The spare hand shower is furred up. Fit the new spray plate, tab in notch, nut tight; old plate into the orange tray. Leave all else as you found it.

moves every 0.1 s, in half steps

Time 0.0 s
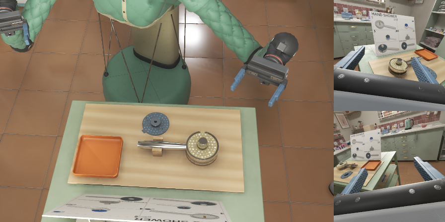C556 R370709456527507404404497473110e320810567 L557713405443507418419511557110e596808527

R499498502 L499496502
B499503500
B498511500
R502496504 L502498504 B496523500
B494534499
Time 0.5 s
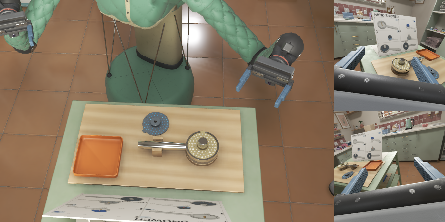C556 R374709455527507404404498473110e325810565 L561713404443507418419511557110e601808525

B492542499
B491548499
B490553499
B490555499
B490555500
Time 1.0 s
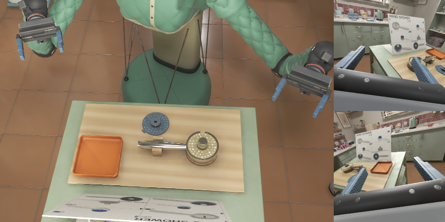C556 R402709446527507404404497473110e349810558 L589714394443507418419510558110e625808517

B490551500
B491545500
B493537500
B495527500
B497516500
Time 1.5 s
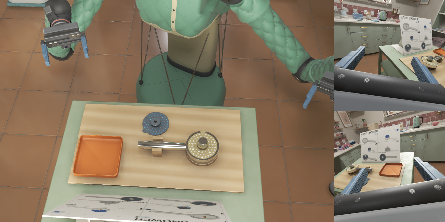C556 R420709440527507404404497473110e370810552 L607714388443507418419510558110e646808509

hold
hold
hold
hold
hold
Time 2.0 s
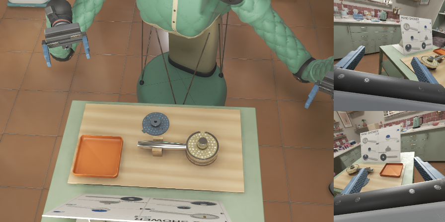C556 R421709440527507404404497473110e372810551 L609713388443507418419510558110e648808509

hold
hold
hold
L474502501506500490460
L448508497515502479460
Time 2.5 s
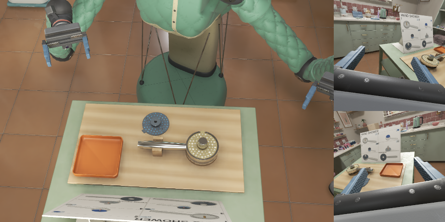C556 R421709440527507404404497473110e372810551 L605714387443513419420512558100e649807509

L431510499521502473460
L424512499522502471461
L422512498523504469500
L424512499523504469500
L424510499524506468500
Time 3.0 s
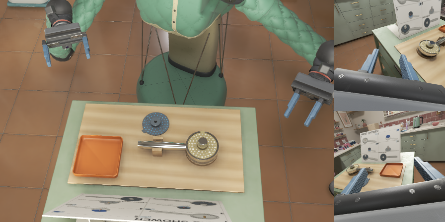C556 R421709440527507404404497473110e372810551 L585719386449543426426521564050e665786499

L423510501524506470500
L423510501524506470500
L425510502524508470500
L425508502524510470500e530348420
L427508501523510472500e519340421
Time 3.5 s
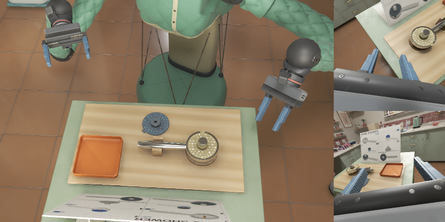C556 R421709440527507404404497473110e372810551 L565722385460571442437525574050e675752480

L428508504524510475500e508340423
L433508503523508476500e492346426
L438506503522508478500
L438504503522510478500
L437506505522510478500e459326439
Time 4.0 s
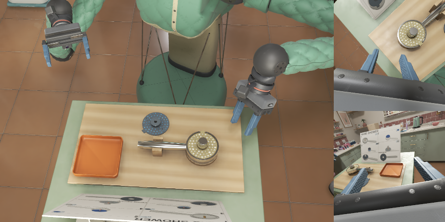C556 R421709440527507404404497473110e372810551 L548725385474589462449520583050e673710461

L433504503523510476500e440334432
L428506504525512477500e420348427
L426504503527514478500e408362427
L426506503529514478500e394370428
L428508504529512478500e385390430
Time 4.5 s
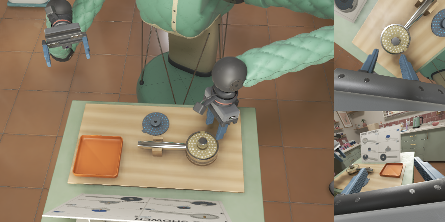C556 R421709440527507404404497473110e372810551 L529728385491599488462508592050e652670443

L434512505526510480500e388410439
L451524504517508487500e411438455
L473530503511506493500
R502496504 L492520502
hold
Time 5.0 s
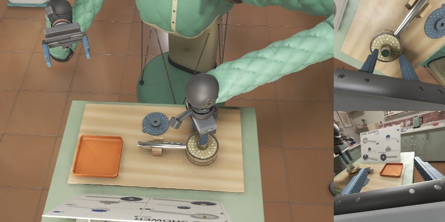C556 R421709440527507404404497473110e372810550 L520734386500600500467500595050e635657434

hold
hold
L498496503
hold
L500494504
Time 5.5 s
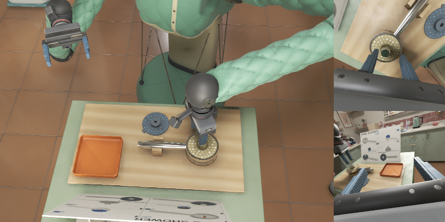C556 R421709440527507404404497473110e372810550 L519734386500600500467500595050e635657434

hold
L500494504
hold
hold
L501500503500502500492
L507512500500514500500
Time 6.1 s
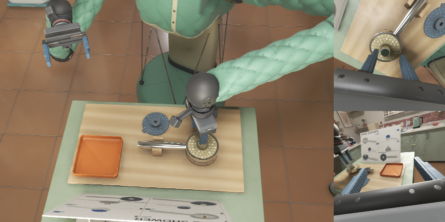C556 R421709440527507404404497473110e372810550 L520734386500600500468500595050e635657434

L513528498498526499500
L516536496498534499500
L516536496500536500500
L510532499500534500500
L503524502500538500500
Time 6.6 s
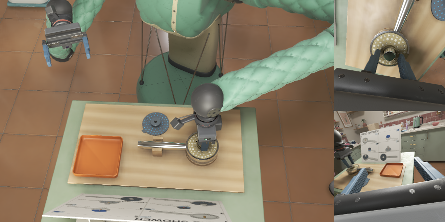C556 R421709440527507404404497473110e372810550 L523744385500600500500500600042e637662433

L499510502500562500500e494518487
L499502502500590500500e498522487
L501498503500602500500
L501496503500606500500
L498496503500608500500e494514490
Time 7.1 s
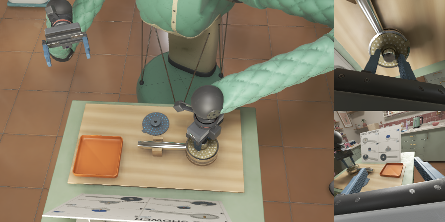C556 R421709440527507404404497473110e372810551 L523745385500600500569500573042e638666432

L498496503500606500500
L501498503500608500500
L501496503500608500500e496514491
L501496503500606500500
L499496502500604500500e494516490
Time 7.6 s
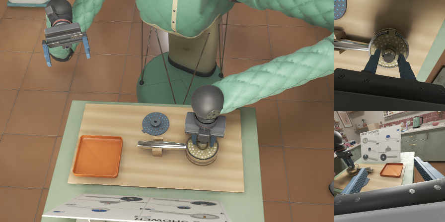C556 R421709440527507404404497473110e372810551 L523745385500600500599500484042e639670432

L499498502500608500500
L499498502500600500500
L499496502498564499500
hold
L500496504500504500500
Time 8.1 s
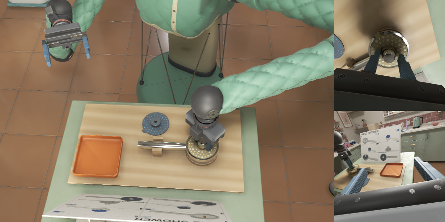C556 R421709440527507404404497473110e372810551 L523745385500600500567500426042e639671431

L500496504500500500460
L499496502500498500460
L499496502500498500466
L499496502500500500500
hold
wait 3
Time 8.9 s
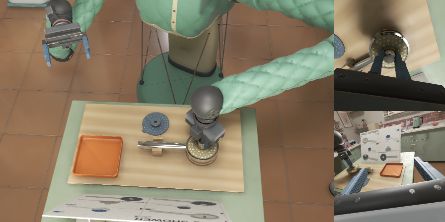C556 R421709440527507404404497473110e372810551 L523745385500600500567500426026e639671431

L501496503500454500500e496502495
L501496503500408500500
L499496502500388500500
L499496502500386500500e489488496
L499496502498386499500
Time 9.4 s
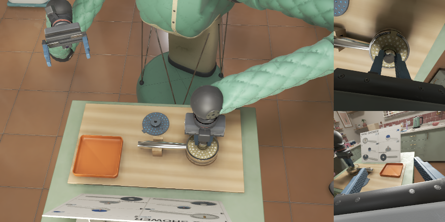C556 R421709440527507404404497473110e372810550 L523745385500600501599500490026e639669431

L501496503498384499500e490490497
L502496501499386502500
L502496501500386500500
L502496501498386499500e486482496
L499496502498388499500
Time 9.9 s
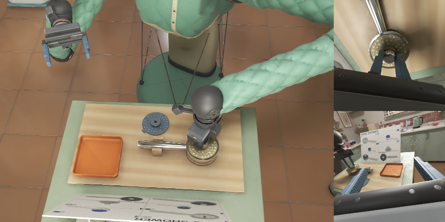C556 R421709440527507404404497473110e372810550 L523745385500600500550500587026e638666432

L501496503498384499500e486484496
L502496501498386499500
L502496501500386500500
L501496503500388500500e483478497
L501496503499388497500e484482495
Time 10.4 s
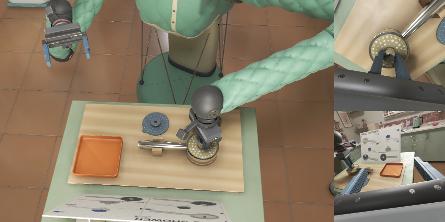C556 R421709440527507404404497473110e372810550 L523745385499600500458500591026e637661434

L501496503499388497500
L501496503500384500500
L501496503500384500500e482476499
L501496503500386500500
L501496503501386498500e478472499
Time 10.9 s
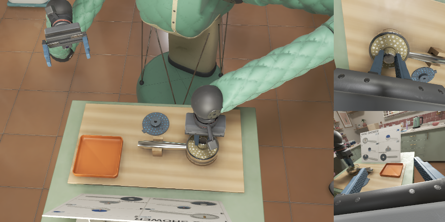C556 R421709440527507404404497473110e372810550 L523745384500600500401500510026e635655435

L500496504500384500500
L500496504500388500500e475470499
L500496504500386500500
L501496503500386500500e472468500
L499496502500386500500
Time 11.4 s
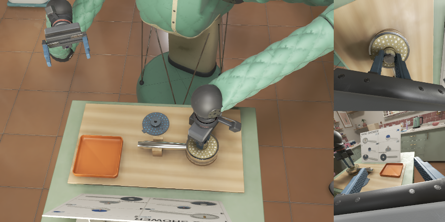C556 R421709440527507404404497473110e372810550 L523745385500600500451500413026e631646437

L499496502500396500512e469468501
L499496502500432500500
hold
L501496503500496500500
L501496503500508500500
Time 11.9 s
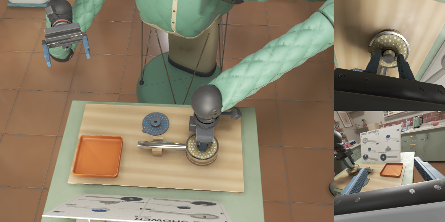C556 R421709440527507404404497473110e372810550 L523745385500600500489500401038e628641439

L500496504500548500500
L498498503500588500500e507534481
L499498502500608500500
L500496500498612499500e508538482
L501496503498616499500
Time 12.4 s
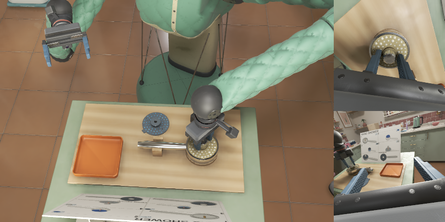C556 R421709440527507404404497473110e372810550 L523745385500600500418500443038e632649436

L500496504500616500500
L498496503500612500500e505532484
L499496502500612500500
L501498503500614500500
L501496503500612500500e501526487
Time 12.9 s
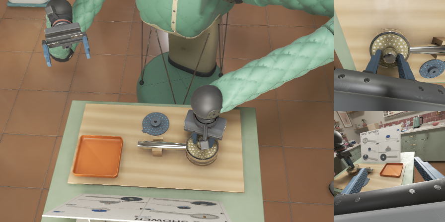C556 R421709440527507404404497473110e372810550 L523745385500600500405500533038e635656435

L499496502500614500500
L499498502499612502500e503528488
L499496502499612502500
L501496503500612500500
L498496503500612500500e495518488
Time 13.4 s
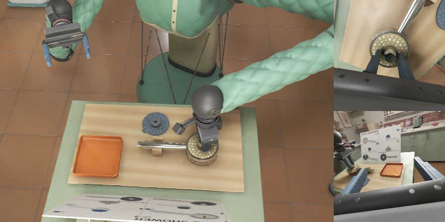C556 R421709440527507404404497473110e372810551 L523745385500600500481500598038e637662433

L498498503500614500500
L501498503500614500500e497520489
L501496503500614500500
L501496503500614500500e494516490
L499496502500612500500
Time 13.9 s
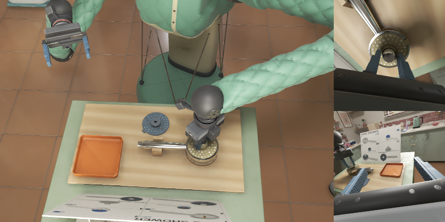C556 R421709440527507404404497473110e372810551 L523745385500600500581500558038e639667432

L499496502500614500500e494516490
L498496503500616500500
L500498504500614500500
L501496503500612500500e496514491
L501496503500612500500
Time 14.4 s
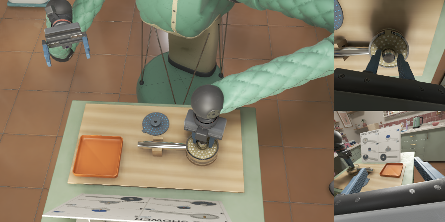C556 R421709440527507404404497473110e372810550 L523745385500600500591500458038e639671432

L499498502500604500500
L499496502498568499500
L499496502498526499500e495508493
hold
L501498503500500500462
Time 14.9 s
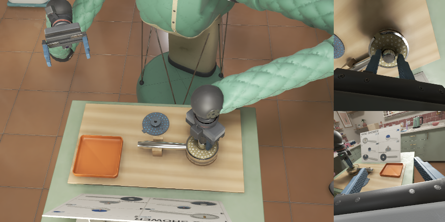C556 R421709440527507404404497473110e372810551 L523745385500600500567500425038e640673431

hold
L498496503
hold
hold
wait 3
L501496503500454500500
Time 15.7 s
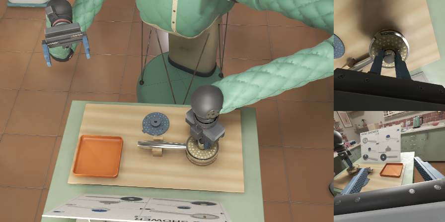C556 R421709440527507404404497473110e372810550 L523745385500600500567500426027e640673431

L501496503500406500500
L499496502500386500500e489488496
L499496502500386500500
L499496502499386502500
L501496503499388502500e492488498
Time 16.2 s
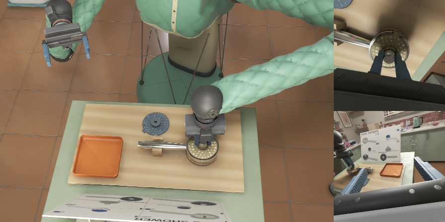C556 R421709440527507404404497473110e372810550 L523745385500600500599500512027e639669432

L501496503500388500500
L501496503500386500500e489488496
L501496503498388499500
L501496503500384500500e488486497
L501496503500388500500
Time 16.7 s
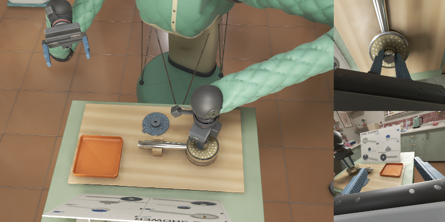C556 R421709440527507404404497473110e372810550 L523745385500600500539500592027e638665433

L501496503498388499500e486484496
L501496503498386499500
L501496503500386500500e486482496
L501496503500384500500
L501496503501388498500e483478497
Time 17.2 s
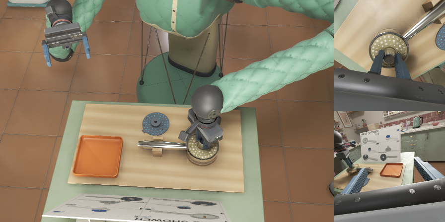C556 R421709440527507404404497473110e372810551 L523745385499600500449500586027e637660434

L501496503501386498500
L501496505501388498500e480476498
L501496505498384499500
L500496504501384498500e478472499
L500496504501386498500
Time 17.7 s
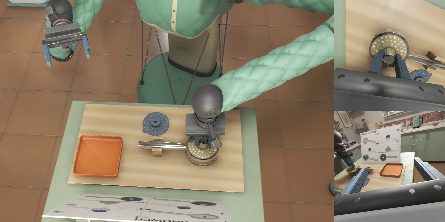C556 R421709440527507404404497473110e372810550 L523745385500600500401500489027e634654435

L500496504501386498500e473468498
L500496504501386498500
L500496504501388498500e472466500
L500496504501388498500
L498496503501394498511e468464500
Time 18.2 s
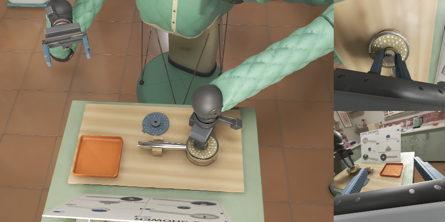C556 R421709440527507404404497473110e372810550 L523745385500600500461500408027e630645438

L499496502501434498500
hold
L501496503500496500500
L501496503500508500500
L500496504500548500500
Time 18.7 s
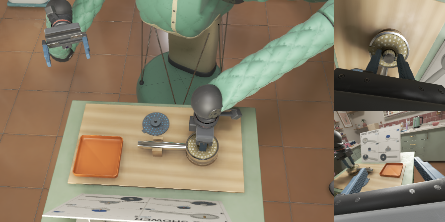C556 R421709440527507404404497473110e372810550 L523744385500600500487500401038e628642438

L498496503500590500500e506534482
L499498502500610500500
L502498501498612499500e508540482
L501496503498614499500
L498496503500614500500
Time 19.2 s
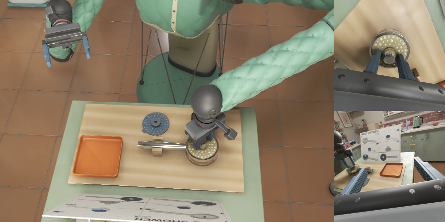C556 R421709440527507404404497473110e372810550 L523745385500600500418500442038e633651436

L498496503500614500500e505532484
L499496502500616500500
L501498503500614500500
L501496503500612500500e501526487
L501496503500614500500
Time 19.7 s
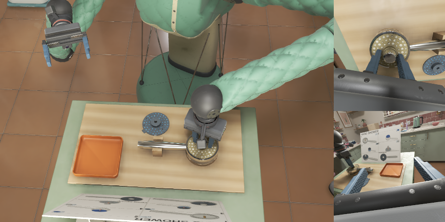C556 R421709440527507404404497473110e372810550 L523745385500600500409500542038e636658434

L499496502500614500500e501526487
L498496503500614500500
L498498503500614500500
L499496502500614500500e499520490
L501498503500612500500
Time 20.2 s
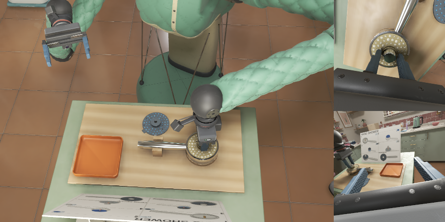C556 R421709440527507404404497473110e372810551 L523744385500600500503500600038e637664433

L501498503500612500500
L499496502500612500500e497518489
L498496503500614500500
L501498503500612500500
L501496503500614500500e498516492
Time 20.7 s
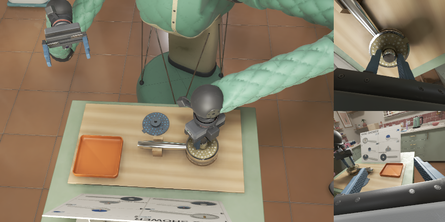C556 R421709440527507404404497473110e372810551 L523744385500600500587500548038e639668432

L501496503500614500500
L499496502500614500500
L499496502500612500500e492510490
L498498503500614500500
L499498502500608500500e493514489
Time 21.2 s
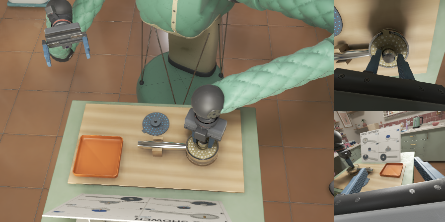C556 R421709440527507404404497473110e372810550 L523744385500600500591500458038e640672431

L499494502498566499500
L501496503
hold
L500496504500500500462
hold
L499498502
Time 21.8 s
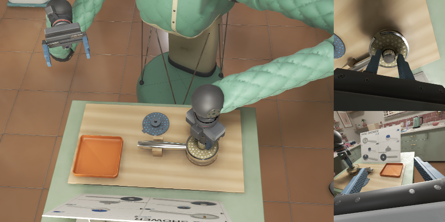C556 R421709440527507404404497473110e372810551 L523744385500600500567500425038e640673431

L499498502
hold
hold
hold
hold
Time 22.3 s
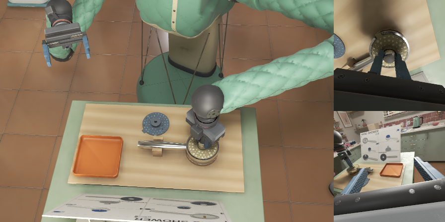C556 R421709440527507404404497473110e372810551 L523745385500600500567500426027e640673431

hold
hold
L499496502500454500500
L499496502500406500500e489490496
L499496502500386500500
L501496503500388500500e489488496
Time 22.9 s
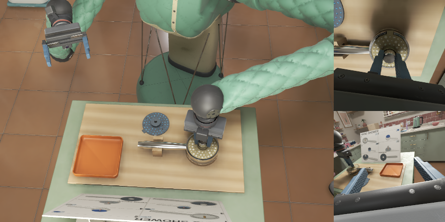C556 R421709440527507404404497473110e372810550 L523745385500600500596500471027e639671432

L501496503500388500500
L501496503500386500500e489488496
L501496503500386500500
L501496503500386500500e489488496
L501496503500388500500
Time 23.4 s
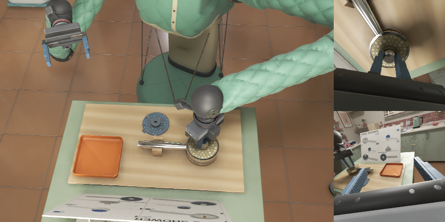C556 R421709440527507404404497473110e372810551 L523744385500600500566500575027e639667432

L501496503500386500500
L501496503500386500500e486484496
L501496503500386500500
L501496503500386500500e486486496
L501496503500386500500
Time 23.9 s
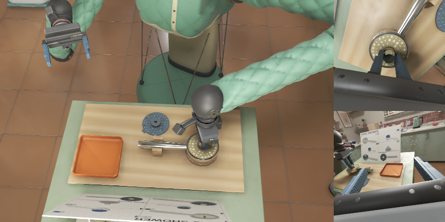C556 R421709440527507404404497473110e372810551 L523744385500600500468500595027e637663433

L501496503500386500500
L501496503500388500500e483478497
L500496504500386500500
L500496504500386500500e480478498
L500496504500386500500
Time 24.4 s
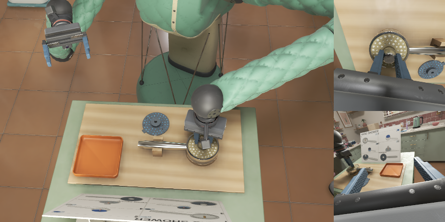C556 R421709440527507404404497473110e372810551 L523744385500600500405500530027e636657435

L500496504500386500500e480478498
L500496504500386500500
L501496503500386500500
L501496503500386500500e475468499
L498496503500386500500
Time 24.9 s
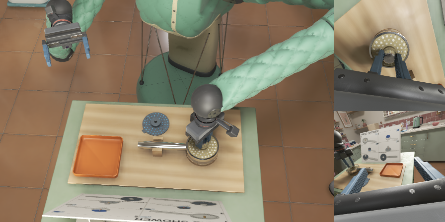C556 R421709440527507404404497473110e372810551 L523744385500600500434500425027e632649437

L499496502500386500500e472466500
L499496502500394500511
L501496503500432500500
L501496503500476500500
hold
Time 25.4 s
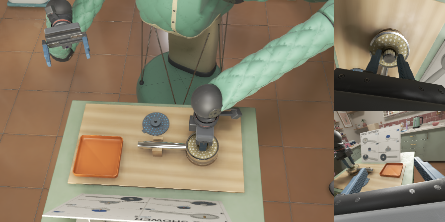C556 R421709440527507404404497473110e372810551 L523744385500600500489500401038e629642438

L499496502500508500500
L499496502498546499500e499522486
L498496503498588499500
L501498503500610500500
L501496503500614500500e508538482
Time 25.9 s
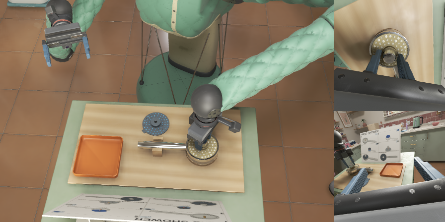C556 R421709440527507404404497473110e372810550 L523744385500600500432500427038e631647437

L501496503500616500500
L499496502500614500500e505534484
L498498503500614500500
L499496502500612500500e502530485
L501496503500614500500
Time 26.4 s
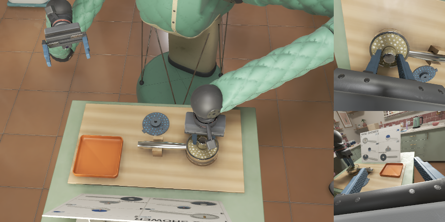C556 R421709440527507404404497473110e372810550 L523744385500600500401500513038e635656435

L501498503500612500500
L498498503499612502500e500524488
L499496502499612502500
L501496503500612500500e500524488
L501496503500616500500
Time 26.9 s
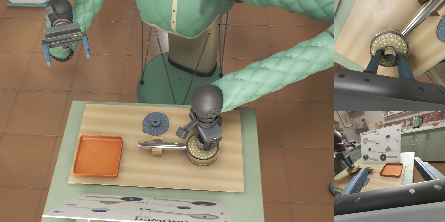C556 R421709440527507404404497473110e372810550 L523744385500600500461500592038e637662433

L498496503500614500500
L498496503500612500500e495518488
L499496502500612500500
L502498501500614500500
L501496503500614500500e496516491
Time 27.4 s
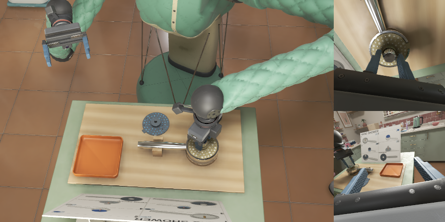C556 R421709440527507404404497473110e372810551 L523744385500600500568500573038e638666432

L498496503500614500500
L499496502500612500500
L499496502500612500500e496514491
L500496504500614500500
L501498503500614500500
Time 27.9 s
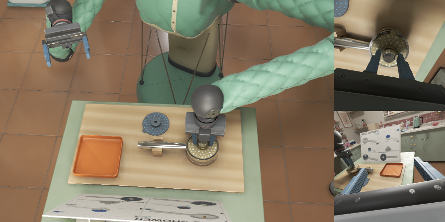C556 R421709440527507404404497473110e372810550 L523744385500600500597500477038e639670432

L499496502500614500500e494512490
L499496502500604500500
L501498503500568500500
L498498503500526500500
hold
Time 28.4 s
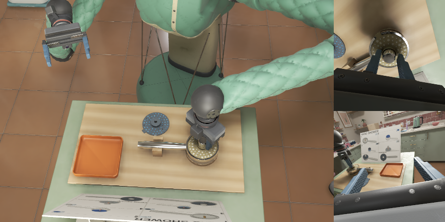C556 R421709440527507404404497473110e372810551 L523744385500600500567500425038e640672431

L499496502500500500462
hold
L501496503
hold
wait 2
L499496502498452499500e490496494
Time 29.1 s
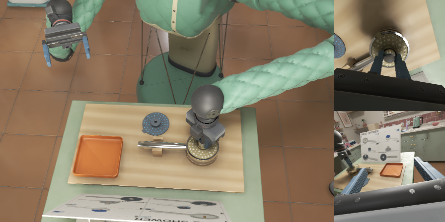C556 R421709440527507404404497473110e372810551 L523744385500600500567500425027e640672431

L499496502498406499500
L499496502500388500500e490490497
L501496503500390500500
L501496503498388499500e490488497
L501496503498384499500
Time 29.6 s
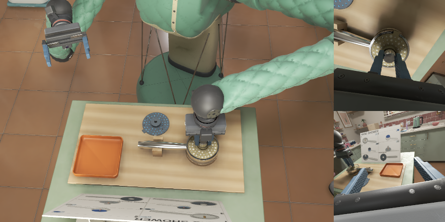C556 R421709440527507404404497473110e372810550 L523744385500600500600500501027e639670432

L501496503500388500500e489486496
L501496503500388500500
L501496503500386500500e486484496
L501496503500386500500
L501496503500388500500e486486496
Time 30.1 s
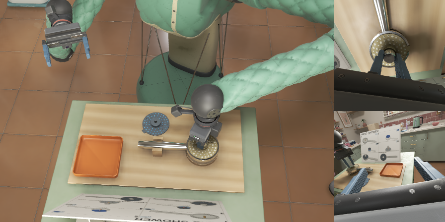C556 R421709440527507404404497473110e372810550 L523744385500600500539500592027e638665433

L501496503500388500500
L501496503500386500500e484484495
L501496503500386500500
L501496503500388500500e481480496
L500496504500386500500
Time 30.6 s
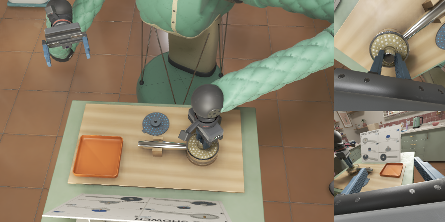C556 R421709440527507404404497473110e372810550 L523744385500600500450500586027e637661434

L500496504500386500500e483480497
L501496503500386500500
L501496503500386500500e480478498
L498496503500386500500
L498496503500384500500e478472499
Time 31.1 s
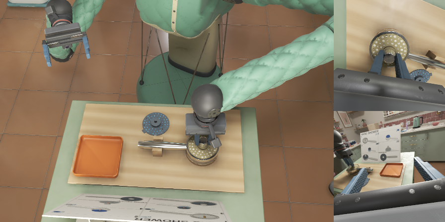C556 R421709440527507404404497473110e372810550 L523744385500600500400500500027e634655435

L499496502500386500500
L501496503500390500500e478472499
L501496503500384500500
L499496502500386500500e474468501
L499496502500396500511
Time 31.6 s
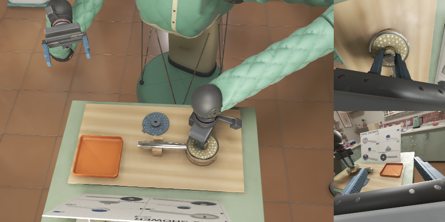C556 R421709440527507404404497473110e372810551 L523744385500600500460500408027e631646437

L501496503500432500500
hold
L499496502500496500500
L499496502500508500500
L498496503500546500500
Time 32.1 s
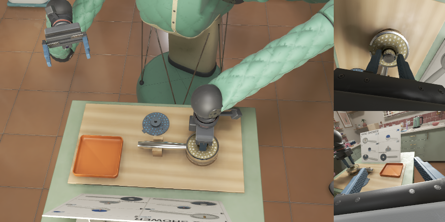C556 R421709440527507404404497473110e372810550 L523744385500600500487500401038e629643438

L500496504500588500500e508536482
L501498503500608500500
L501498503500614500500
L499496502497616501500e506534485
L499496502499614502500
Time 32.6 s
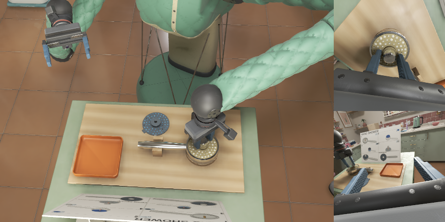C556 R421709440527507404404497473110e372810550 L523744385500600500418500443038e633652436

L501498503500612500500e505532484
L498496503500610500500
L500498504500612500500e501526487
L501496503500614500500
L499496502500612500500e498524487
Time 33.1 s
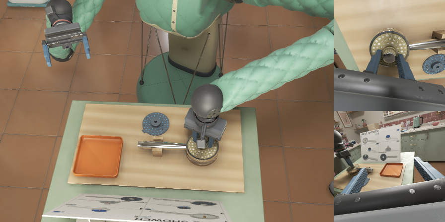C556 R421709440527507404404497473110e372810551 L523744385500600500410500543038e636659434

L499496502500612500500
L501498503500614500500e500522488
L499496502499614502500
L501496503499614502500e499520490
L500496504500612500500
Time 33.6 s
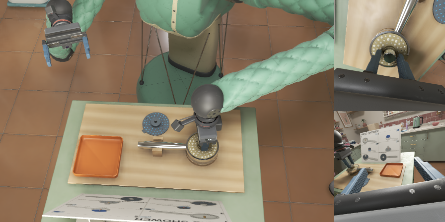C556 R421709440527507404404497473110e372810551 L523744385500600500491500600038e638664433

L498496503500612500500e493516489
L497496501500614500500
L501498503500616500500e496518491
L501496503500614500500
L501496503500612500500e496514491
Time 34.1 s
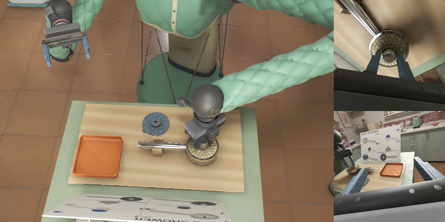C556 R421709440527507404404497473110e372810550 L523744385500600500587500548038e639668432

L499496502500612500500
L498498503500612500500e494514490
L498498503500616500500
L501496503500614500500
L501496503500606500500e496514491
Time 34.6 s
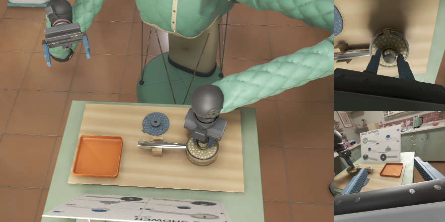C556 R421709440527507404404497473110e372810550 L523744385500600500586500449038e640671431

L499496502500568500500
L499498502500524500500
hold
L501496503498500499462
hold
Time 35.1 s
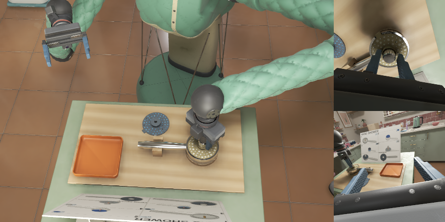C556 R421709440527507404404497473110e372810551 L523744385500600500567500426038e640673431

hold
hold
hold
hold
L499496502500454500500
L499496502500406500500
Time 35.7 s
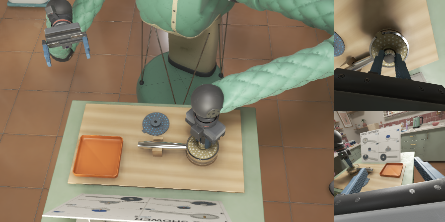C556 R421709440527507404404497473110e372810551 L523744385500600500576500434027e640672431

L499496502500388500500e489488496
L499496502499386502500
L499496502499386502500e492492498
L499496502500388500500
L499496502500386500500e489488496
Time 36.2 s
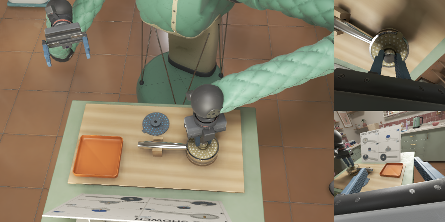C556 R421709440527507404404497473110e372810550 L523744385500600500598500521027e639669432

L501496503498384499500
L501496503497388501500e489484498
L501496503500388500500e492488498
L501496503500386500500
L501496503498386499500e486482496
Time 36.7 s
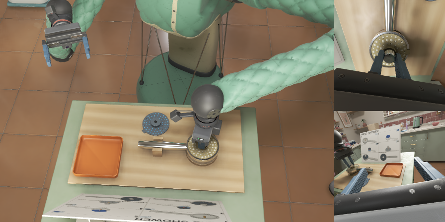C556 R421709440527507404404497473110e372810550 L523744385500600500520500598027e638665433

L501496503498386499500
R503498499502500501460 L501496503500388500500e483480497
R515506483509502501460 L501496503500388500500
R531514463519504499460 L501496503500384500500e483480497
R545520447531506499477 L501496503501384498500
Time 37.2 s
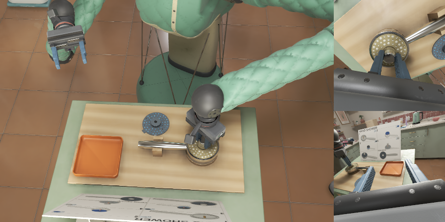C556 R424711436525514404403499474064e373808544 L523744385499600500425500566027e637660434

R554524439535508500500 L501496503501386498500e481478496
R554524436537510501500 L500496504498388499500
R556524436537510501500 L500496504498386499500e480476498
R556524436536510502500 L500496504500386500500
R555526435536512502500 L500496504500386500500
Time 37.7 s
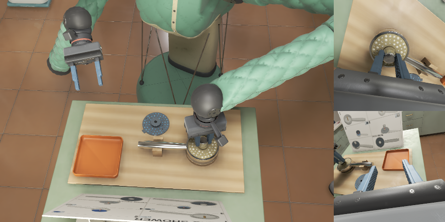C556 R439718418517544412402506483059e380796518 L523744385500600500405500469027e634654435

R555524437536514502500e502420413 L498496503500386500500e475470499
R554522439535514504500e467388425 L498496503500386500500
R552522440535514504500e457370431 L498496503500388500500
R552522440533514503500e471366432 L501496503500396500500
R554522439535516504500e484360428 L501490503500430500500
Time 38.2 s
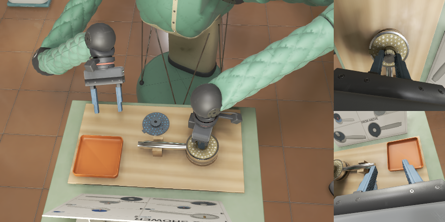C556 R454726400505571429400505499059e375767497 L523744385500600500478500402027e630645438

R552520443532516505500e501364431 L501484503
R545516450527514505500e513386443 L501480503
R533510464520510502500e517420459 L500482504
R517504482511506502500e514458476 L498486503
hold
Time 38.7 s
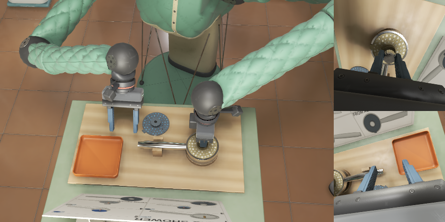C556 R464730388494584446401500511059e377741484 L524741385500600500489500401027e630643439

R499496502
hold
hold
hold
R501496503
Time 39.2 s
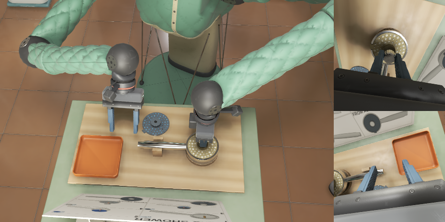C556 R464730388494584446401500511059e377741483 L523741385500600500489500401027e630643439

R502494504 L501496503
hold
hold
R498496503
hold
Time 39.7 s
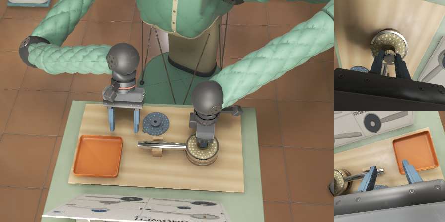C556 R464730388494584446401500511059e377740483 L524740385500600500489500401027e630643439

L507492509498500503500
L519482518496502507500
R513496501e506490494 L536482530491502511500
R534498501e504468489 L550494541488504516500
R548500501e516468481 L556506547486506520500
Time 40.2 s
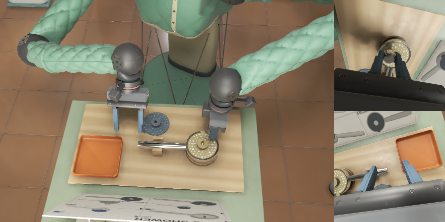C556 R469730388494584446401500511059e378737482 L532739391490599493487492401027e646651447

R549502499 L548510540488504516500
R544500496 L535506532490502513500
R539502497 L528504528492502509500
R539500500498500499500 L528504528492502509500
R544498500 L530504527492504509500e553648524
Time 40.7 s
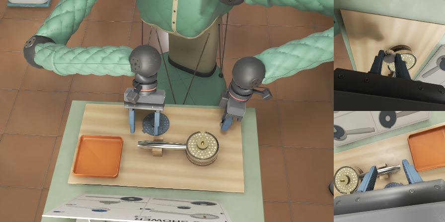C556 R481731387494584446401500511059e385734477 L541741399478596485486481403027e667680458

R539498500 L526504522493504508500e539672513
R531500499 L519504518494502506500
R523498500 L515502518495502504500
R522498501 L517500519495502504500
R524498503 L518500517495500504500
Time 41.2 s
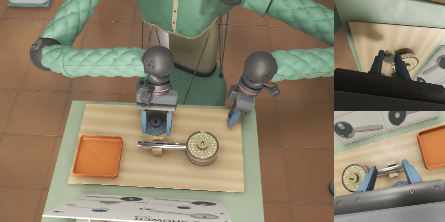C556 R489731386494584446401500511059e391734474 L547742403472594480485475404027e672725461

R528498500 L519502518494500506500e496596523
R528498500 L520502517496502507500e499574530
R530498501 L519502518496502507500e500568532
R557500498497500501500e534464478 L524502523493502508500e495586541
R588504496e553454469 L530504527490502508500
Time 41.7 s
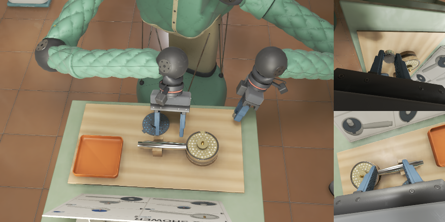C556 R500732385494583445401500511059e397731470 L553744408465591476485469406027e671749470

R605504495 L525502521493502508500
R604508493
R582512495 L499496502
R557516498
R530510501
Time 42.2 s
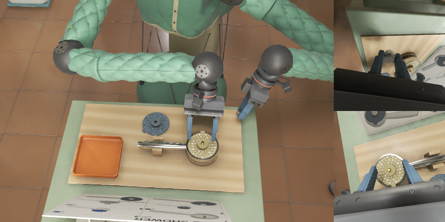C556 R522736383493583445401500511059e415726463 L555744410463589475485467407027e670759474

hold
R502496504
hold
hold
hold
hold
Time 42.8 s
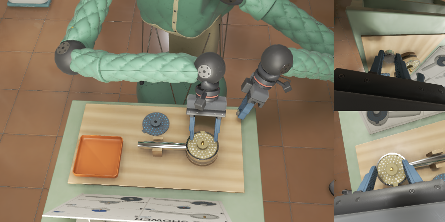C556 R523736383494583445401500511059e416727462 L555744410463589475485467407027e670759475

R496496502 L498496503
hold
hold
hold
R501520503498500499493
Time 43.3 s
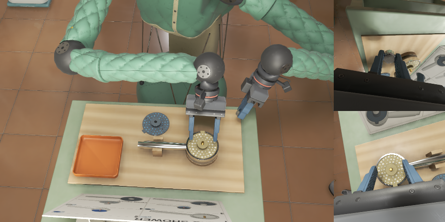C556 R523736383494583445401500511059e416727462 L555744410463589475485467407027e670759474

R502542504
R501546503
R501538503 L499496502
R500520504
hold
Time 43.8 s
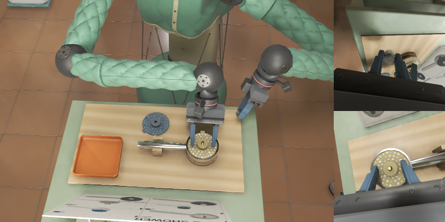C556 R523747383494583444401500511052e415732464 L555744410463589475485467407027e670759474

R499496502
R499496502500500500460
R499496502500500500460
R499496502500500500460
hold
R501496503500500500466
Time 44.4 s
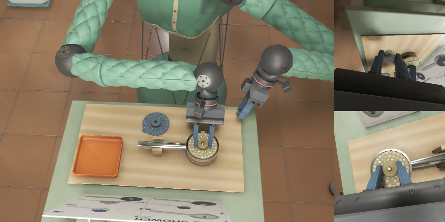C556 R523746383494583444401500511033e415732463 L555744410463589475485467407027e670759474

hold
hold
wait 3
R498478503
R498458503
R501448503
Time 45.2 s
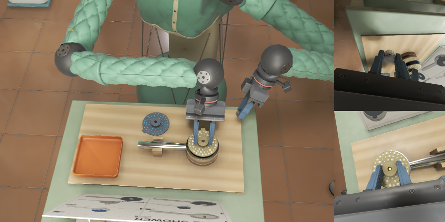C556 R523741383494583444401500511033e415730463 L555744410463589475485467407027e670759474

R496448502e504460493
R478446501e483438497
R453452500500502500500e467450504
R424472499500504500500
R403492499500506500500
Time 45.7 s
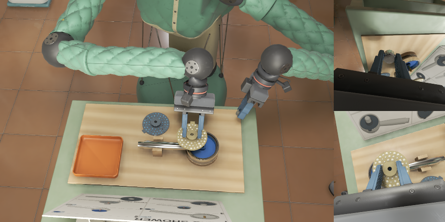C556 R511731383493583444401500513033e407719464 L555744410463589474485467407027e670759474

R391502496500508500500
R391502496500508500500
R390502498502508501500
R392502499502506501500
R393502497500506500500
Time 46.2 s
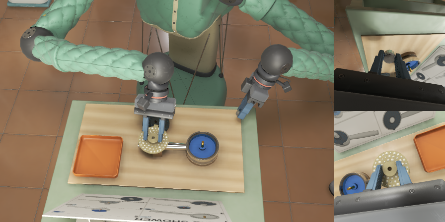C556 R486733382489583446402500519033e387721473 L555744410463589475485467407027e670760474

R393502497500508500500
R393502497500508500500
R394502498500508500500
R393508497500506500500
R402516498500506500500
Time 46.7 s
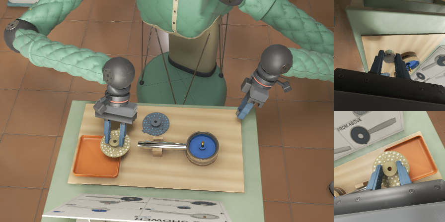C556 R454735380486583446403500525033e370723485 L555744410463589475485467407027e670760474

R413532498
R427546499500504500500
R447550499
R469544501
R485524503
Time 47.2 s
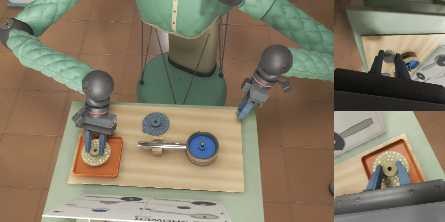C556 R440746379485583447404500528033e361730494 L555744410463589475485467407027e670760475

hold
hold
hold
R500516500
R500534500
R500536500
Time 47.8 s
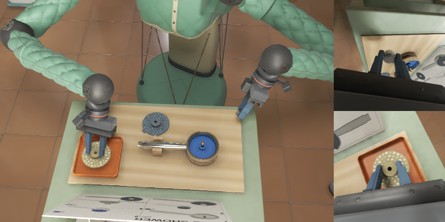C556 R440751379485583447404500528033e360733495 L555744410463589475485467407027e670760474

R499524502
R501512503
hold
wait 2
R499498502500500500523
hold
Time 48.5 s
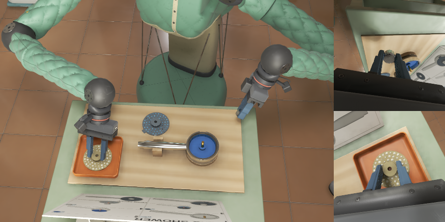C556 R440755379485583447404500528033e360735495 L555744410463589475485467407027e670760474

hold
hold
hold
hold
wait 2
R498472503
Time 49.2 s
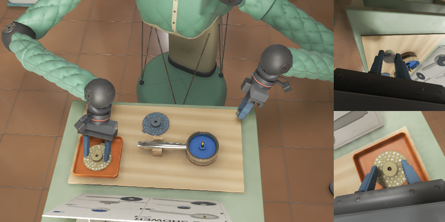C556 R440755379485583447404500528056e360735495 L555744410463589475485467407027e670760474

R500448504500498500504
R514436513505494503500
R529442522511488504500
R543466530518480506500
R550488537521476508500
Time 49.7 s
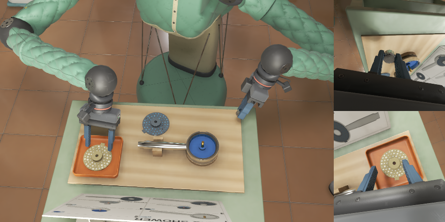C556 R445743383487587452402496519060e362726492 L555744410463589475485467407027e670760475

R555502541524474507500
R555500541524474507500
R555500541522472506500
R555500541523472504500
R556502542523472504500
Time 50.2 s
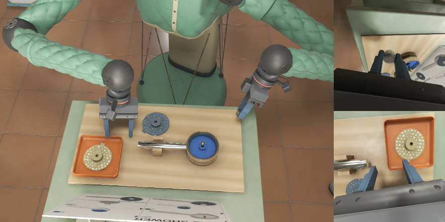C556 R458744392491594467401488495060e369723486 L555744410463589475485467407027e670760474

R555500541521472503500e531480474
R556500540521472500500e524464479
R556498542522470499500e528462477
R556500542522470499500e527458478
R556498542522470499500e529464478
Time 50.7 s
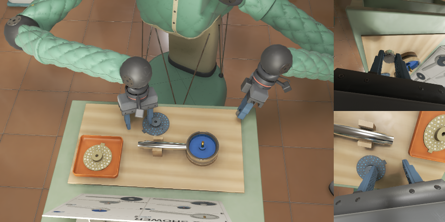C556 R474745403496599484406490466060e375714481 L555744410463589475485467407027e670760474

R551498539520472498500e531484479
R549504538519470495500e531488479
R537508528514470496500e522478485
R521512519508472498500e514488492
R508508510503482499500e507500495
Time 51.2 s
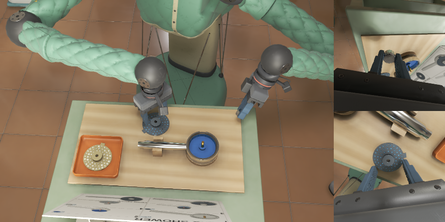C556 R486747411500600499420499439060e380707477 L555744410463589475485467407027e670759475

hold
hold
hold
R501518503500500500492
R501540503
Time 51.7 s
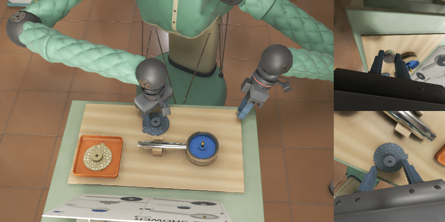C556 R487749412500600500422500437060e380708477 L555744410463589475485467407027e670760475

R499546502
R499534502
R499518502
hold
hold
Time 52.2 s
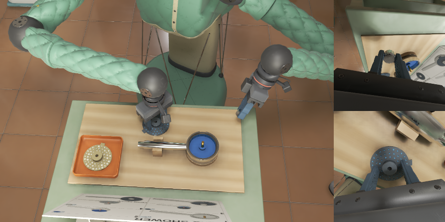C556 R487757411500600500422500437052e379713477 L555744410463589475485467407027e670760475

hold
R501498503500500500460
R501498503500500500460
R499496502500500500460
R499496502500500500490
R499496502500500500490
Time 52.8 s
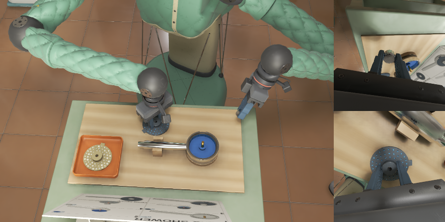C556 R487757411500600500422500437033e380712477 L555744410463589475485467407027e670760475

R501498503498500499490
hold
hold
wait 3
R502470501500506500500
R506440497500514500500
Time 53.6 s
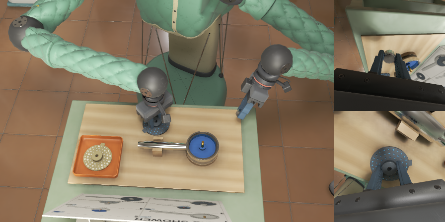C556 R487756411500600500421500438033e380712477 L555744410463589475485467407027e670760475

R515418490500520500500
R529414482500526500500
R554434464500530500500
R574464449500534500500
R584488440500534500500
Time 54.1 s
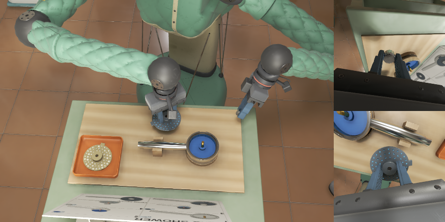C556 R498739403500600501408500460033e393702470 L555744410463589474485467407027e670759475

R585496438498532499500
R588500438497532501500
R583500442497532501500
R570498453497526501500
R552498463498528499500
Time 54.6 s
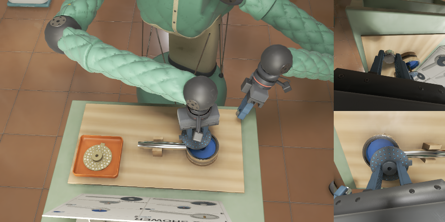C556 R518739388500600501401500485033e418699461 L555744410463589475485467407027e670759474

R526498483498558499500
R507498495498592499500
R499496502497610501500
R498496503500612500500e514508496
R500496504500614500500
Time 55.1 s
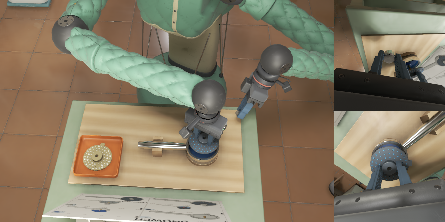C556 R523739385500600500421500562033e422698460 L555744410463589474485467407027e670759474

R499498502500612500500
R499496502500612500500
R498496503500606500500
R498496503500568500500
R499496502500524500500
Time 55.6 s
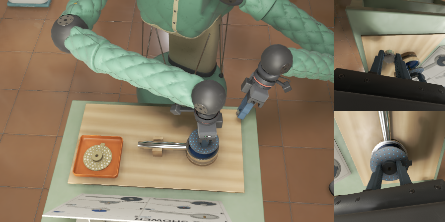C556 R523739385500600500498500600033e422697460 L555744410463589475485467407027e670759474

hold
R501496503
hold
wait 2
R500496504
hold
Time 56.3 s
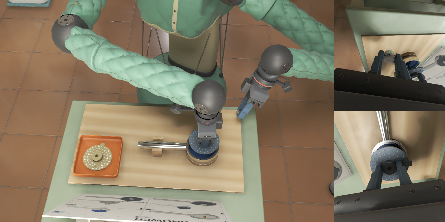C556 R524739385500600500502500600033e422697460 L555744410463589475485467407027e670759474

hold
hold
R496500502498502499500
R495506504
R495512504
R498516503
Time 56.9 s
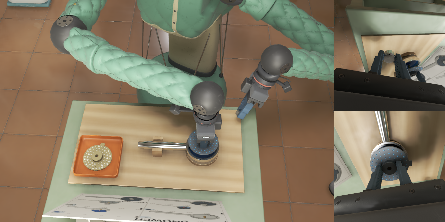C556 R523742385500600500502500600033e421698460 L555744410463589475485467407027e670759474

R499518502e512526495
R499518502
R500510504
hold
hold
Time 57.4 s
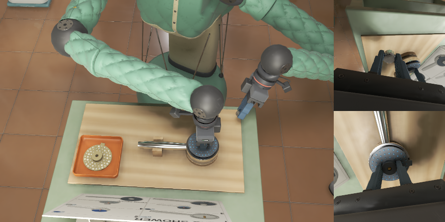C556 R523745385500600500502500600033e421701460 L555744410463589475485467407027e670759474

R499496502
hold
hold
hold
R499498502
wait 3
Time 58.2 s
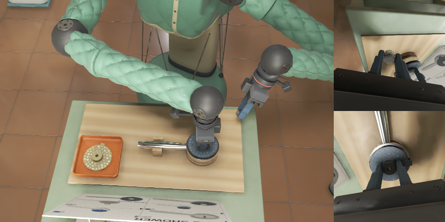C556 R523746385500600500502500600033e421701460 L555744410463589475485467407027e670759474

R499502502
R498510503
R500514504
R501510503
R501504503
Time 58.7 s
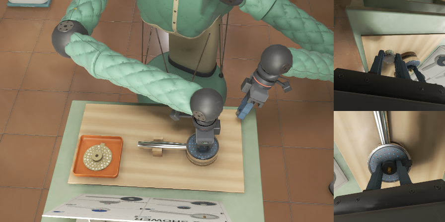C556 R523748385500600500502500600033e421703460 L555744410463589475485467407027e670759474

hold
hold
R499504502500500500519
hold
hold
hold
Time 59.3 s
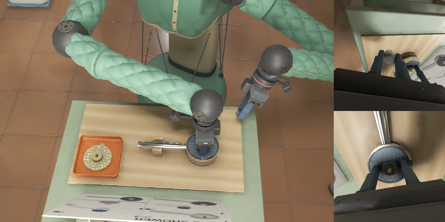C556 R523749385500600500502500600051e421703460 L555744410463589475485467407027e670759474

hold
hold
R498474503
R495448504497500501539
R475434511493496500500
R453436521487490499500 L496494502
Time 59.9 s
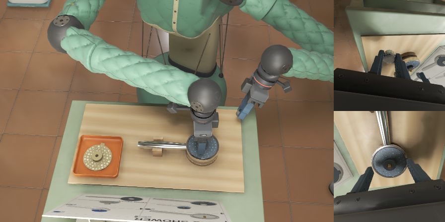C556 R519739386500600496500504600089e419698461 L555744410462589475485467407027e670759474

R431454527480486498500 L480492491504498493500
R420474530475486499500 L465490477510496487500
R433486523479488500500 L466488475512494488500
R459492515488492500500 L478490482507496492500e502412464
R480494511495494501500 L486492487505498496500e497432473
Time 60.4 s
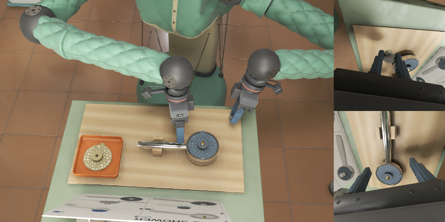C556 R505734391502598481490519598090e398694468 L548743405471593479486475404027e672736464

R483494509495496501500 L485494489505498496500e503410479
R480492511493496500500 L484492491506496494500e507372483
R475492511494496499500 L483488490504498493500
R475496511494496499500 L484492491504498493500e497332494
R476492509493496500500 L485490489505496496500e483348493
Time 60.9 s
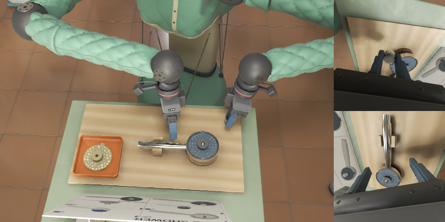C556 R499733393503597475487525596090e390694472 L544742401477596483487480403027e672701460

R480492511493496500500 L484492488505496496500e471372486
R472490512490496501500 L480490483507498492500e451354476
R463492515489494503500 L472490481509496489500e432352465
R453490517487492502500 L464486479509494489500
R455488518486492501500 L463486476509494489500
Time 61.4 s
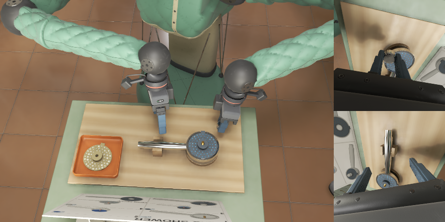C556 R489731396503594465481535592090e381693478 L537740395486598490490489401027e659665454

R448488521483490502500 L462488471511494485500
R434484526479488504500 L452486460514494480500
R424482530479486504500 L443490459514492480500
R434484526482488503500 L451504469507494488500
R452488518485492503500 L469516477503498495500e441492458
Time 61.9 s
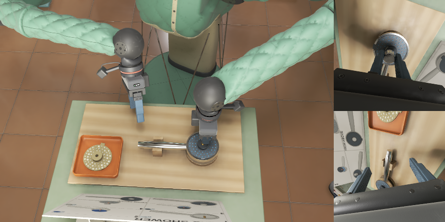C556 R474728401505587451471548583090e363694491 L525739386500600500495500400027e632642441

R481492509492496502500 L490512489
hold
hold
hold
hold
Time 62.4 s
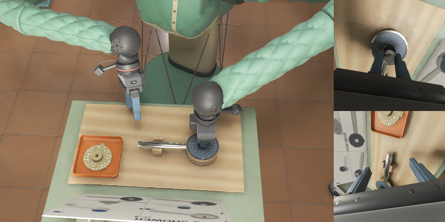C556 R471728402505585448469551580090e360695494 L523741385500600500495500400027e630642439

hold
R498498503
L501496503
hold
hold
hold
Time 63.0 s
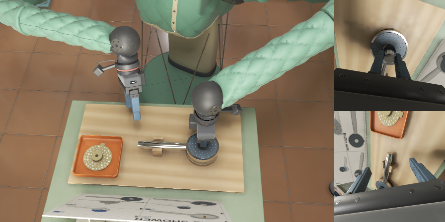C556 R471728403505585448469551580090e360695494 L523741385500600500495500400027e630642439

L501502503
L501510503
L501512503
L501510503
L500506504
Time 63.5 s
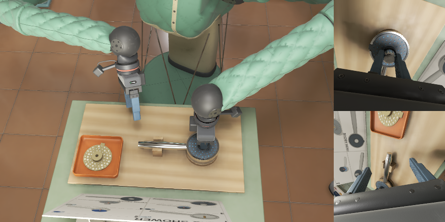C556 R471728402505585448469551580090e360695494 L524744385500600500495500400027e629643438

hold
hold
L501500503500546500500
L501500503500592500500e507538481
L501500503500612500500
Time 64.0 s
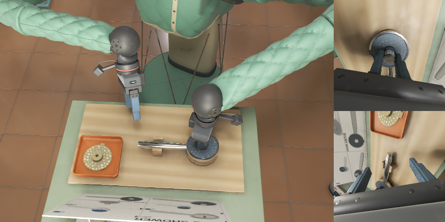C556 R471728403505585448469551580090e360695494 L524744385500600500454500411027e631646438

L501500503500614500500e508542479
L500500504500614500500
L500500504500616500500e504536481
L500500504500614500500
L501500503500614500500e502532485
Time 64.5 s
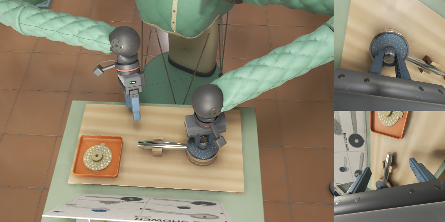C556 R471728402505585448469551580090e360695494 L523744385500600500401500485027e635655435

L502498504500614500500
L502498504500614500500e499528486
L502500504498616499500
L502498504499616497500e495524485
L502498504501616498500
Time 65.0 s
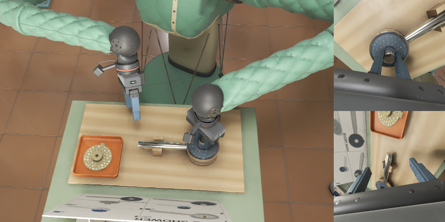C556 R471728403505585448469551580090e360695494 L523744385500600500446500584027e637661434

L501500503501616498500
L502498504500614500500e495518488
L502498504500614500500
L502498504500616500500e498524487
L501498503498616499500
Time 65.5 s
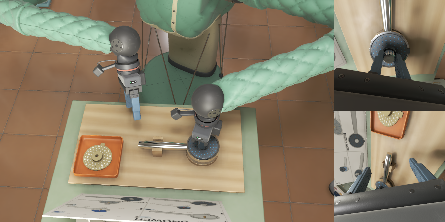C556 R471728403505585448469551580090e360695494 L523744385500600500536500593027e639666433

L501498503498614499500
L501498503498616499500e493516489
L502498501500616500500
L502498501500614500500e494516490
L501498503498614499500
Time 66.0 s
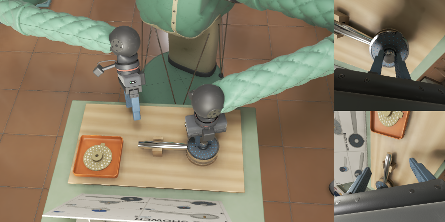C556 R471728403505585448469551580090e360695494 L524744385500600500600500505027e640670432

L501498503498616499500e494514490
L501498503500614500500
L501498503500606500512e496516491
L501498503500568500500
L499498502500526500500
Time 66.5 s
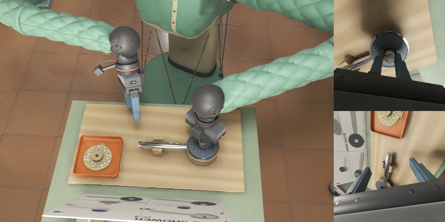C556 R471728402505585448469551580090e360695494 L524744385500600500572500430036e640673431

L499498502500504500500
L501496503500492500500
L501496503500454500500
L498496503500412500500
L498496503500392500500e485488494
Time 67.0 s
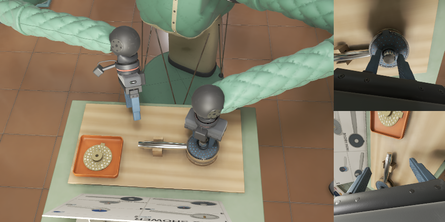C556 R471728403505585448469551580090e360695494 L524744385500600500594500465039e640671432

L499494502500386500500
L501496503500384500500e489490496
L501496503498386499500e490494494
L501498503500386500500
L498496503500388500500
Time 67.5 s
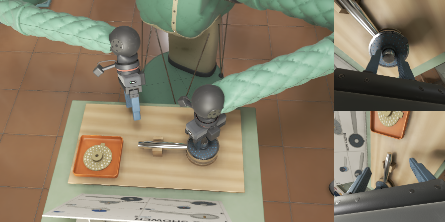C556 R471728402505585448469551580090e360695494 L524744385500600500583500556039e639669432

L498496503500388500500e484482495
L498496503500388500500e489490496
L501496503500388500500
L501496503498386499500e484482495
L499496502498386499500
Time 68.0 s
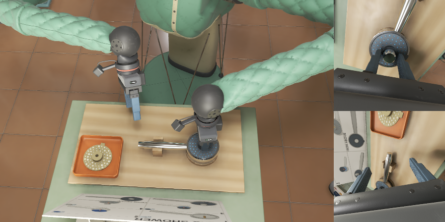C556 R471728402505585448469551580090e360695494 L524744385500600500482500598039e638664433

L499496502500388500500e484484495
L499496502500386500500
L501496503500386500500e486484496
L498496503498388499500
L500498504500386500500e483480497
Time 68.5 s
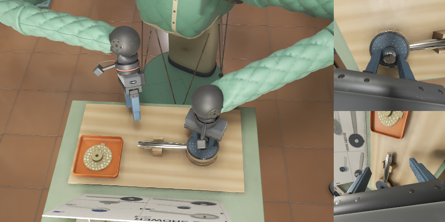C556 R471728402505585448469551580090e360695494 L524744385500600500406500534039e636659434

L499494502500388500500
L501496503500386500500e481480496
L499496502498384499500
L501498503498388499500e480476498
L499496502500386500500
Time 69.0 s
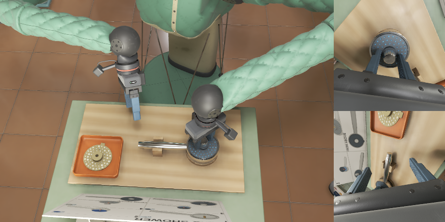C556 R471728403505585448469551580090e360695494 L524744385500600500418500443039e634652436

L498496503500388500500
L498496503500386500500e470466499
L501496503500396500500
L501496503500434500500
L501494503500476500500
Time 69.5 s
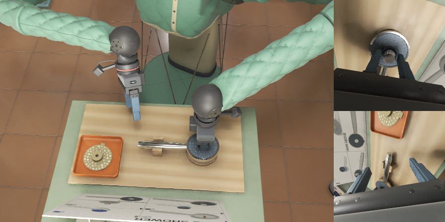C556 R471728403505585448469551580090e360695494 L524744385500600500495500400039e630643438

hold
L499498502500500500462
hold
hold
hold
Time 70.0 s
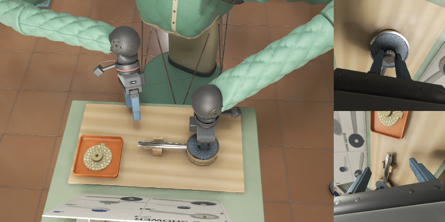C556 R471728403505585448469551580090e360695494 L524744385500600500495500400027e629643438

hold
hold
L501496503500548500500e500524484
L501496503500594500500
L501496503500612500500e509542480
L500496504500612500500
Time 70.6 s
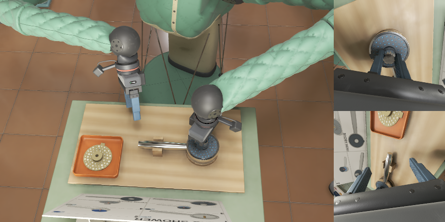C556 R471728402505585448469551580090e360695494 L524744385500600500444500417027e632649437

L500496504500612500500e507536483
L500496504500614500500
L501496503500612500500
L501496503500614500500e500530484
L500496504500614500500
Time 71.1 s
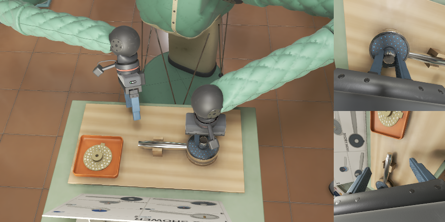C556 R471728403505585448469551580090e360695494 L524744385500600500401500517027e636657435

L501496503500612500500e499526486
L501496503500614500500
L501496503500616500500e496524486
L501496503500612500500
L501496503500614500500e495520488
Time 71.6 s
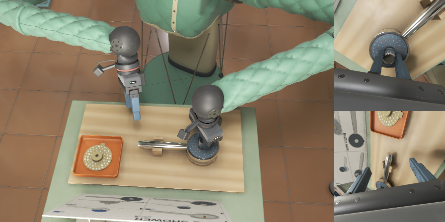C556 R471728403505585448469551580090e360695494 L523744385499600500465500594027e638663433

L501496503500614500500
L501496503499612497500e494516487
L501496503499614497500
L501496503500614500500
L501496503500614500500e494516490
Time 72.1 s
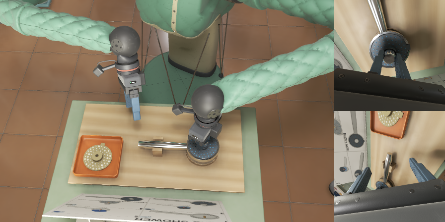C556 R471728403505585448469551580090e360695494 L524744385500600500563500577027e639667433

L501496503500612500500
L501496503500614500500e493516489
L501496503498614499500
L501496503498614499500e492510490
L501496503499614497500
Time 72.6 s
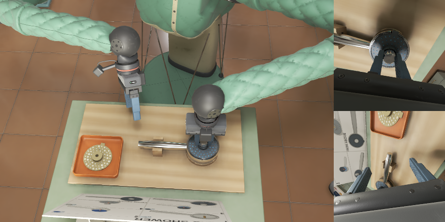C556 R471728403505585448469551580090e360695494 L524745385499600500599501484027e640671432

L501496503501614498500e491514488
L501496503501606498511
L501496503500568500500
hold
hold
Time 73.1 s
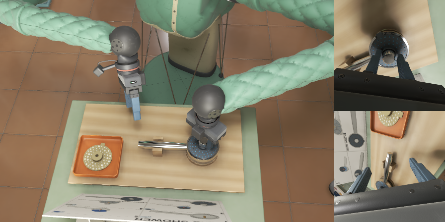C556 R471728403505585448469551580090e360695494 L524744385500600500571500430038e641673432

L498496503498492499500
L499496502500454500500e488496493
L499496502500412500500
L499496502500390500500e488492493
L500496504500384500500
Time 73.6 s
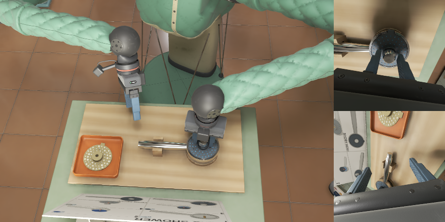C556 R471728403505585448469551580090e360695494 L524744385500600500599500487038e640671432

L501498503500384500500e489488496
L499496502500388500500e487490495
L499496502500386500500
L500496504500386500500e487486495
L500494504500386500500
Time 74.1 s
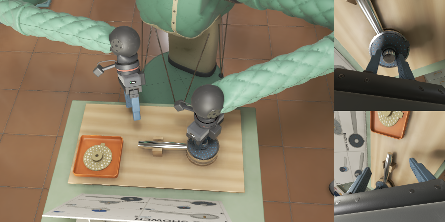C556 R471728402505585448469551580090e360695494 L524744385500600500569500572038e639668432

L501496503500388500500e487488495
L499496502500384500500
L499498502500386500500e484486495
L499496502498388499500
L499496502498386499500e486482496
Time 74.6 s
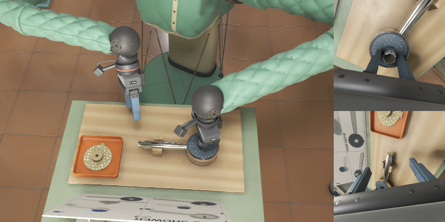C556 R471728402505585448469551580090e360695494 L524745385500600500472500596038e638663433

L500494504500388500500
L500496504500386500500e487488495
L499496502500386500500
L499498502500388500500
L499496502500386500500e480474498
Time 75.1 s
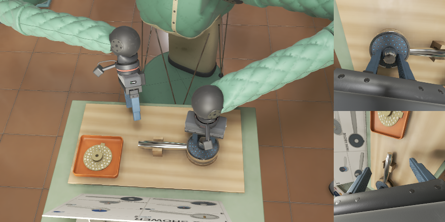C556 R471728402505585448469551580090e360695494 L524745385500600500403500525038e636658434

L500494504500386500500
L500496504500386500500e480478498
L501496503498388499500
L499498502500388500500e476474497
L499496502500388500500
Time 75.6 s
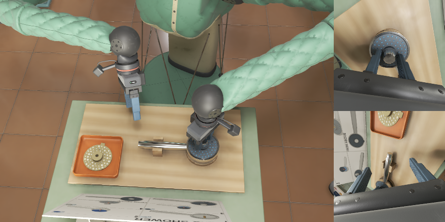C556 R471728403505585448469551580090e360695494 L524744385500600500430500428038e633651436

L501496503500386500500e472470497
L501494503500396500500
L498496503500434500500
L498496503501476498500
hold
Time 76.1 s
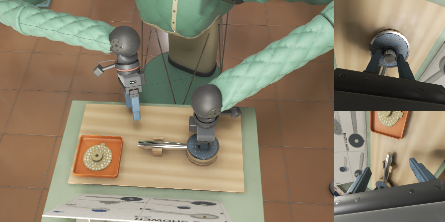C556 R471728403505585448469551580090e360695494 L523744385500600500495500400038e630644438

L501498503500500500462
hold
L501496503
hold
hold
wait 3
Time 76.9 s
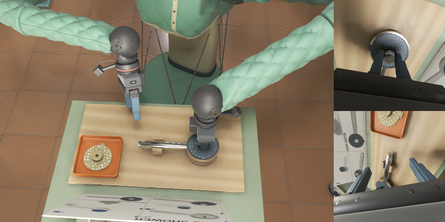C556 R471728403505585448469551580090e360695494 L524745385500600500495500400027e630644438

L499496502500546500500e500524484
L499496502500594500500
L501496503500614500500e509542480
L500496504500614500500
L500496504499614502500e505536484
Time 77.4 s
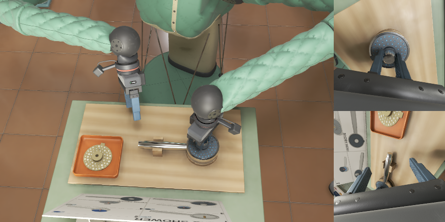C556 R471728402505585448469551580090e360695494 L524745385500600500428500430027e633651436

L500496504500612500500
L500496504500614500500e502532485
L500496504500614500500
L500496504500614500500e504530486
L500496504500612500500
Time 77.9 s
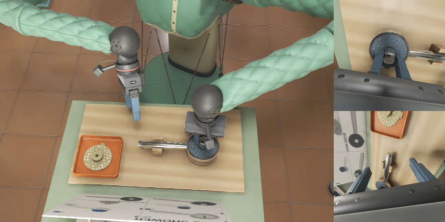C556 R471728402505585448469551580090e360695494 L523745385500600499404500528027e636659434

L501496503503612499500
L501496503501616498500e496522486
L501496503501614498500
L502496504500614500500
L502496504500612500500e497520489
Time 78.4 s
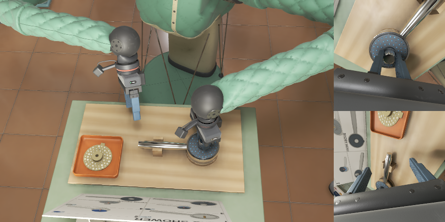C556 R471728402505585448469551580090e360695494 L523745385500600500474500597027e638664433

L502496504501614498500
L501496503501612498500e492516486
L501496503501614498500
L501496503498614499500
L501496503498614499500e494516490
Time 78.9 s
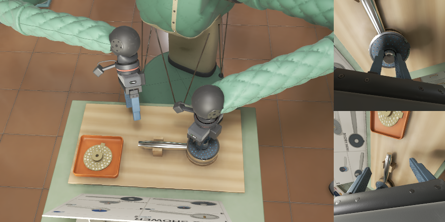C556 R471728402505585448469551580090e360695494 L524745385500600500572500570027e639668432

L501496503500612500500
L501496503501614498500
L501496503499614497500e493512489
L501496503498612499500
L501496503500614500500
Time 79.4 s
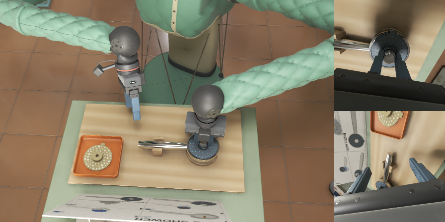C556 R471728402505585448469551580090e360695494 L524745385500600500597500474027e640672432

L501496503501608498511e490508489
L499496502499568497500
hold
L498496503500504500500
L500496504500492500500
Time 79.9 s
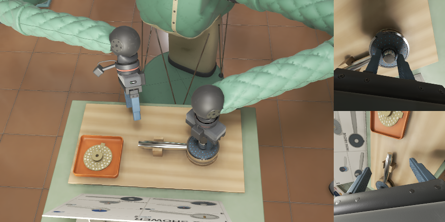C556 R471728403505585448469551580090e360695494 L524745385500600500571500430038e640673431

L501496503500452500500
L499496502500412500500e490492494
L499496502500392500500
L499496502500386500500e491492495
L500496504500386500500
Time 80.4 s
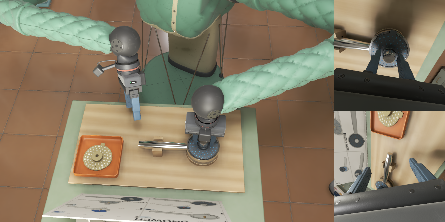C556 R471728402505585448469551580090e360695494 L524745385500600500599500486038e640671432

L500498504500386500500
L499496502498386499500e487488495
L499496502500386500500
L499496502500386500500
L501496503500386500500e487486495
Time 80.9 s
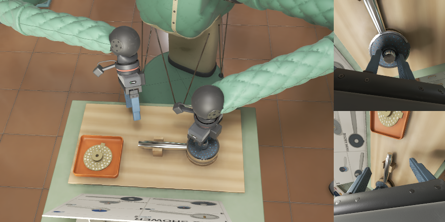C556 R471728402505585448469551580090e360695494 L524745385500600500562500579038e639667432

L500496504500386500500
L500496504500386500500e487488495
L499496502498388499500
L499496502498384499500e484484495
L499496502500386500500
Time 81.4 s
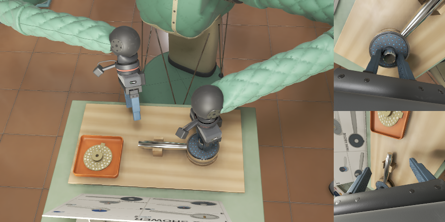C556 R471728402505585448469551580090e360695494 L524745385500600500463500593038e638663433

L501496503500386500500e486484496
L501496503500386500500
L498496503500388500500e483480497
L498496503500386500500
L499496502498388499500e481478496
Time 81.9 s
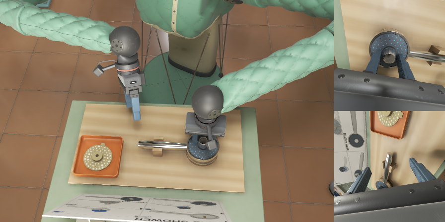C556 R471728403505585448469551580090e360695494 L524745385500600500400500503038e636658435

L501496503498388499500
L501496503500386500500
L498496503500388500500e476474497
L499496502500386500500
L501496503500386500500e473472498
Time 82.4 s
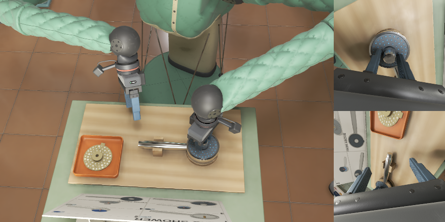C556 R471728403505585448469551580090e360695494 L524745385500600500447500415038e633650436

L500496504500394500500
L500496504500432500500
L499496502
hold
L501498503500500500462
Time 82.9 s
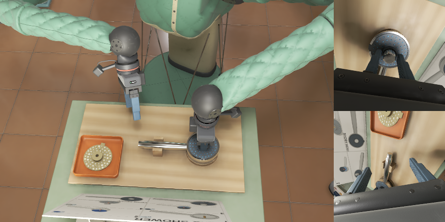C556 R471728403505585448469551580090e360695494 L524745385500600500495500400038e630645438

hold
hold
hold
hold
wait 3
L499494502500546500500e496522484
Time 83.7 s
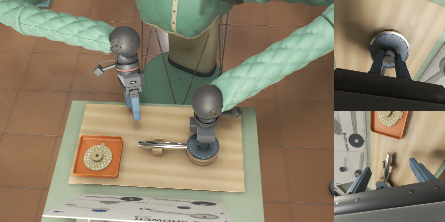C556 R471728403505585448469551580090e360695494 L524745385500600500495500400027e630645438

L499496502500594500500
L499496502500612500500e507540481
L499496502500612500500
L500496504500614500500
L500494504500612500500e505532484
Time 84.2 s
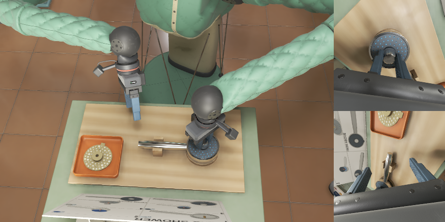C556 R471728402505585448469551580090e360695494 L524745385500600500415500447027e634653436

L500496504500614500500
L501496503500614500500
L501496503500616500500e501526487
L501496503500612500500
L501496503500614500500e498524487
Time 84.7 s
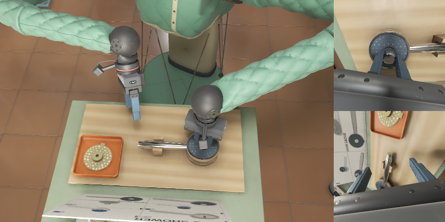C556 R471728403505585448469551580090e360695494 L524745385500600500411500546027e637660434

L500496504500614500500
L501496503500614500500e495520488
L501496503500612500500
L501496503500614500500e495520488
L501496503501612498500
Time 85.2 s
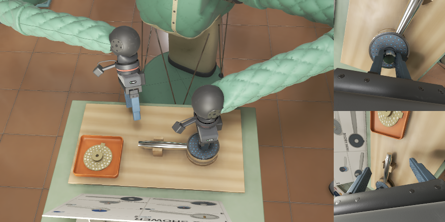C556 R471728403505585448469551580090e360695494 L524745385500600500496500600027e639665433

L501496503501612498500e494516487
L501496503500614500500
L501496503500614500500e494516490
L501496503498614499500
L501496503498612499500e494514490
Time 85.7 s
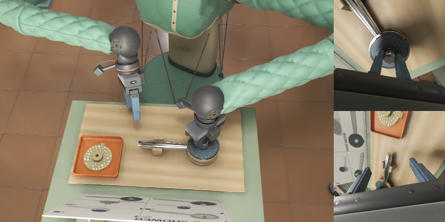C556 R471728403505585448469551580090e360695494 L524745385500600500584500554027e639669432

L501496503500614500500
L501496503500614500500
L499496502498614499500e493514489
L499496502498612499500
L499496502500606500511
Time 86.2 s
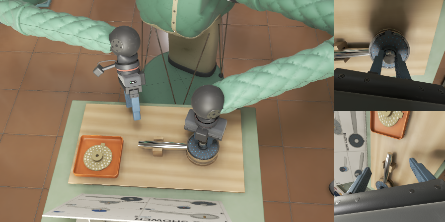C556 R471728403505585448469551580090e360695494 L524745385500600500589500454027e640673431

L501494503500566500500
L501496503500524500500
hold
L499498502498492499500
L499496502498454499500e489502491
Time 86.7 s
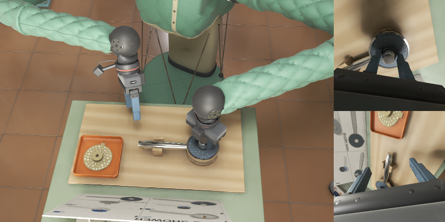C556 R471728403505585448469551580090e360695494 L524745385500600500573500431038e640673431

L498496503500412500500
L500496504500392500500
L499494502500388500500e487488495
L499496502500388500500
L501498503500388500500e489488496
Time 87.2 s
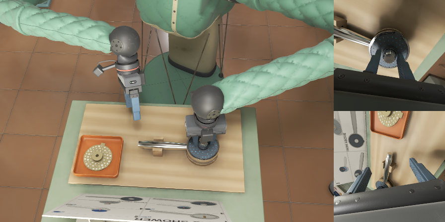C556 R471728403505585448469551580090e360695494 L524745385500600500600500507038e640671432

L500496504500388500500e487488495
L498496503500388500500
L499494502500384500500e487488495
L499496502500386500500
L501498503500384500500e489490496
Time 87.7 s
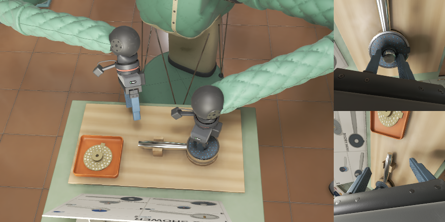C556 R471728403505585448469551580090e360695494 L524745385500600500533500594038e639667432

L501496503498388499500
L501496503498388499500e487486495
L498494503500386500500
L498496503500386500500e486482496
L499496502498388499500
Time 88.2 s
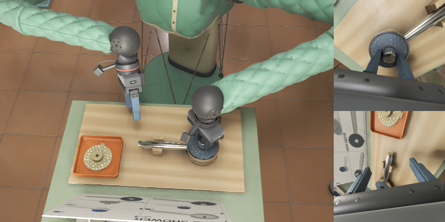C556 R471728403505585448469551580090e360695494 L524745385500600500436500576038e637662433

L501498503500386500500e484484495
L499496502500388500500
L501498503500388500500e481480496
L498494503498386499500
L500496504500388500500e480480498
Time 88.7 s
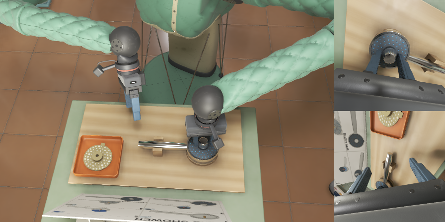C556 R471728403505585448469551580090e360695494 L524745385500600500400500493038e635656435

L499496502500388500500
L499496502500388500500e479476497
L501494503500388500500
L501496503500386500500e476472497
L498496503500392500500
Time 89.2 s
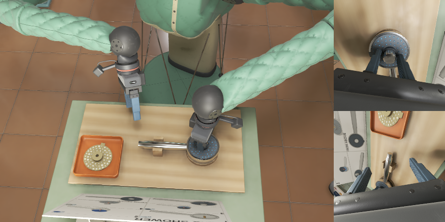C556 R471728403505585448469551580090e360695494 L524745385500600500466500406038e632649437

L499496502501434498500
L499496502
L501498503500496500500
L501498503500500500462
hold
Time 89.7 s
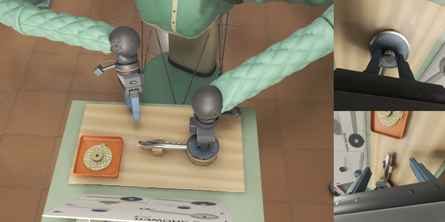C556 R471728402505585448469551580090e360695494 L524745385500600500495500400038e631646437

hold
hold
hold
hold
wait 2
L500496504500546500500e501524487
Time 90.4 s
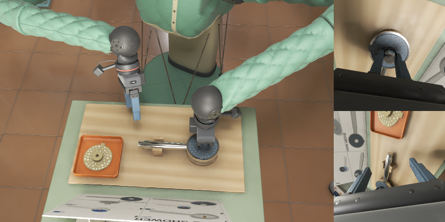C556 R471728403505585448469551580090e360695494 L524745385500600500491500400027e630646437

L500496504500594500500
L501496503499612502500e507538483
L499496502499612502500
L499496502499614502500e503534483
L498496503500614500500
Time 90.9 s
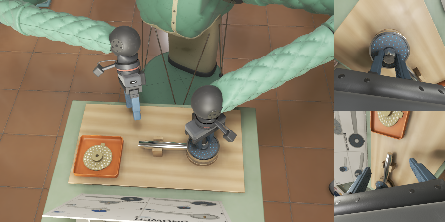C556 R471728403505585448469551580090e360695494 L524745385500600500410500456027e634654435

L500496504500614500500e505536484
L500496504499612502500
L501496503500612500500
L501496503500616500500e496522486
L501494503500616500500
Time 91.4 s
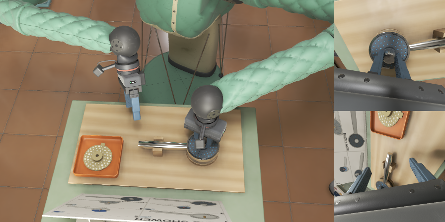C556 R471728403505585448469551580090e360695494 L524745385500600500412500547027e637661434

L501496503500612500500e498524487
L500494504500614500500
L501496503500612500500
L501494503501614498500e494516487
L501494503501612498500
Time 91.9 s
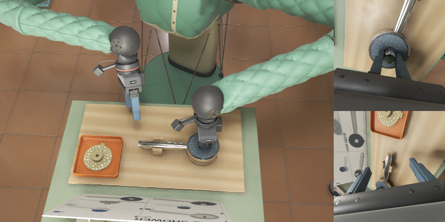C556 R471728403505585448469551580090e360695494 L524745385500600500506500600027e639666433

L501496503500614500500
L501496503500614500500e494516490
L501496503500614500500
L501494503501616498500e493516489
L499494502498614499500
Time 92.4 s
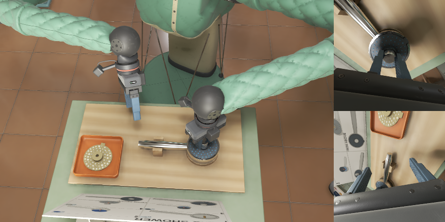C556 R471728402505585448469551580090e360695494 L524745385500600500589500546028e640670432

L498496503500614500500
L500496504500616500500e493512489
L501496503500608500500
L501496503498572499500
hold
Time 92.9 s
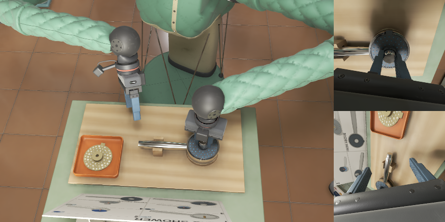C556 R471728402505585448469551580090e360695494 L524745385500600500594500467027e640672432

hold
hold
L501496503500502500518
hold
hold
L498496503
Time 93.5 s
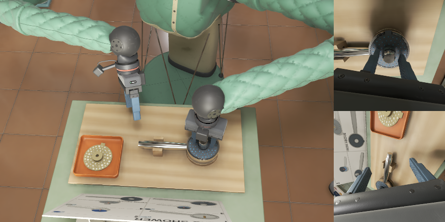C556 R471728403505585448469551580090e360695494 L524745385500600499594500465045e640672432

L498482503
L501458503e492494498
L514440508493500500540e512498512
L536434519481500501540e540512530
L554444530471500502540e564534545
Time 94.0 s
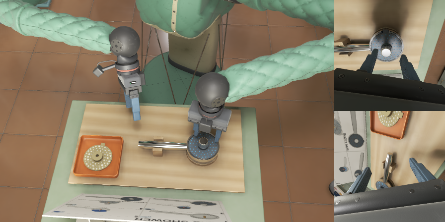C556 R471728402505585448469551580090e360695494 L527735386499600493594498465063e645672436

L566460534466500503527
L569468533462500501500
L570470534462500501500
L560470533467500501500
L551476528471500502500
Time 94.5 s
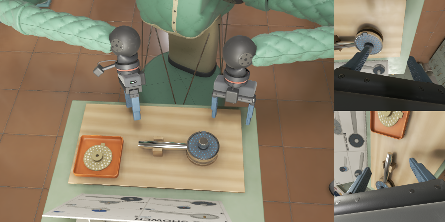C556 R471728403505585448469551580090e360695494 L543727394497593464594490466090e666692452

L536482519479498500500
L517490510
L501494505498500499500
hold
hold
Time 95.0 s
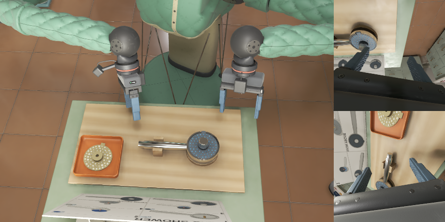C556 R471728402505585448469551580090e360695494 L549724397497589454594486468090e670699456

hold
hold
hold
L499496502
hold
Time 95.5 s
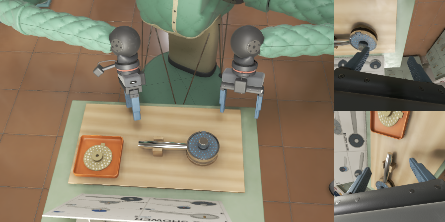C556 R471728403505585448469551580090e360695494 L550724397497589454594486468090e670699457

hold
hold
hold
hold
hold
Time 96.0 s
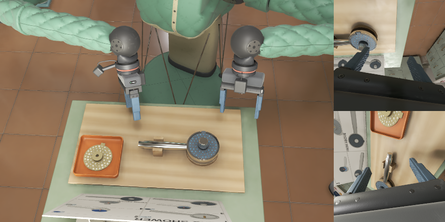C556 R471728403505585448469551580090e360695494 L550724397497589454594486468090e670699457

done
